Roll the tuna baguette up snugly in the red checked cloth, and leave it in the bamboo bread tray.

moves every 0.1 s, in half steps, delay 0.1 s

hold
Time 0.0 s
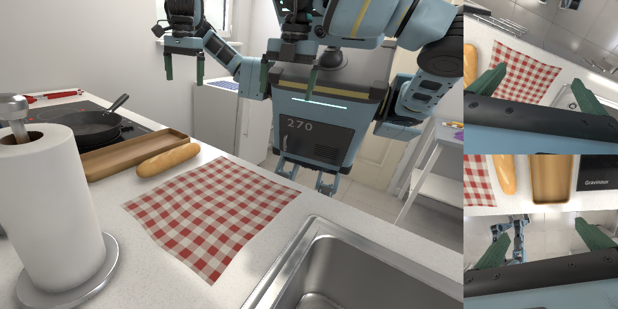C528 R464535439499600500412500548110e465498515 L536532398500600500589500453110e604495366

Le495508497
Le491518492
hold
hold
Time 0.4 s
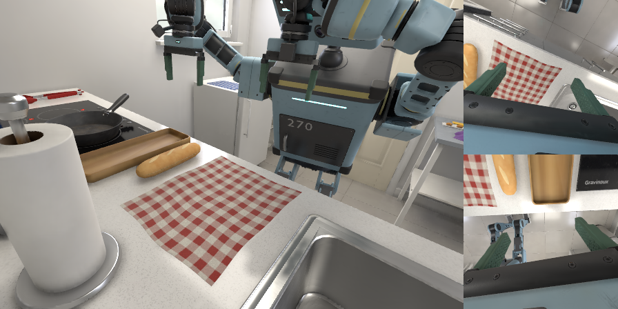C528 R464535439499600500412500548110e465498515 L536532398500600500589500454110e603497365

hold
hold
B505504493
B514512480
B523520466
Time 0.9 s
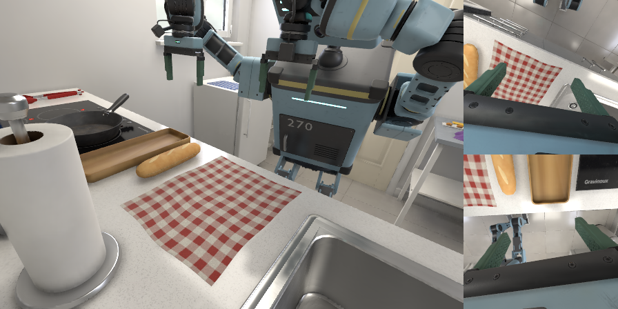C528 R464535440499600499413500549110e465498515 L535532398500600500588500452110e602497364

B530525457
B533527454
B531525456
B525520464
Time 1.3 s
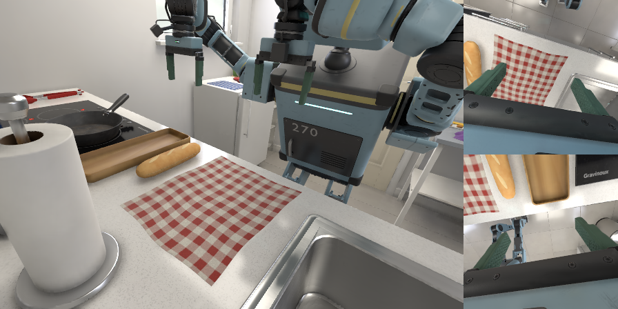C528 R464535439499600500420500560110e474498515 L530532389500600500581500442110e592497349

B515513477
hold
hold
hold
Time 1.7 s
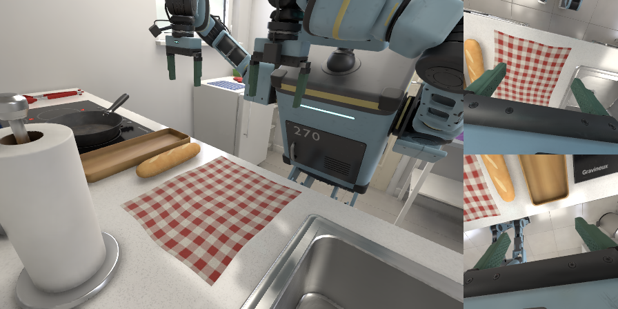C528 R464535440499600500423499564110e479498514 L527532385500600500578500437110e585497339

hold
hold
hold
hold
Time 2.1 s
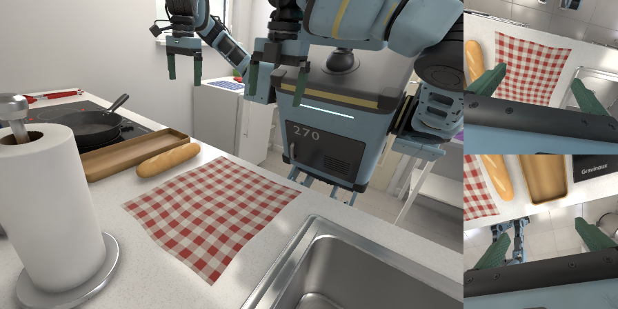C528 R464535440499600500423500564110e479498514 L527532386500600500578500437110e585497340

hold
hold
R504518512500500500482
R511538527
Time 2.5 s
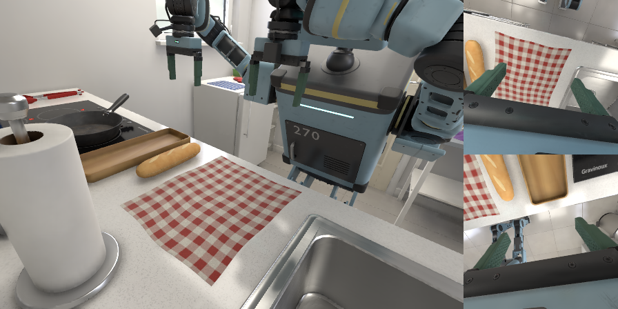C528 R465537441499600500423500564108e479499515 L527532386500600500578500437110e585497340

R516558543
R519568550
R515554537
R510532521
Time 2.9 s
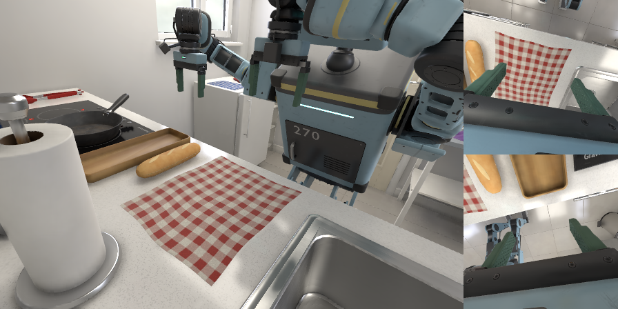C528 R468548449499600499423500564092e476514522 L527532386500600500578500437110e585497340

R507522515e486556502
R505520513e485558497
R506518512e494536501
R505520513e510510514
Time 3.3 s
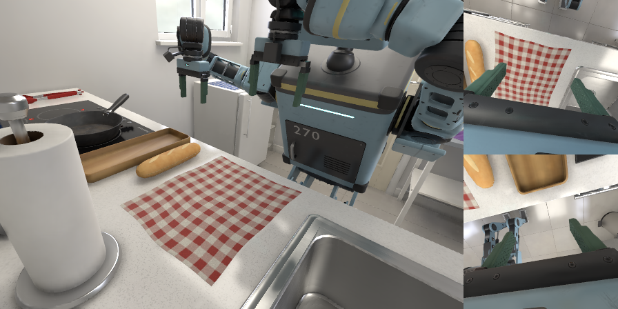C528 R469553452499600499423500564092e472529523 L527532386500600500578500437110e585497340

R505520513e520492521
R507520515e527484528
R507534507e527476524
R507558490
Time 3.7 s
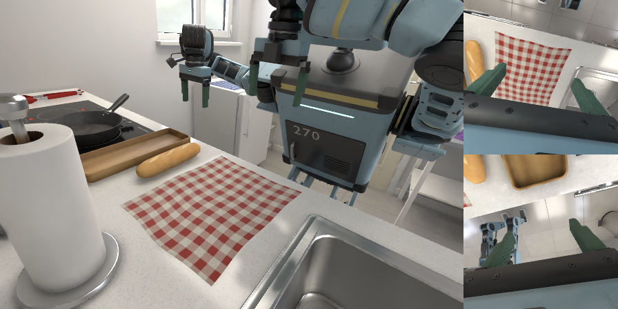C528 R470558455499600500423500564092e476529527 L527532386500600500578500437110e585497340

R501564467500498500500
R493538439
R487514420e413606393
R483504413e426592375
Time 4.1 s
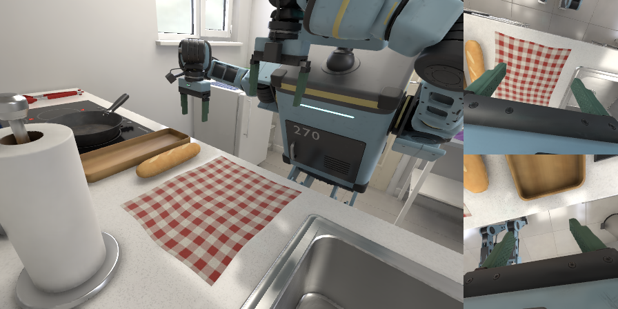C528 R470568446500600500423500564092e471534522 L527532386500600500578500437110e585497340

R484498408e445550383
R483498405500498500500e459516394
R482498400e468500395
R481498394e475494395
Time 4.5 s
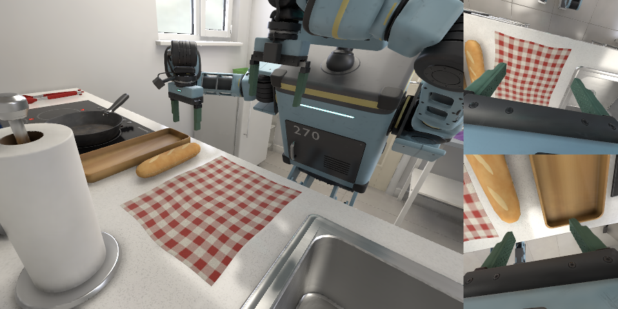C528 R466568426500600500423500563092e458547497 L527532386500600500578500437110e585497340

R481500391e483480405
R482500397e490470413
R482500407e496460429
R485510426500498500500e499462448
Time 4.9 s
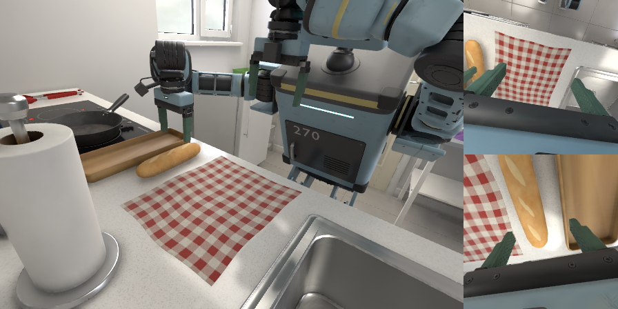C528 R461568401500600501422500563092e454541472 L527532386500600500578500437110e585497340

R489522453e501472474
R495524479e500494493
R497512493e500498500
R500504500
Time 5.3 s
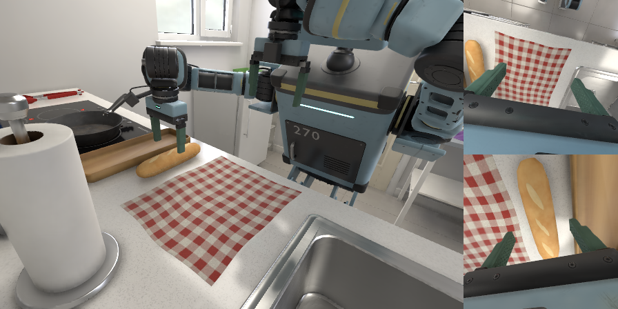C528 R460571395500600501422499562092e454537468 L527532386500600500578500437110e585497340

hold
hold
hold
R499518502500500500491
R499538502
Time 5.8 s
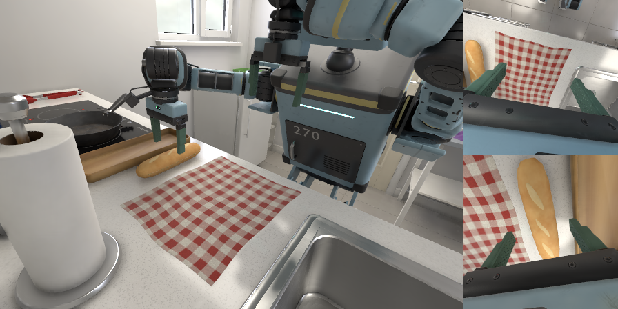C528 R460571395500600500422500562090e454538469 L527532386500600500578500437110e585497340

R498552503
R496556502498500499484
R497550500
R499538502
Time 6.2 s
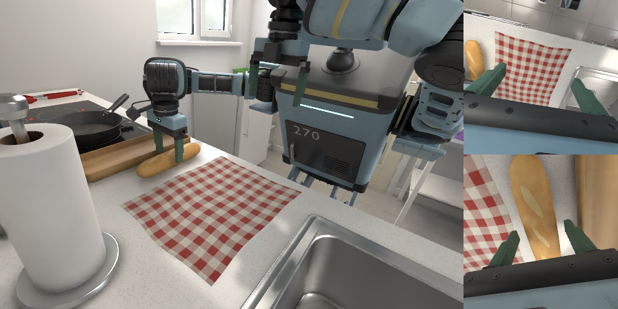C528 R459581395500600500422500562069e454542470 L527532386500600500578500437110e585497340

R499520502
hold
hold
R501498498500500500497
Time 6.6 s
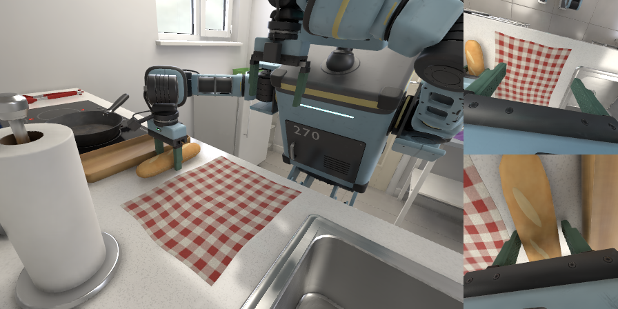C528 R459586396500600500422500562067e454544471 L527532386500600500578500437110e585497340

hold
R500500500500500500497
hold
R500500500500500500497
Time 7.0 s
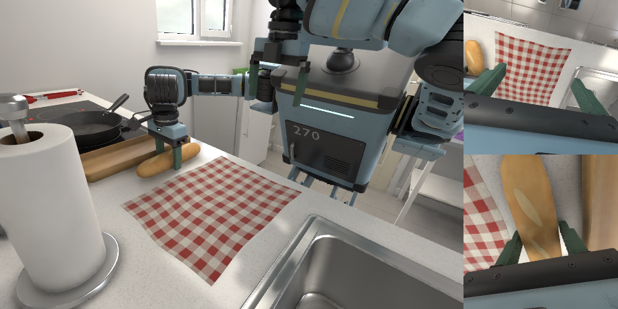C528 R459586396500600500422500562061e454544471 L527532386500600500578500437110e585497340

hold
R500500500500500500497
hold
R500500500500500500497
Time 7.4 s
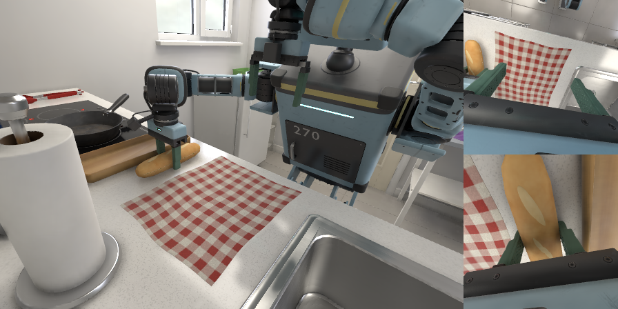C528 R459586396500600500422500562055e454544471 L527532386500600500578500437110e585497340

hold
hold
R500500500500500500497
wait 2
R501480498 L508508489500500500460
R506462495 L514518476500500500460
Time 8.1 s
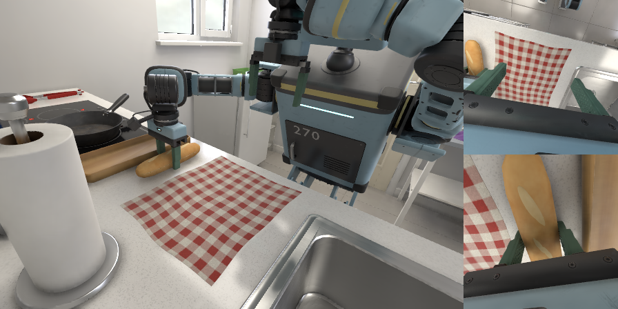C528 R459586396500600500422500562053e454544471 L527532386500600500578500437110e585497340

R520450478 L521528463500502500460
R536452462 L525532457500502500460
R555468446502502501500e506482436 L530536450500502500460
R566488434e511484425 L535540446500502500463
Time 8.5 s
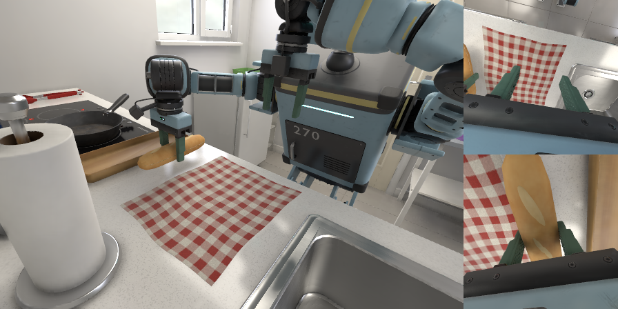C528 R465576390500600500422500563053e454541465 L531538378500600500577500436060e590501333

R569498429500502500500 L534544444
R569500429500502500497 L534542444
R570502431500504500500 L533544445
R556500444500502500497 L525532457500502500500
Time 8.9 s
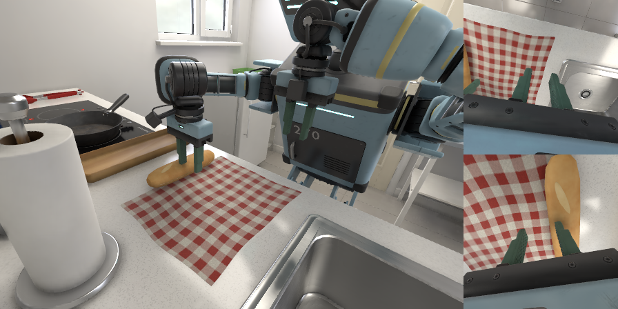C528 R481576373500600501424499565048e459538443 L540549364500600500577500436030e602510321

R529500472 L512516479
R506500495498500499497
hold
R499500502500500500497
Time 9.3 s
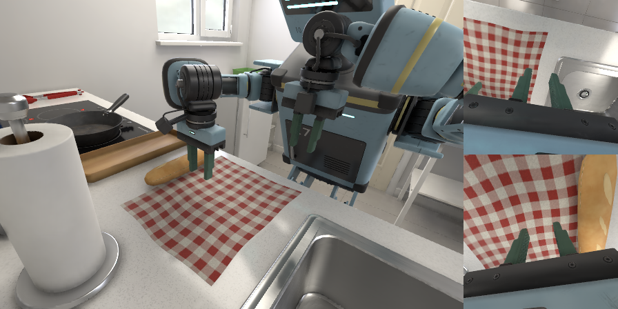C528 R485576369500600500424500565041e460538439 L541551362500600500576500435030e604511319

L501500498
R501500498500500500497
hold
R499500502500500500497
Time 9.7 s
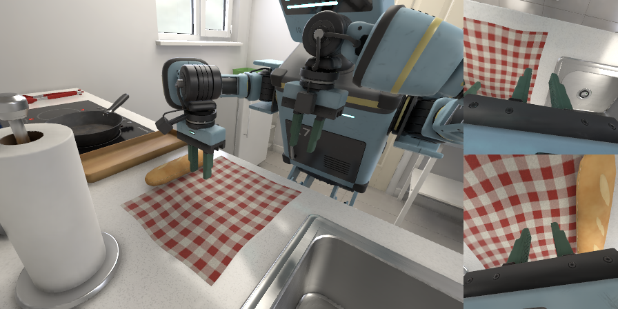C528 R485576369500600500424500565035e460538439 L542551361500600500576500435030e604511319

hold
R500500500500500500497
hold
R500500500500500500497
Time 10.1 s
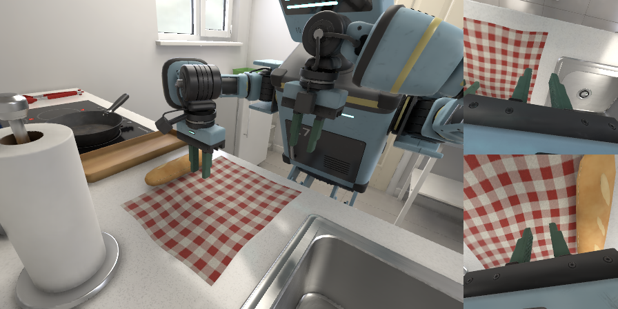C528 R485576369500600500424500565029e460538439 L541551361500600500576500435030e604511319

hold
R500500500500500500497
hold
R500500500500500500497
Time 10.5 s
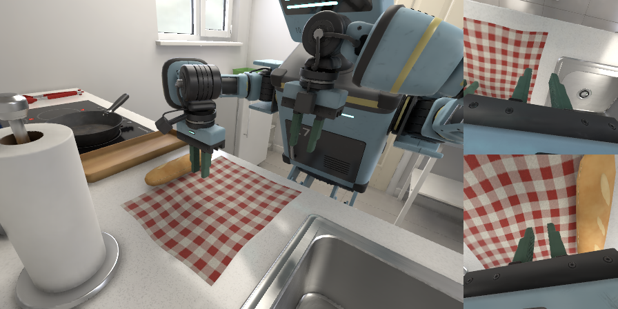C528 R485576369500600500424500565023e460538439 L541551361500600500576500435030e604511319

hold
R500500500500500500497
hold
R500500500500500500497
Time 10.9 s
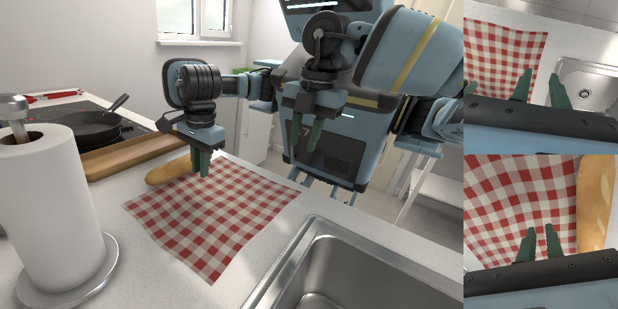C528 R485576369500600500424500565017e460538439 L541551361500600500576500435030e604511319

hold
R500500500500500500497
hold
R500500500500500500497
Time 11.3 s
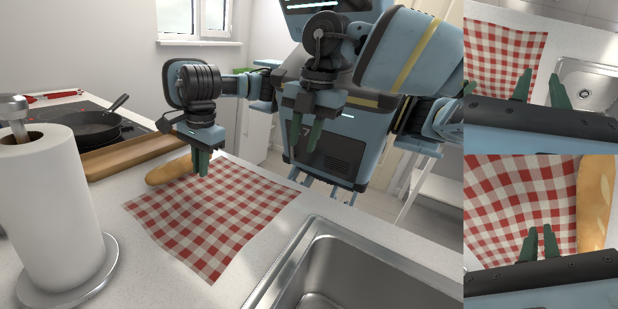C528 R485576369500600500424500565011e460538439 L541551361500600500576500435030e604511319

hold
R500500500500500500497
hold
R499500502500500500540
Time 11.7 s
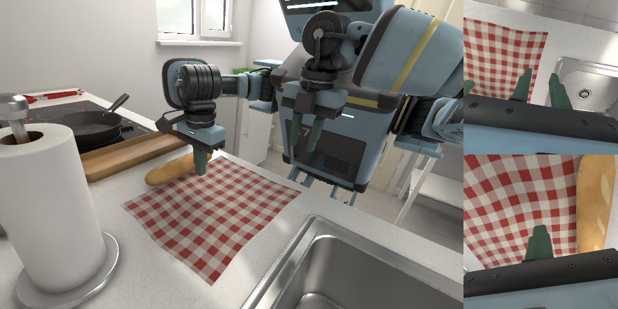C528 R485576369500600501424500565000e460538439 L541551361500600500576500435030e604511319

R489500512500500500540e494488515
R476498524500500500540e488482531
R460496540500500500540e483482549
R448496554500500500540
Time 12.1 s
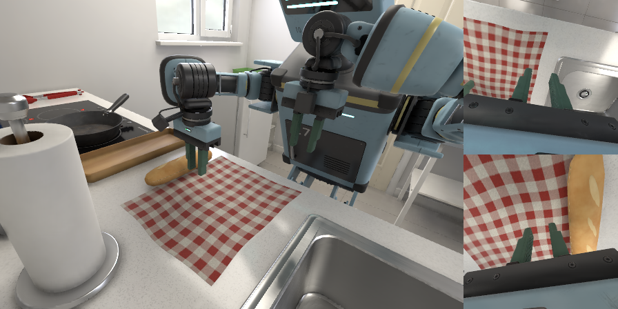C528 R480575374500600501424500565042e458536446 L542551361500600500576500435030e604511319

R440498558498498499540
R443506558
R460526540
R482548519502500501484
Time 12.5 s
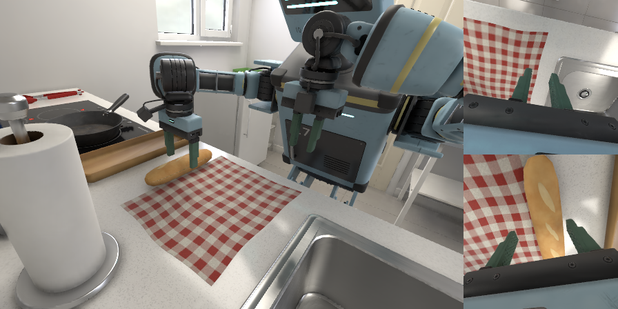C528 R469577385500600500423501564082e455538459 L541551362500600500576500435030e604511319

R497554505
R498542499
R500524500
R500510500
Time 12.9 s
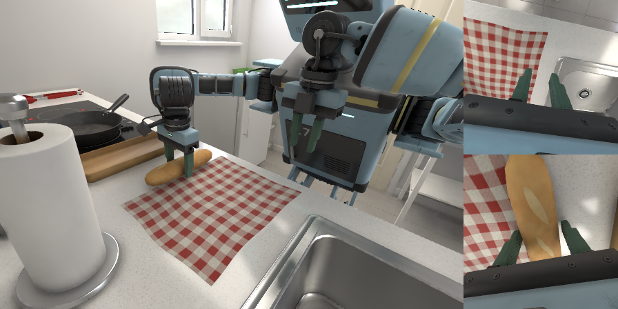C528 R468586386500600501423500564066e454542460 L541551361500600500576500435030e604511319

hold
hold
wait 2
R500498500500500500497
hold
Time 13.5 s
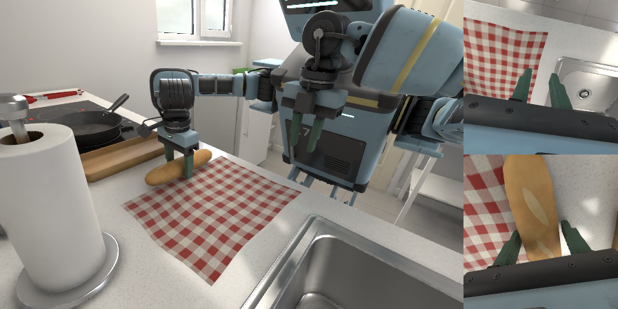C528 R468586386500600501423500564066e454542460 L541551361500600500576500435030e604511319

R500500500500500500497
hold
R500500500500500500497
R500500500
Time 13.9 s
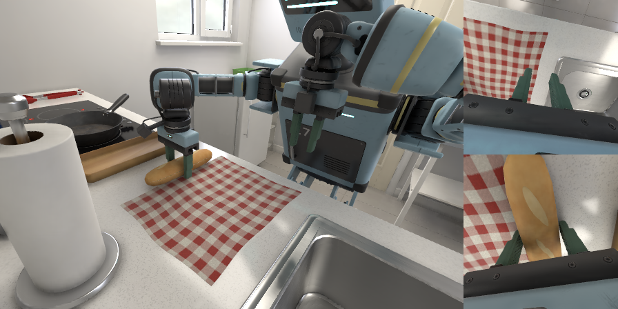C528 R468586386500600501423500564057e454542460 L541551361500600500576500435030e604511319

R500500500500500500497
hold
R500500500500500500497
hold
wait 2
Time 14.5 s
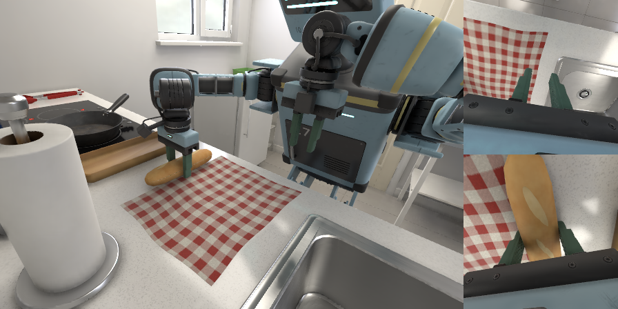C528 R468586386500600500423500564053e454542460 L541551361500600500576500435030e604511319

R501482498500500500497 L503504495
R505464496 L506508492
R518450481e503474478 L508508489
R534450465500502500500e508472457 L506508487
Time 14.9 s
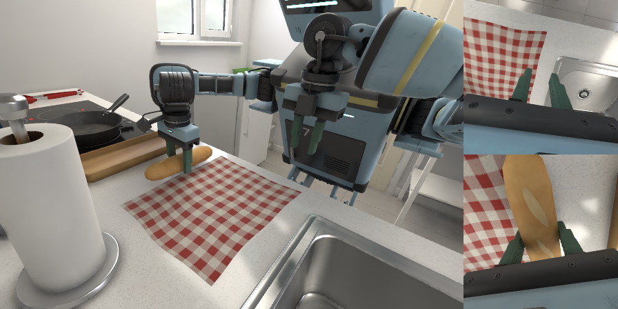C528 R469581385500600500423500564052e455540460 L542552360500600500576500435030e605512319

R551466448e515480437 L507510486
R563486437e521490424 L511512484
R567498432e526492421 L511514484
R566500434500502500500e529494427 L510512485500502500500
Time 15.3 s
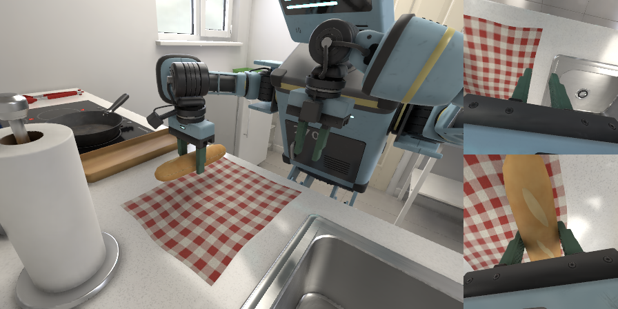C528 R481576373500600501424500565052e457536447 L544554357500600500576500435030e608514317

R558506441e530496433 L507510486
R550516452 L505508489
R533530470 L506508492
R517538483 L506504492
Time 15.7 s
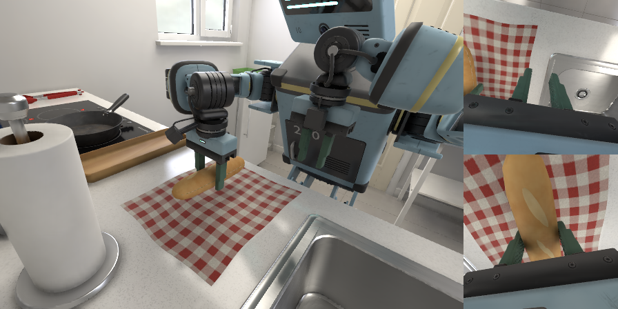C528 R492578361500600501424500565052e464536432 L546556354500600500575500434030e611516316

R507540493
R501532498
R500516500
R500506500500500500523
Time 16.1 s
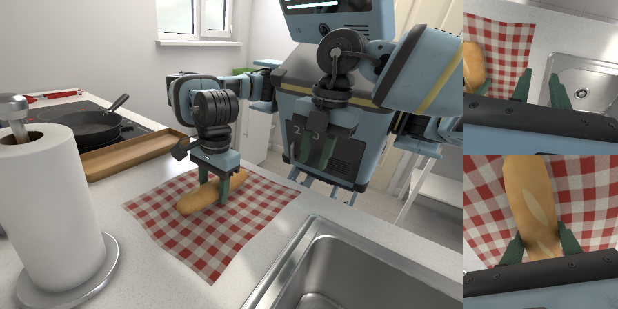C528 R494586360500600501424500565052e465540430 L546557353500600500575500434030e612516315

R500500500
hold
hold
hold
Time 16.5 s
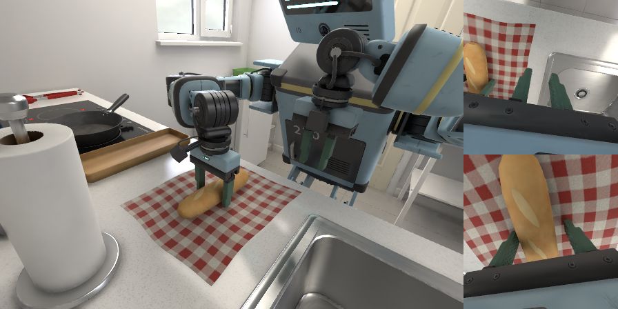C528 R494586360500600501424500565075e465540430 L546557353500600500575500434030e612516315

hold
hold
hold
R500496500 L500502500
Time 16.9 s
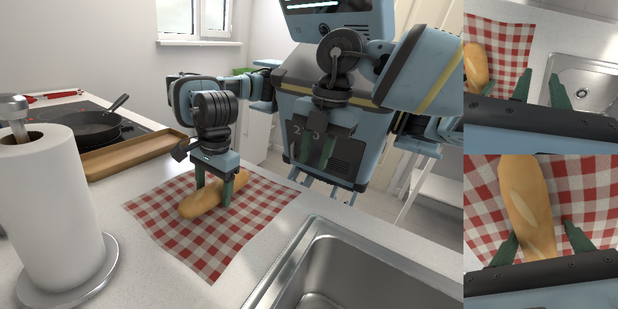C528 R494586360500600501424500565075e465540430 L546557353500600500575500434030e612516315

R500478500 L496512502
R501458498500500500460 L493522503
R502438490499500502460 L492530504
R506430475499500502460 L489534505
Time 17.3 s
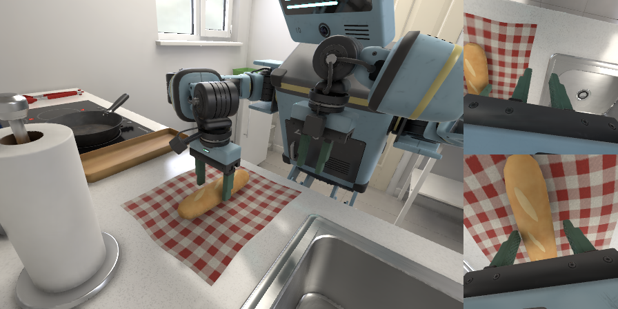C528 R494580360500600501424500565066e465538430 L545560354500600500575500434030e611517315

R513452443500500500472 L488540506
R517482412e556480427 L484546509
R522500398e569484421 L483548507
R522504398 L482548509
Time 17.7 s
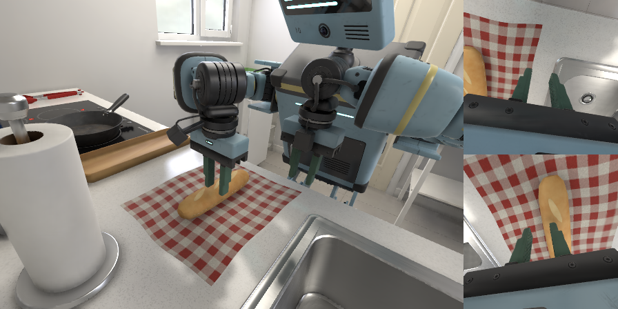C528 R497571346500600501424500565031e472532420 L542569356500600500575500434030e608522315

R519504406 L484540509
R518508415 L486538510
R515518425 L485532507
R512540440 L488528506
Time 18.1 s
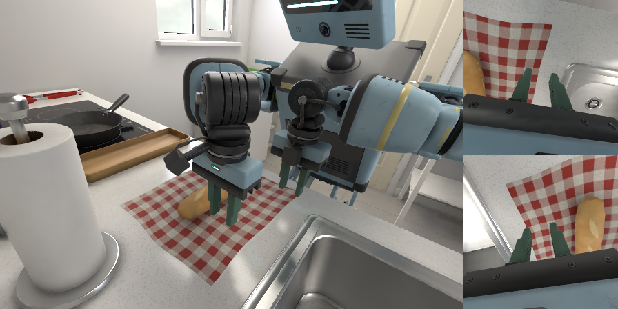C528 R501573325500600501424500566031e495531400 L539579358500600500575500434030e603527316

R507554459 L488526506
R502552480 L488524506
R499538494 L492516504
hold
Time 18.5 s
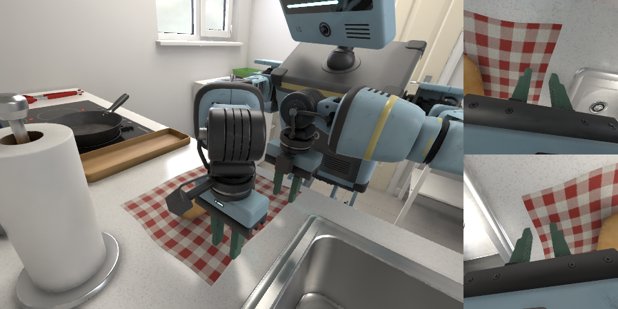C528 R502583319500600501424499565031e503535396 L536584359500600500575500434030e601530316

R500504500 L499502502
hold
hold
R497506500 L499504502
R494516505 L498516503
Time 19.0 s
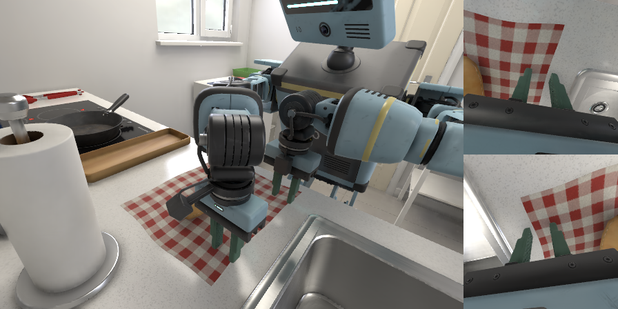C528 R502584319500600500424500565031e503536396 L536584359500600500575500434030e601530316

R493524507 L497524505
R494524505 L496522502
R499520502 L500516500
R500516500 L501512498
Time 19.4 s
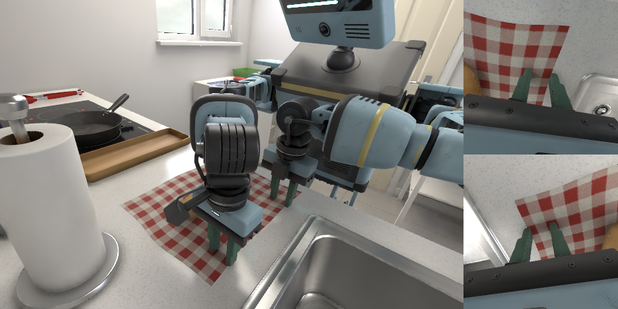C528 R501587320500600500424500566031e500538397 L536588360500600500575500434030e600532316

R500514500500500500497 L501512498501500498500
R500510500501500498509 L501510498
hold
hold
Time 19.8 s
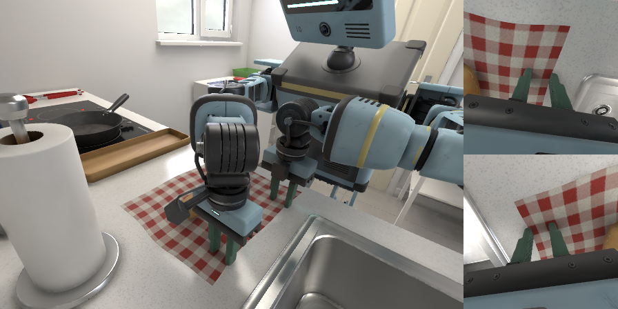C528 R501588320500600499425500566029e499538397 L536588360500600500575500434030e600532316

hold
hold
R496508502502500501494 L497508500500500500493
R495508504502500501490 L496508502500500500490
R492508504 L495506504503500500490
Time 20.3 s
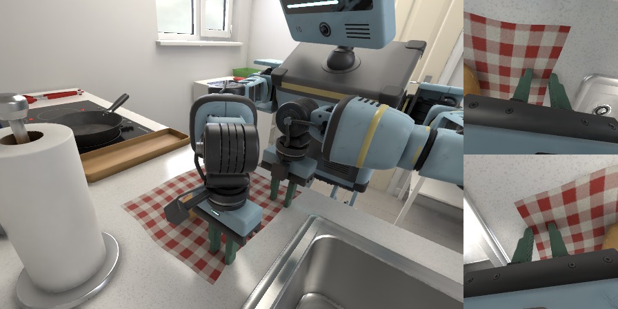C528 R501588321500600500425500566020e499538397 L535588360500600499575500434020e599532317

R492508504500500500491 L495506504503500500490
R492508504 L494506505
R491508506500500500495 L494506505500500500495
R490508508502500501495 L491506506500500500495
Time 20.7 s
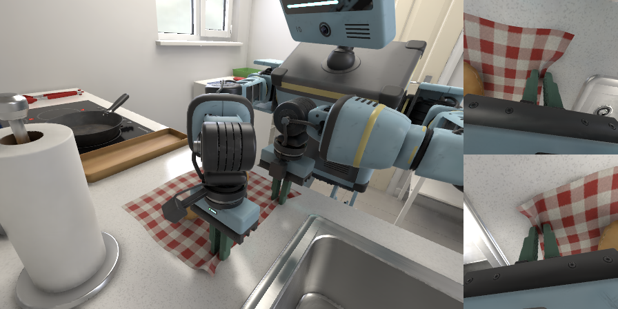C528 R500587321500600499424500566005e498538398 L534588361500600500575500434005e598533317

R490508508 L491506506
R491508506503500500495 L494506505
R495508504
R499508502500502500500
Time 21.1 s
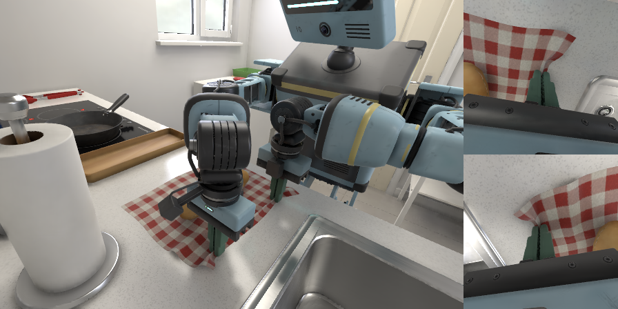C528 R498587323500600500424500565002e496539399 L533588362500600500575500434002e596533318

hold
hold
R497508500
R497506500 L498504499
R494490505 L495488504
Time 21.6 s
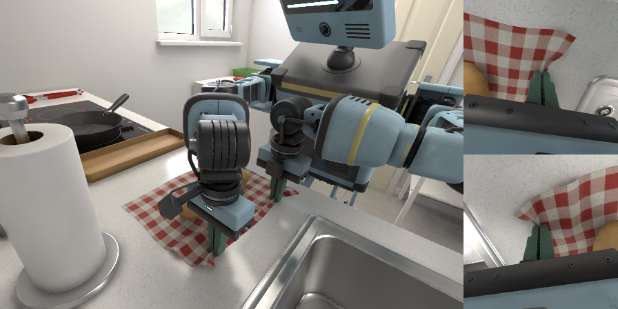C528 R498587323500600500425500566002e495539400 L533588362500600500575500434002e596533318

R488472511 L489468509
R479452517 L477450518500500500495
R471444524 L469444527
R463446533 L462448534
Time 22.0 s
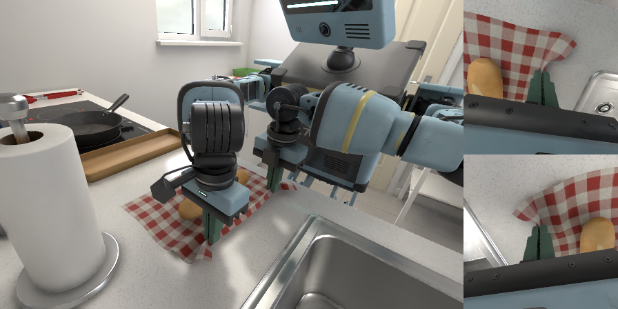C528 R494579326500600500425500566002e491535403 L529579366500600500575500434002e592528321

R458456536 L455456540
R454468538 L453470540
R454480538e458488536 L451482542e453482540
R455494540 L453496540
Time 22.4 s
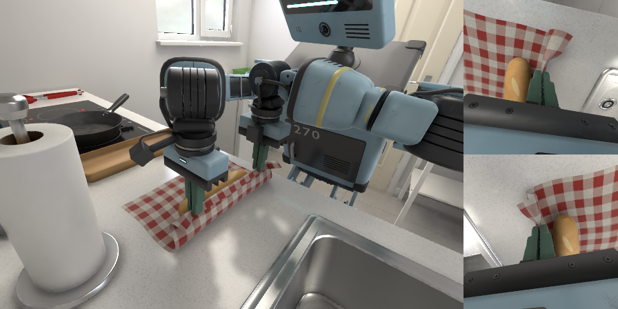C528 R486572333500600500425500566002e484532408 L520572373500600500575500434002e584525327

R457506538 L455504540
R463510533 L462510534
R470514525 L469514527
R476514520 L475516522
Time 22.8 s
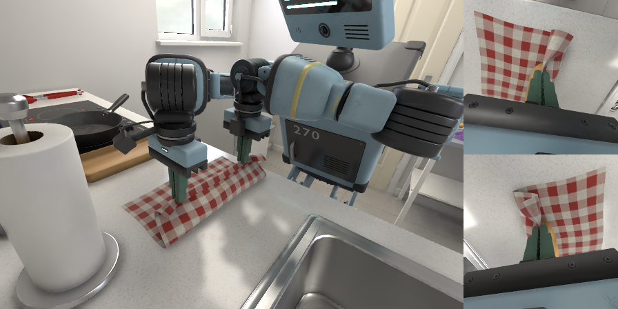C528 R477573341500600500425500566002e475533416 L511573381500600500575500434002e575524336

R480514518 L480516518
R488508511 L488510511
L495504504
hold
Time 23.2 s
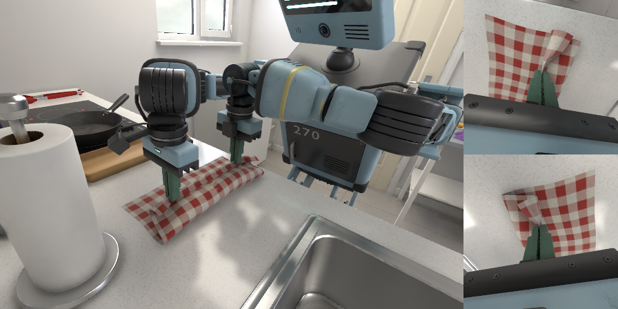C528 R474575344500600500425500566002e472535420 L507576384500600500575500434002e571526340

hold
hold
hold
R492500504504500505512 L495500504505500503512
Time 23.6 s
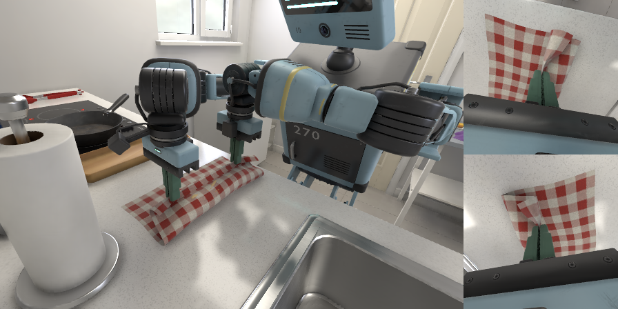C528 R474575344500600500425500566002e472535420 L507576384500600500575500434002e571526340

R486500510509500508524 L489500509509500508524
R483500515511500512500 L483500515511500512500
R480500518511498512500 L479500520511500512500
R476500520511498512500 L475500522511500512500
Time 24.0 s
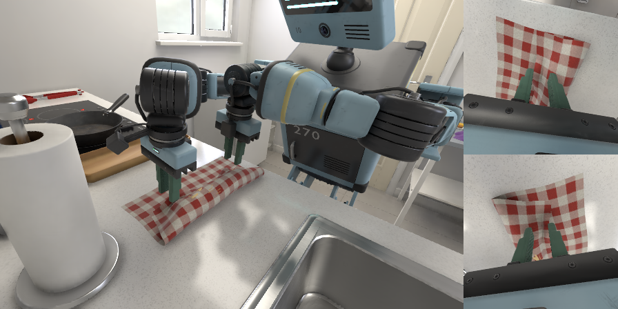C528 R471575346493600506425491566026e473534419 L505576386493600506575509434026e571527339

R475498522509500511500 L475498522509500511500
R480488518e494482508 L480486518e497492508
R486472512503500502500e499466509 L486470512
R497450505e506458502 L497450505
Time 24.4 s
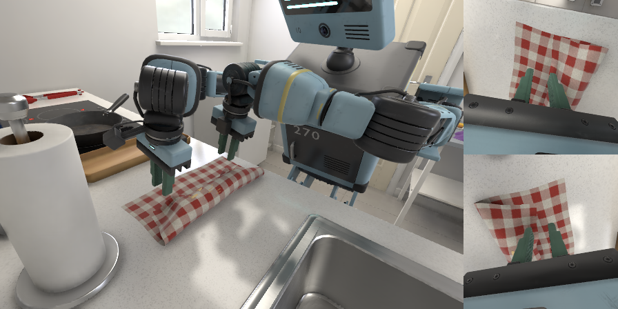C528 R466572351487598512426483565026e472529421 L500573391487599511574517435026e570527341

R502438501500500500540e510452500 L505442496502498501540e501482506
R485450521498500499540e492460521 L507458486512490501540e515492481
R464468548498500499540e471466553 L504480481524480500540e523508470
R454492573498500496540e452486579 L500490478528476498532
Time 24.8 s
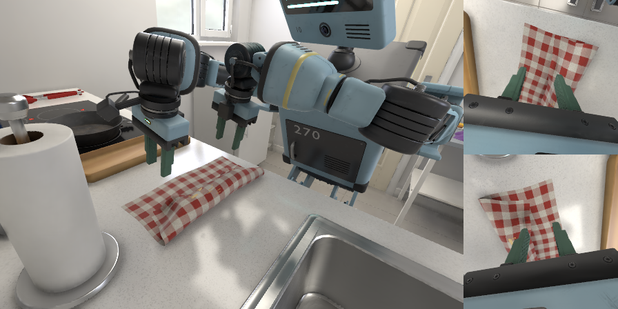C528 R464562354487599511426483565047e472522422 L501564389486598516577521440055e571524340

R457502587495500494538e445500593 L500492478528474498500
R460508592496502492500e449512598 L502492480530474499500
R463508591496500492500e458512600 L502492480530476499500
R462510590496500492500 L502492477528476498500
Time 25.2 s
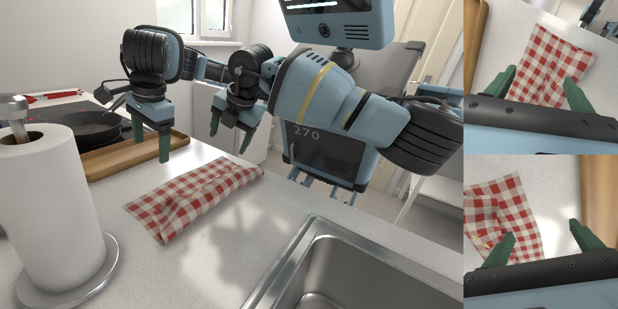C528 R454563375492599507425489565092e460522447 L501562384482591536588532464080e578530331

R460510592495500494500 L502492477528476498500
R462508590495500494500 L500492478528476498500
R463508589495500494500 L502492480530474499500
R465508583496500492500 L502494477529474501500
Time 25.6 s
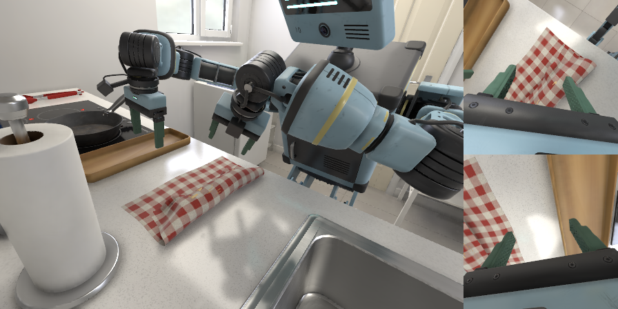C528 R447564392496600503425495566092e455525463 L501560380476584549592535486080e583535327

R469508573497500493500 L500494476527476499500
R477506557498500496500e501508554 L500492476528476498500
R484504540e503502538 L500494476528476498500
R492500519498500499500e502498518 L500496476530476499500
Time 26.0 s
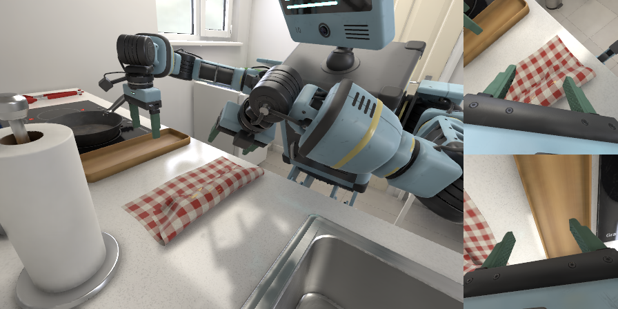C528 R441566408499600500424499565092e455529481 L501559374465570562593534514080e592544320

L500496476530476499500
L501494474528474498500
L501496474527474499500
L500496476527476499500
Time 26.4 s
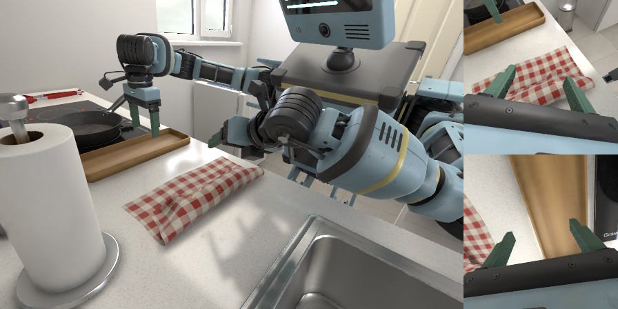C528 R440566408500600500424500566092e455528482 L501558368453557567588528538080e599551317

L499496473530476499500
L498498472530476499500
L498498472528476498500e536522491
L499498473528476498500
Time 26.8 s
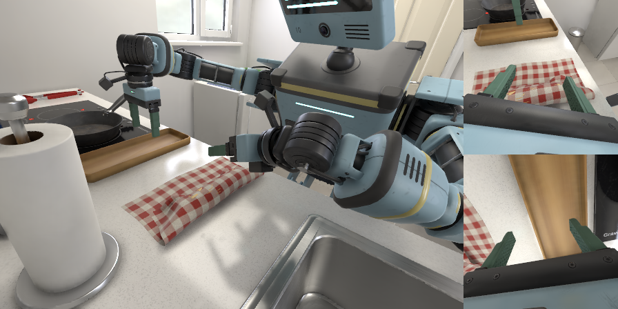C528 R440566408500600500425500566092e455529482 L501557363441542569580517558080e606557315

L501498471528474498500
L501500471529474501500
L499500473526478501500
L500500483517486500500
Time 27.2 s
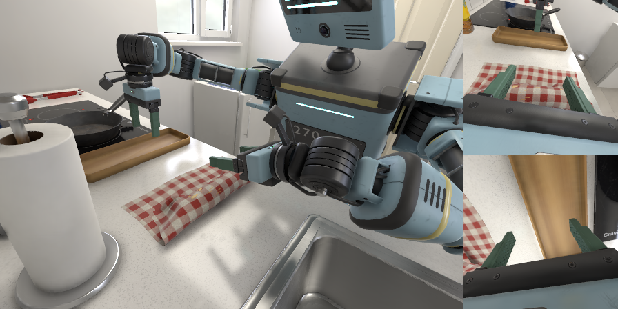C528 R440566408500600500425500566092e455529482 L501557357430530565569504573080e612561314

hold
hold
hold
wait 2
L499500502e505480493
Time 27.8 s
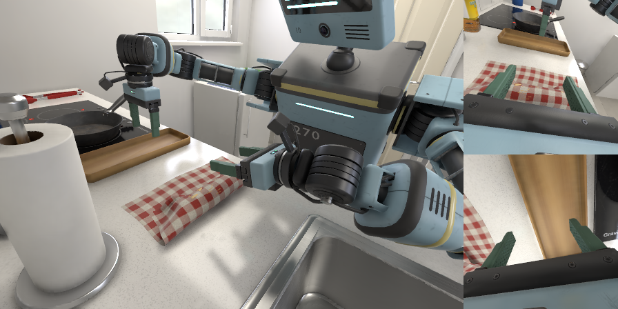C528 R440566408500600500425500566092e455529482 L501557356427527563566500576080e615563314

Le508462489
Le509452487
Le508454489
L500500500e506456492
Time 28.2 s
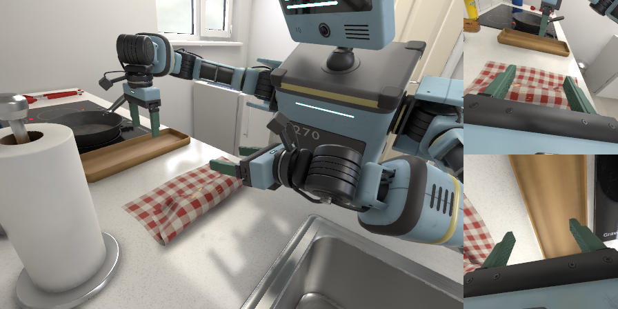C528 R440566408500600500425500566092e455529482 L501557356427527563566500575080e616556312

Le505462493
hold
hold
hold
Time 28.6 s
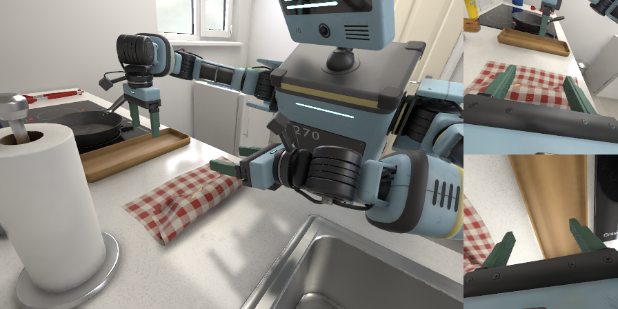C528 R440566408500600500425500566092e455529482 L501557356427527563565500576080e617549311

hold
L499506502
L493524507
L484544513
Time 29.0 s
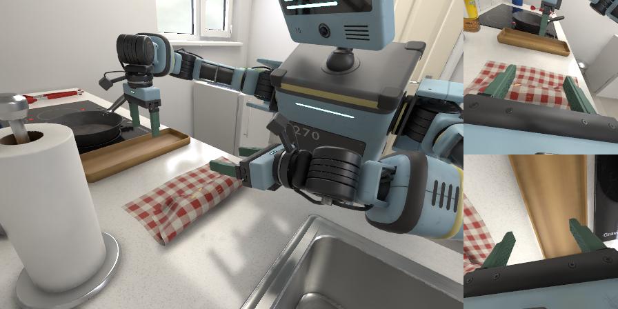C528 R440566408500600500425500566092e455529482 L500559356427527563566500576080e616550311

L477558518
L475560522
L479552520
L484540513
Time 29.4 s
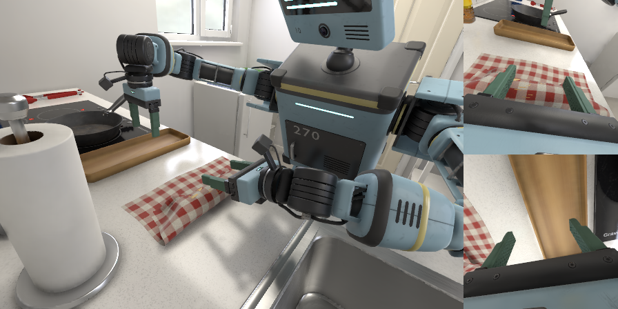C528 R440566408500600500425500566092e455529482 L496570360428527563566500575080e613556313

L492526504
L499514502
L500508500
L499508502
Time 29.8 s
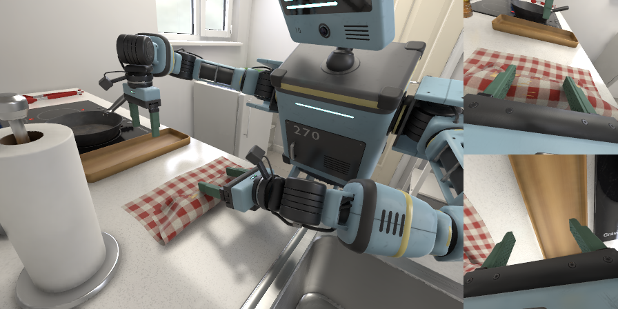C528 R440566408500600500425500566092e455529482 L495575361427527563566500575080e611560314

L490510508
L481510516
L471510524
L465510529
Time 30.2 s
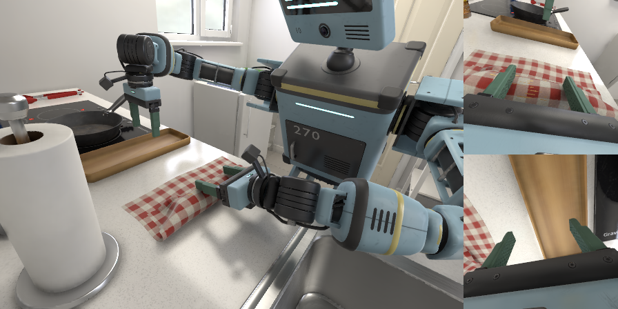C528 R440566408500600500425500566092e455529482 L491575365427526563566499575080e607561316

L460508533498500499497
L459508535498500499490
L459508535497500500505
L459510535497500500509
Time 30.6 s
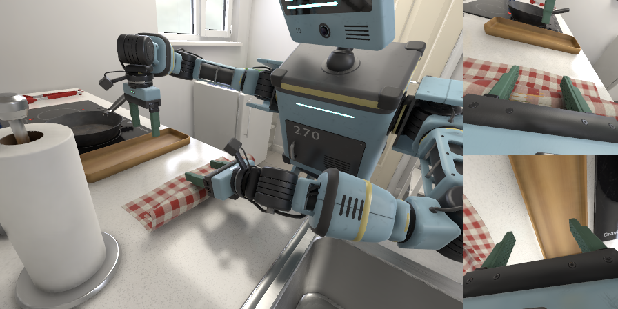C528 R440566408500600500425500566092e455529482 L484575371428527564566499575070e600560318

L459510535
L460510533
L463508533
L468502529
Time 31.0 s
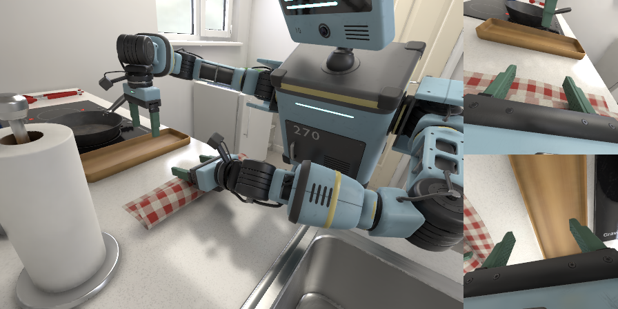C528 R440566408500600500425500566092e455529482 L474576379428527564566499575080e589560325

L481484516
L496468502
L514464488
L530470475
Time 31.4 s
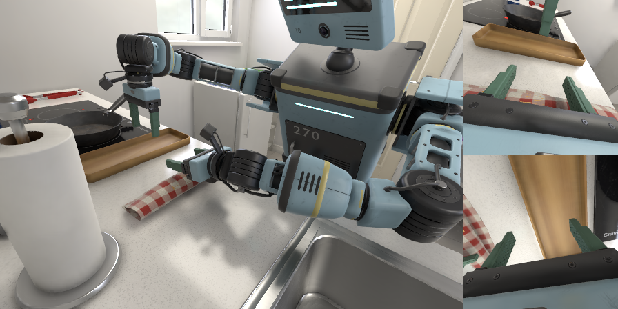C528 R440566408500600500425500566092e455529482 L472572381428527563566500575080e586558326

L547478460
L556490451
L550500457500500500500
L535506471
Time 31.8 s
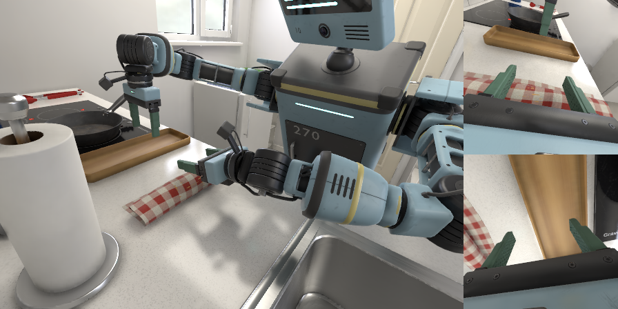C528 R440566408500600500425500566092e455529482 L483568371427527563565500576080e598556318

L516504487
hold
hold
L500500500
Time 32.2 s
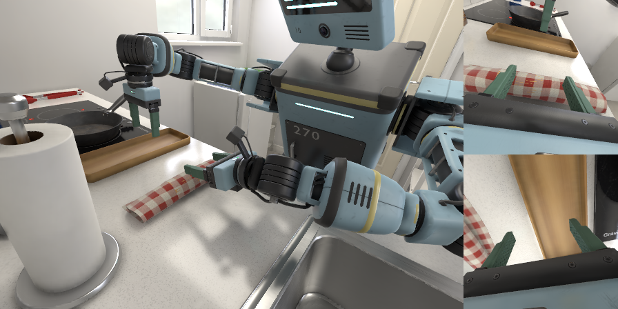C528 R440566408500600500425500566092e455529482 L485569369427527563566500575080e600557317

hold
hold
hold
hold
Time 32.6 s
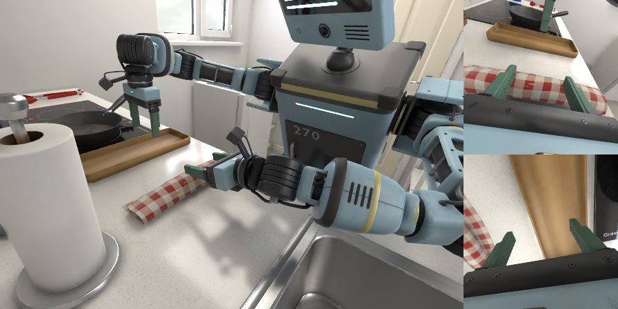C528 R440566408500600500425500566092e455529482 L486569369427527563566500575080e601557317

hold
hold
hold
hold
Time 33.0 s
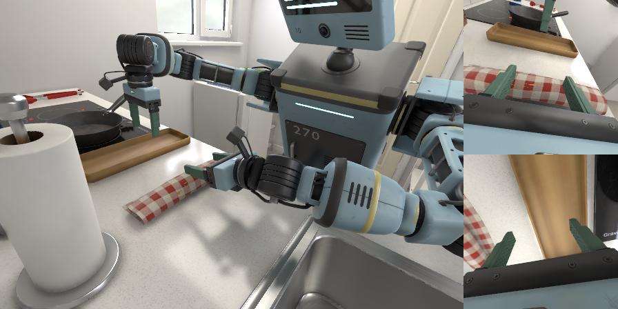C528 R440566408500600500425500566092e455529482 L486569369427527563566500575080e601557317

hold
L496502502
L486510512
L477518518
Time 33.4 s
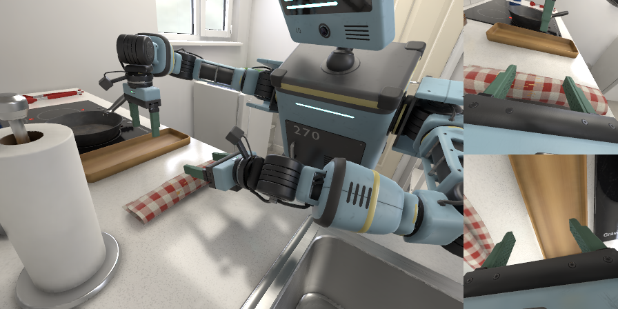C528 R440566408500600500425500566092e455529482 L484570370428527563566500575080e599557318

L476522520
L481520516
L490514508
L496510502
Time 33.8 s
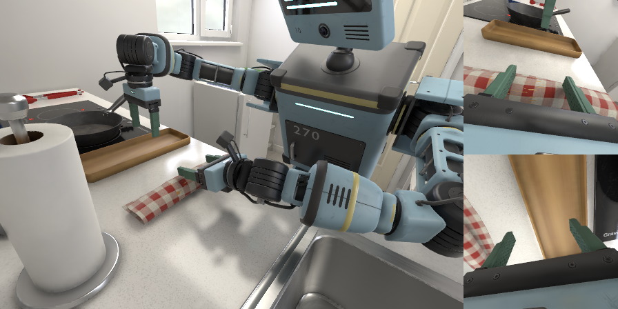C528 R440566408500600500425500566092e455529482 L480574374428527563566500575080e596559320

L500508500
L498508503
L490510508
L480510518
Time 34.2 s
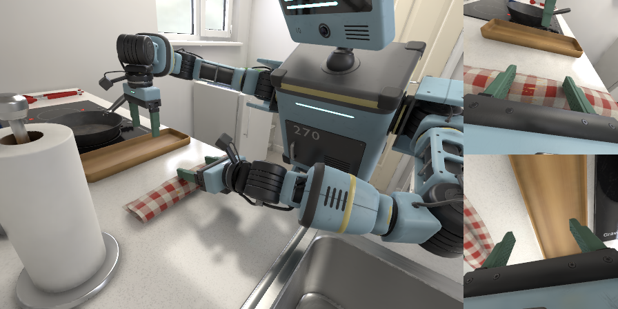C528 R440566408500600500425500566092e455529482 L480575374427527563566500575080e595561321

L470510525
L465510529
L462510534
L460510536
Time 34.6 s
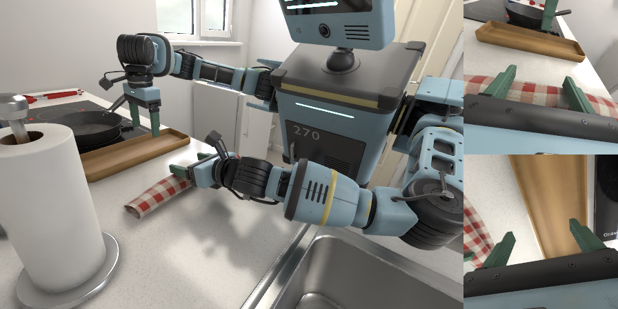C528 R440566408500600500425500566092e455529482 L474575379427527563566500575080e589561325

L458510536
L459510537
L459512537
L460510536
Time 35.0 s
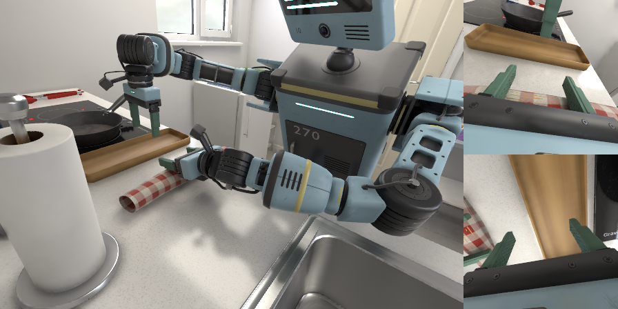C528 R440566408500600500425500566092e455529482 L464575388428527563566499575079e578561334

L463510533
L469502527
L483482515
L499468502
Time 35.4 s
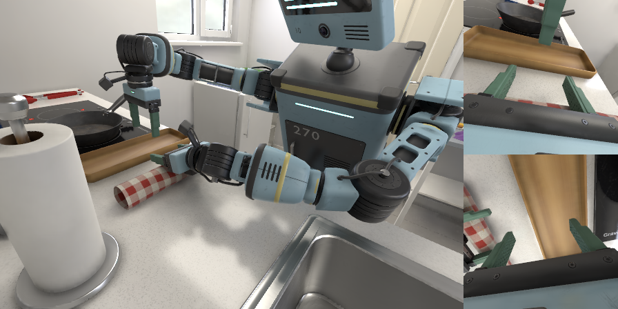C528 R440566408500600500425500566092e455529482 L458576394428528563566500575080e573561339

L516466487
L531470473
L547480457
L556492451
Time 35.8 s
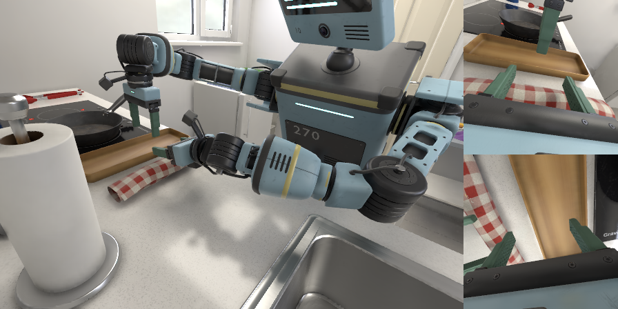C528 R440566408500600500425500566092e455529482 L464569388427528563566500576080e578556333

L549502458
L534506472
L515504489
hold
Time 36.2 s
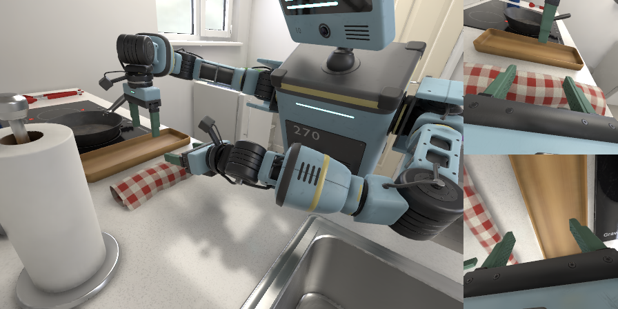C528 R440566408500600500425500566092e455529482 L471569382427527563566500576080e586558326

hold
L498500499
hold
L500500500
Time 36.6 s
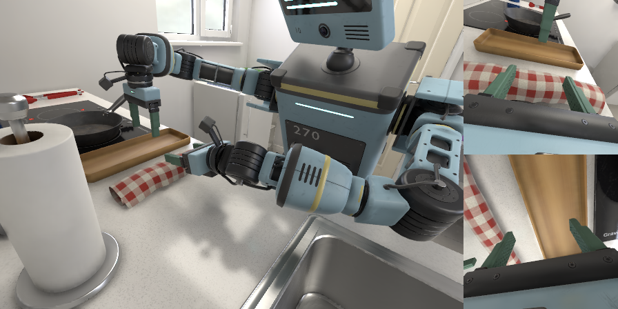C528 R440566408500600500425500566092e455529482 L471569382427527563566500575080e585558327

hold
hold
hold
hold
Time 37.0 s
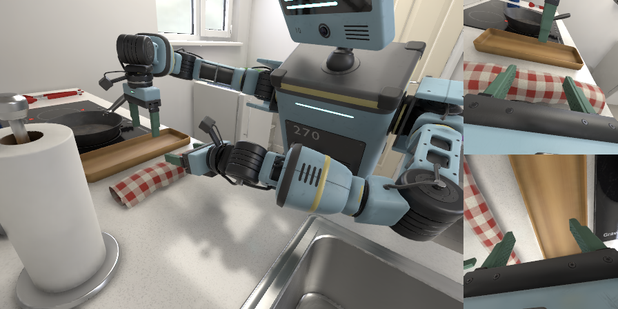C528 R440566408500600500425500566092e455529482 L471569382427527563566500575080e585558327

hold
hold
hold
hold
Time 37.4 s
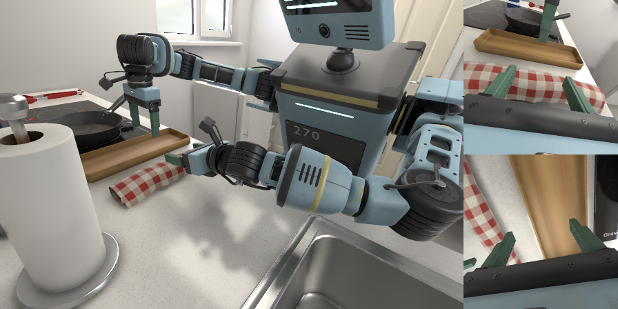C528 R440566408500600500425500566092e455529482 L471569382427527563566500575080e585558327

hold
hold
R515502489 L516494487
R531502473 L534484472
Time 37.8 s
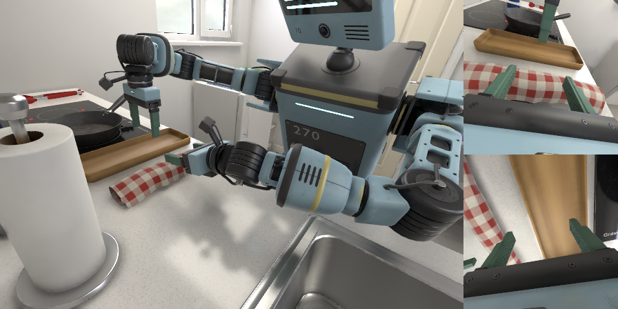C528 R441566407500600500425500566092e455529481 L472569381428527563566500575080e587557326

R550502457 L551476455
R561502447 L562472446
R568504440e500488444 L564470442e568484462
R573506437e503484439 L561470447
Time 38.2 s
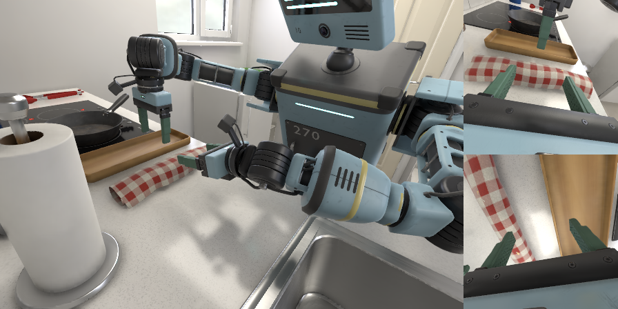C528 R451566398500600500425500566092e455528475 L483564372427527563565500576080e596556320

R567510442 L549476458
R558516452 L535486471
R541520465 L516492487
R524524480 L504498498
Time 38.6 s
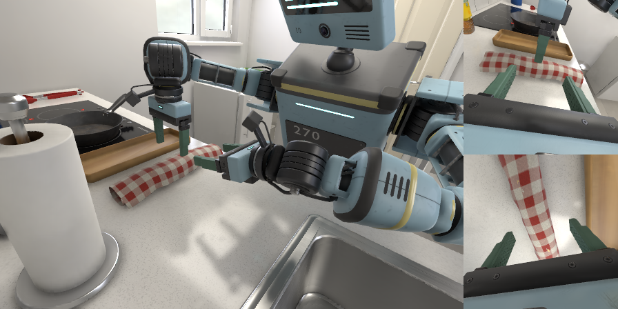C528 R466570386500600500425500566092e455527461 L492559363427527563566500576080e607554314

R508516491
hold
R500502500
hold
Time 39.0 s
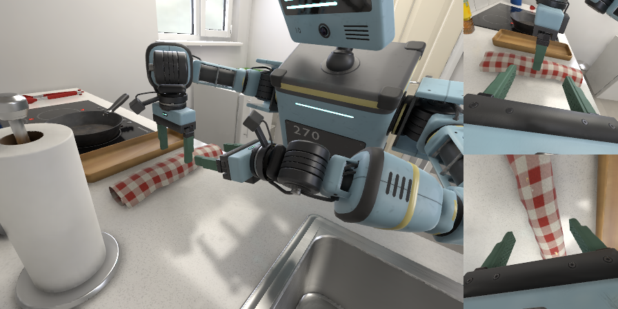C528 R467572384500600500425500566092e455527460 L492559363427527563566500575080e607554314

hold
hold
R499516502500500500494
R495534504
R494550505
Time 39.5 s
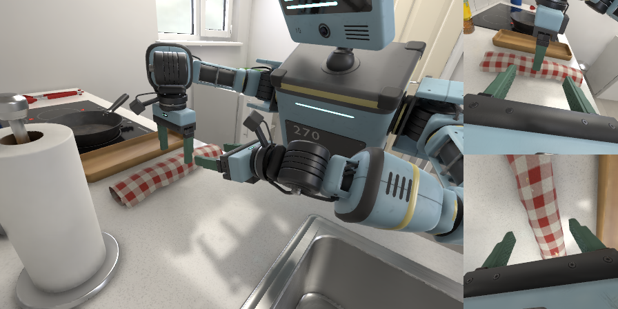C528 R467573384500600499425500566086e455528460 L492559363427527563566500575080e607554314

R494552505500500500484
R495546504
R496534502
R499518502
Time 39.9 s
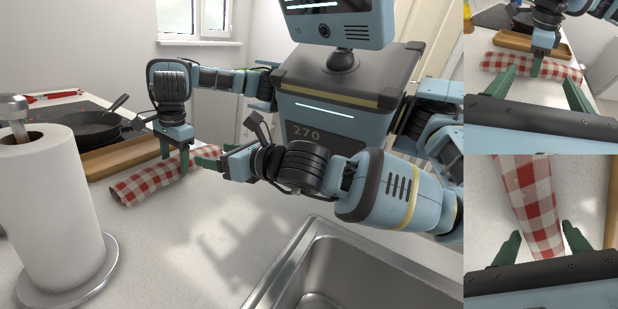C528 R465584386500600500425500566070e454534462 L492559363427527563566500575080e607554314

R499506502
hold
R500500500
R500500500500500500497
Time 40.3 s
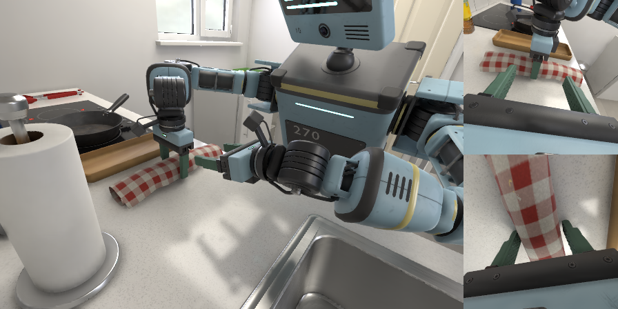C528 R465586386500600500425500566070e454534462 L492559363427527563566500575080e607554314

hold
R500500500500500500497
hold
R500500500500500500497
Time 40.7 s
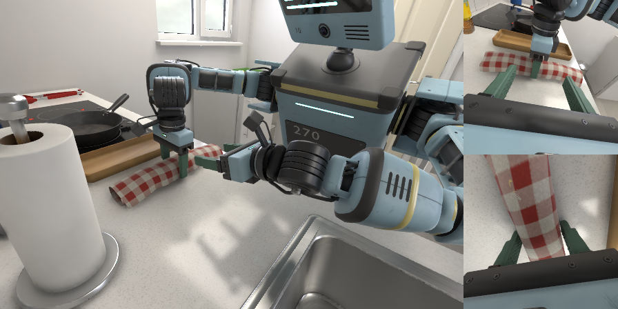C528 R465586386500600500425500566064e454534462 L492559363427527563566500575080e607554314

hold
R500500500500500500497
hold
R500500500500500500497
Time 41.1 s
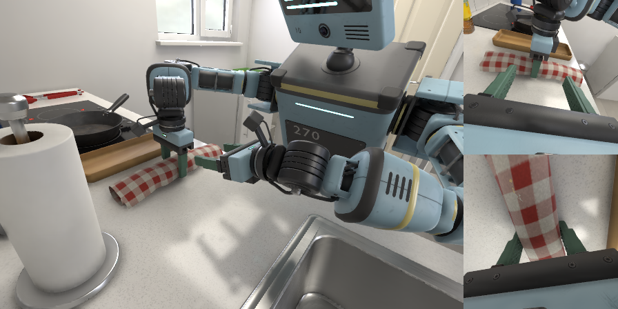C528 R465586386500600500425500566058e454534462 L492559363427527563566500575080e607554314

hold
R500500500500500500497
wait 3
R500480500e501486498
R499456502e503472500
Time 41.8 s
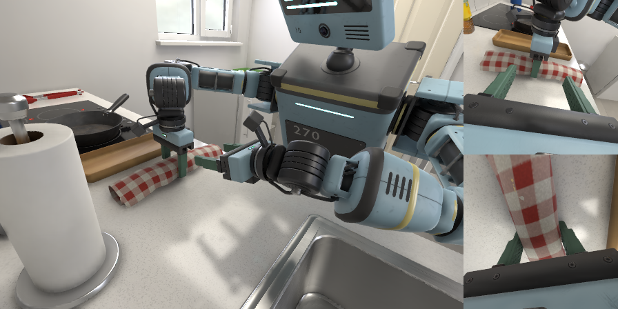C528 R465585386500600500425500566056e455533462 L492559363427527563566500575080e607554314

R494432505
R482420512
R458436529
R435456545500498500500 L500500500
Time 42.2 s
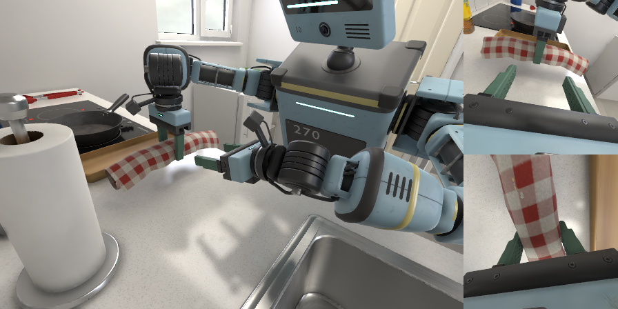C528 R462571388500600500424500565056e455528463 L492559363427527563566500575080e607554314

R421480557
R417492559500496500500
R417498559e500506549
R417500557e502502543
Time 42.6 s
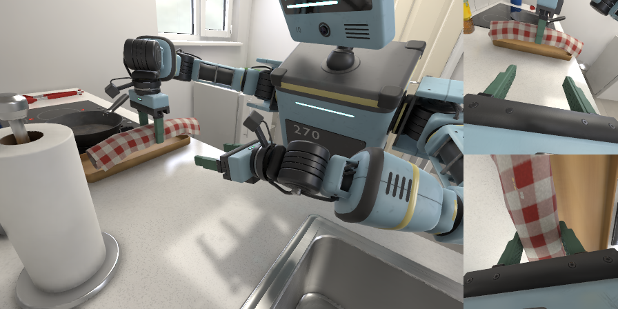C528 R446568400500600500423500564056e454529474 L492559363427527563566500575080e607554314

R423504554502498501500e502504536
R436510546e502506528
R461522529500498500500
R482528512
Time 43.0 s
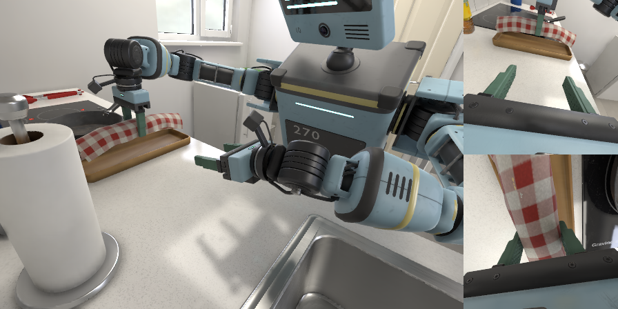C528 R431569411500600500422500563056e455530482 L492559363427527563566500575080e607554314

R496520502
R500506500
hold
hold
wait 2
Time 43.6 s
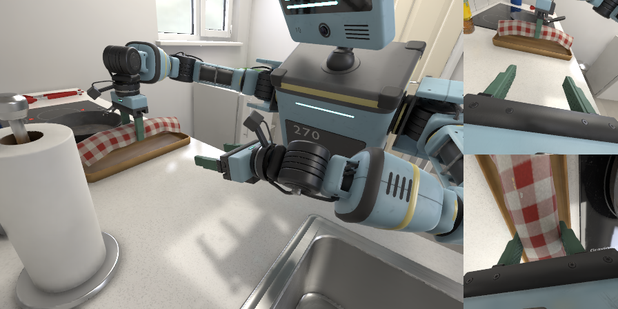C528 R429573412500600500422500563056e455531483 L492559363427527563566500575080e607554314

hold
R502520501
R503538502
R506542502
R507536497
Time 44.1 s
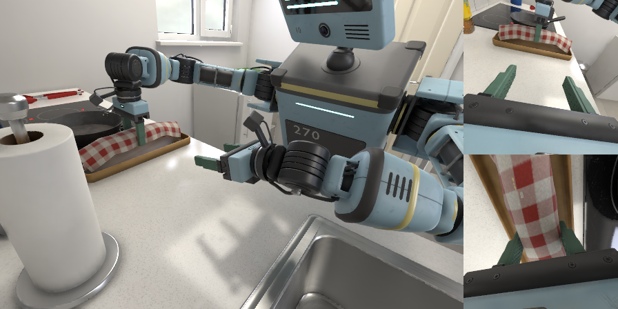C528 R430578412500600500422500563056e455533484 L492559363427527563566500575080e607554314

R509530494
R510524492
R508514496
R503506500500500500520
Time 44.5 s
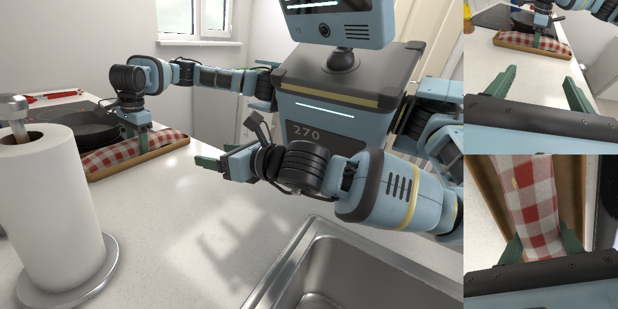C528 R432584411500600500422500563056e455535484 L492559363427527563566500575080e607554314

hold
R500500500
hold
hold
hold
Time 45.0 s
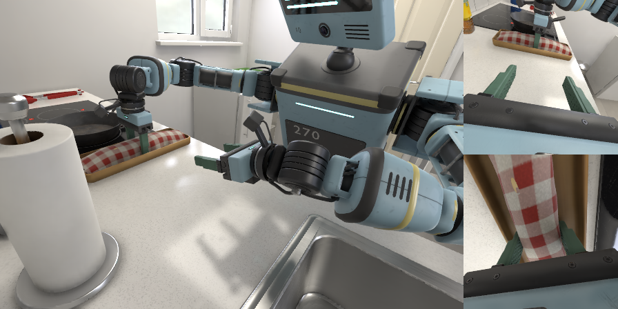C528 R432585411500600500422500563064e455536484 L492559363427527563566500575080e607554314

hold
hold
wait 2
R500482500
R500460500
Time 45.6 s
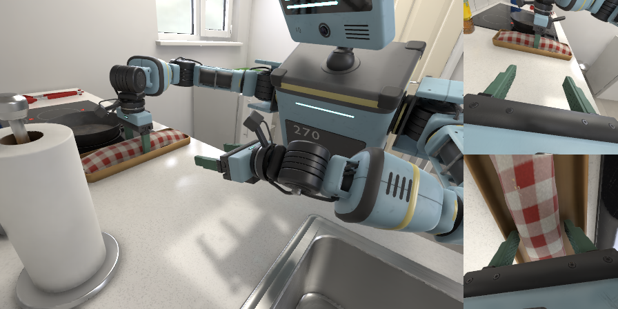C528 R432584411500600500422500563076e455536484 L492559363427527563566500575080e607554314

R500436500e501476496
R502422501e503470492
R509414508e504466501
R518418520
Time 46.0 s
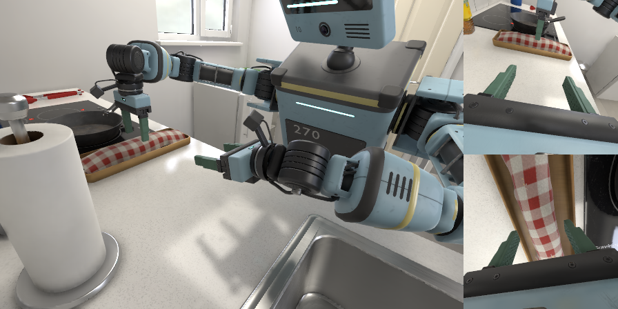C528 R432570411500600500422500563076e455531483 L492559363427527563566500575080e607553314

R526426533
R531446539
R528462534
R520474524
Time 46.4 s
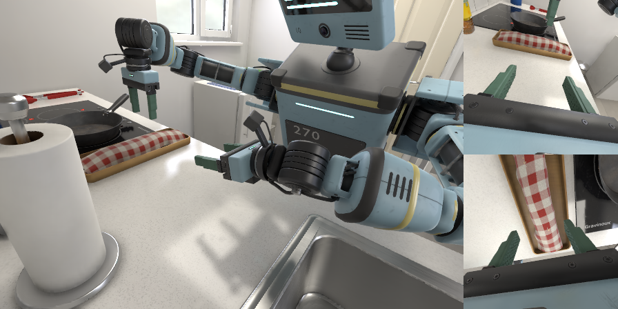C528 R438556418500600500422500563076e456527487 L492559363427527563566500575080e607554314

R511488512
hold
R500500500
R500500500
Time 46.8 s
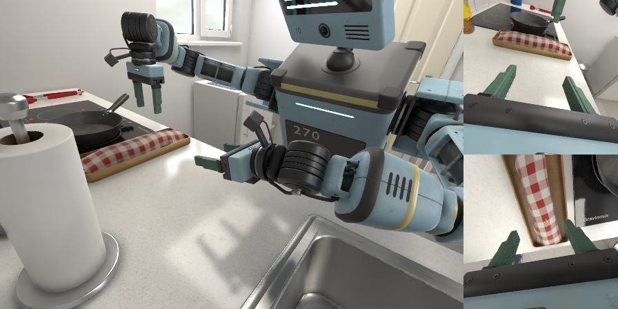C528 R440553420500600500422500563076e457526490 L492559363427527563566500575080e607554314

hold
hold
hold
hold
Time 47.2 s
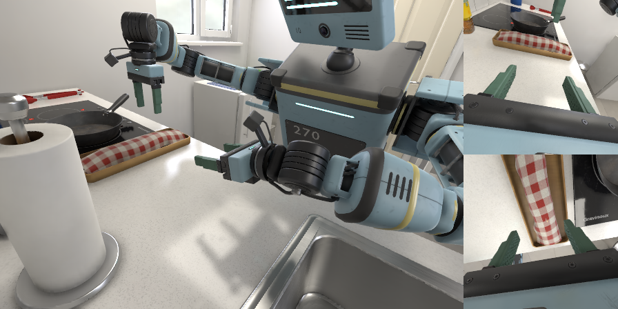C528 R440553420500600500422500563076e457526490 L492559363427527563566500575080e607554314

hold
hold
hold
hold
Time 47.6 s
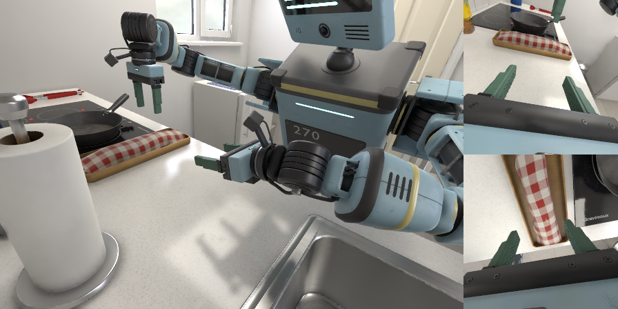C528 R440553420500600500422500563076e457526490 L492559363427527563566500575080e607554314

done
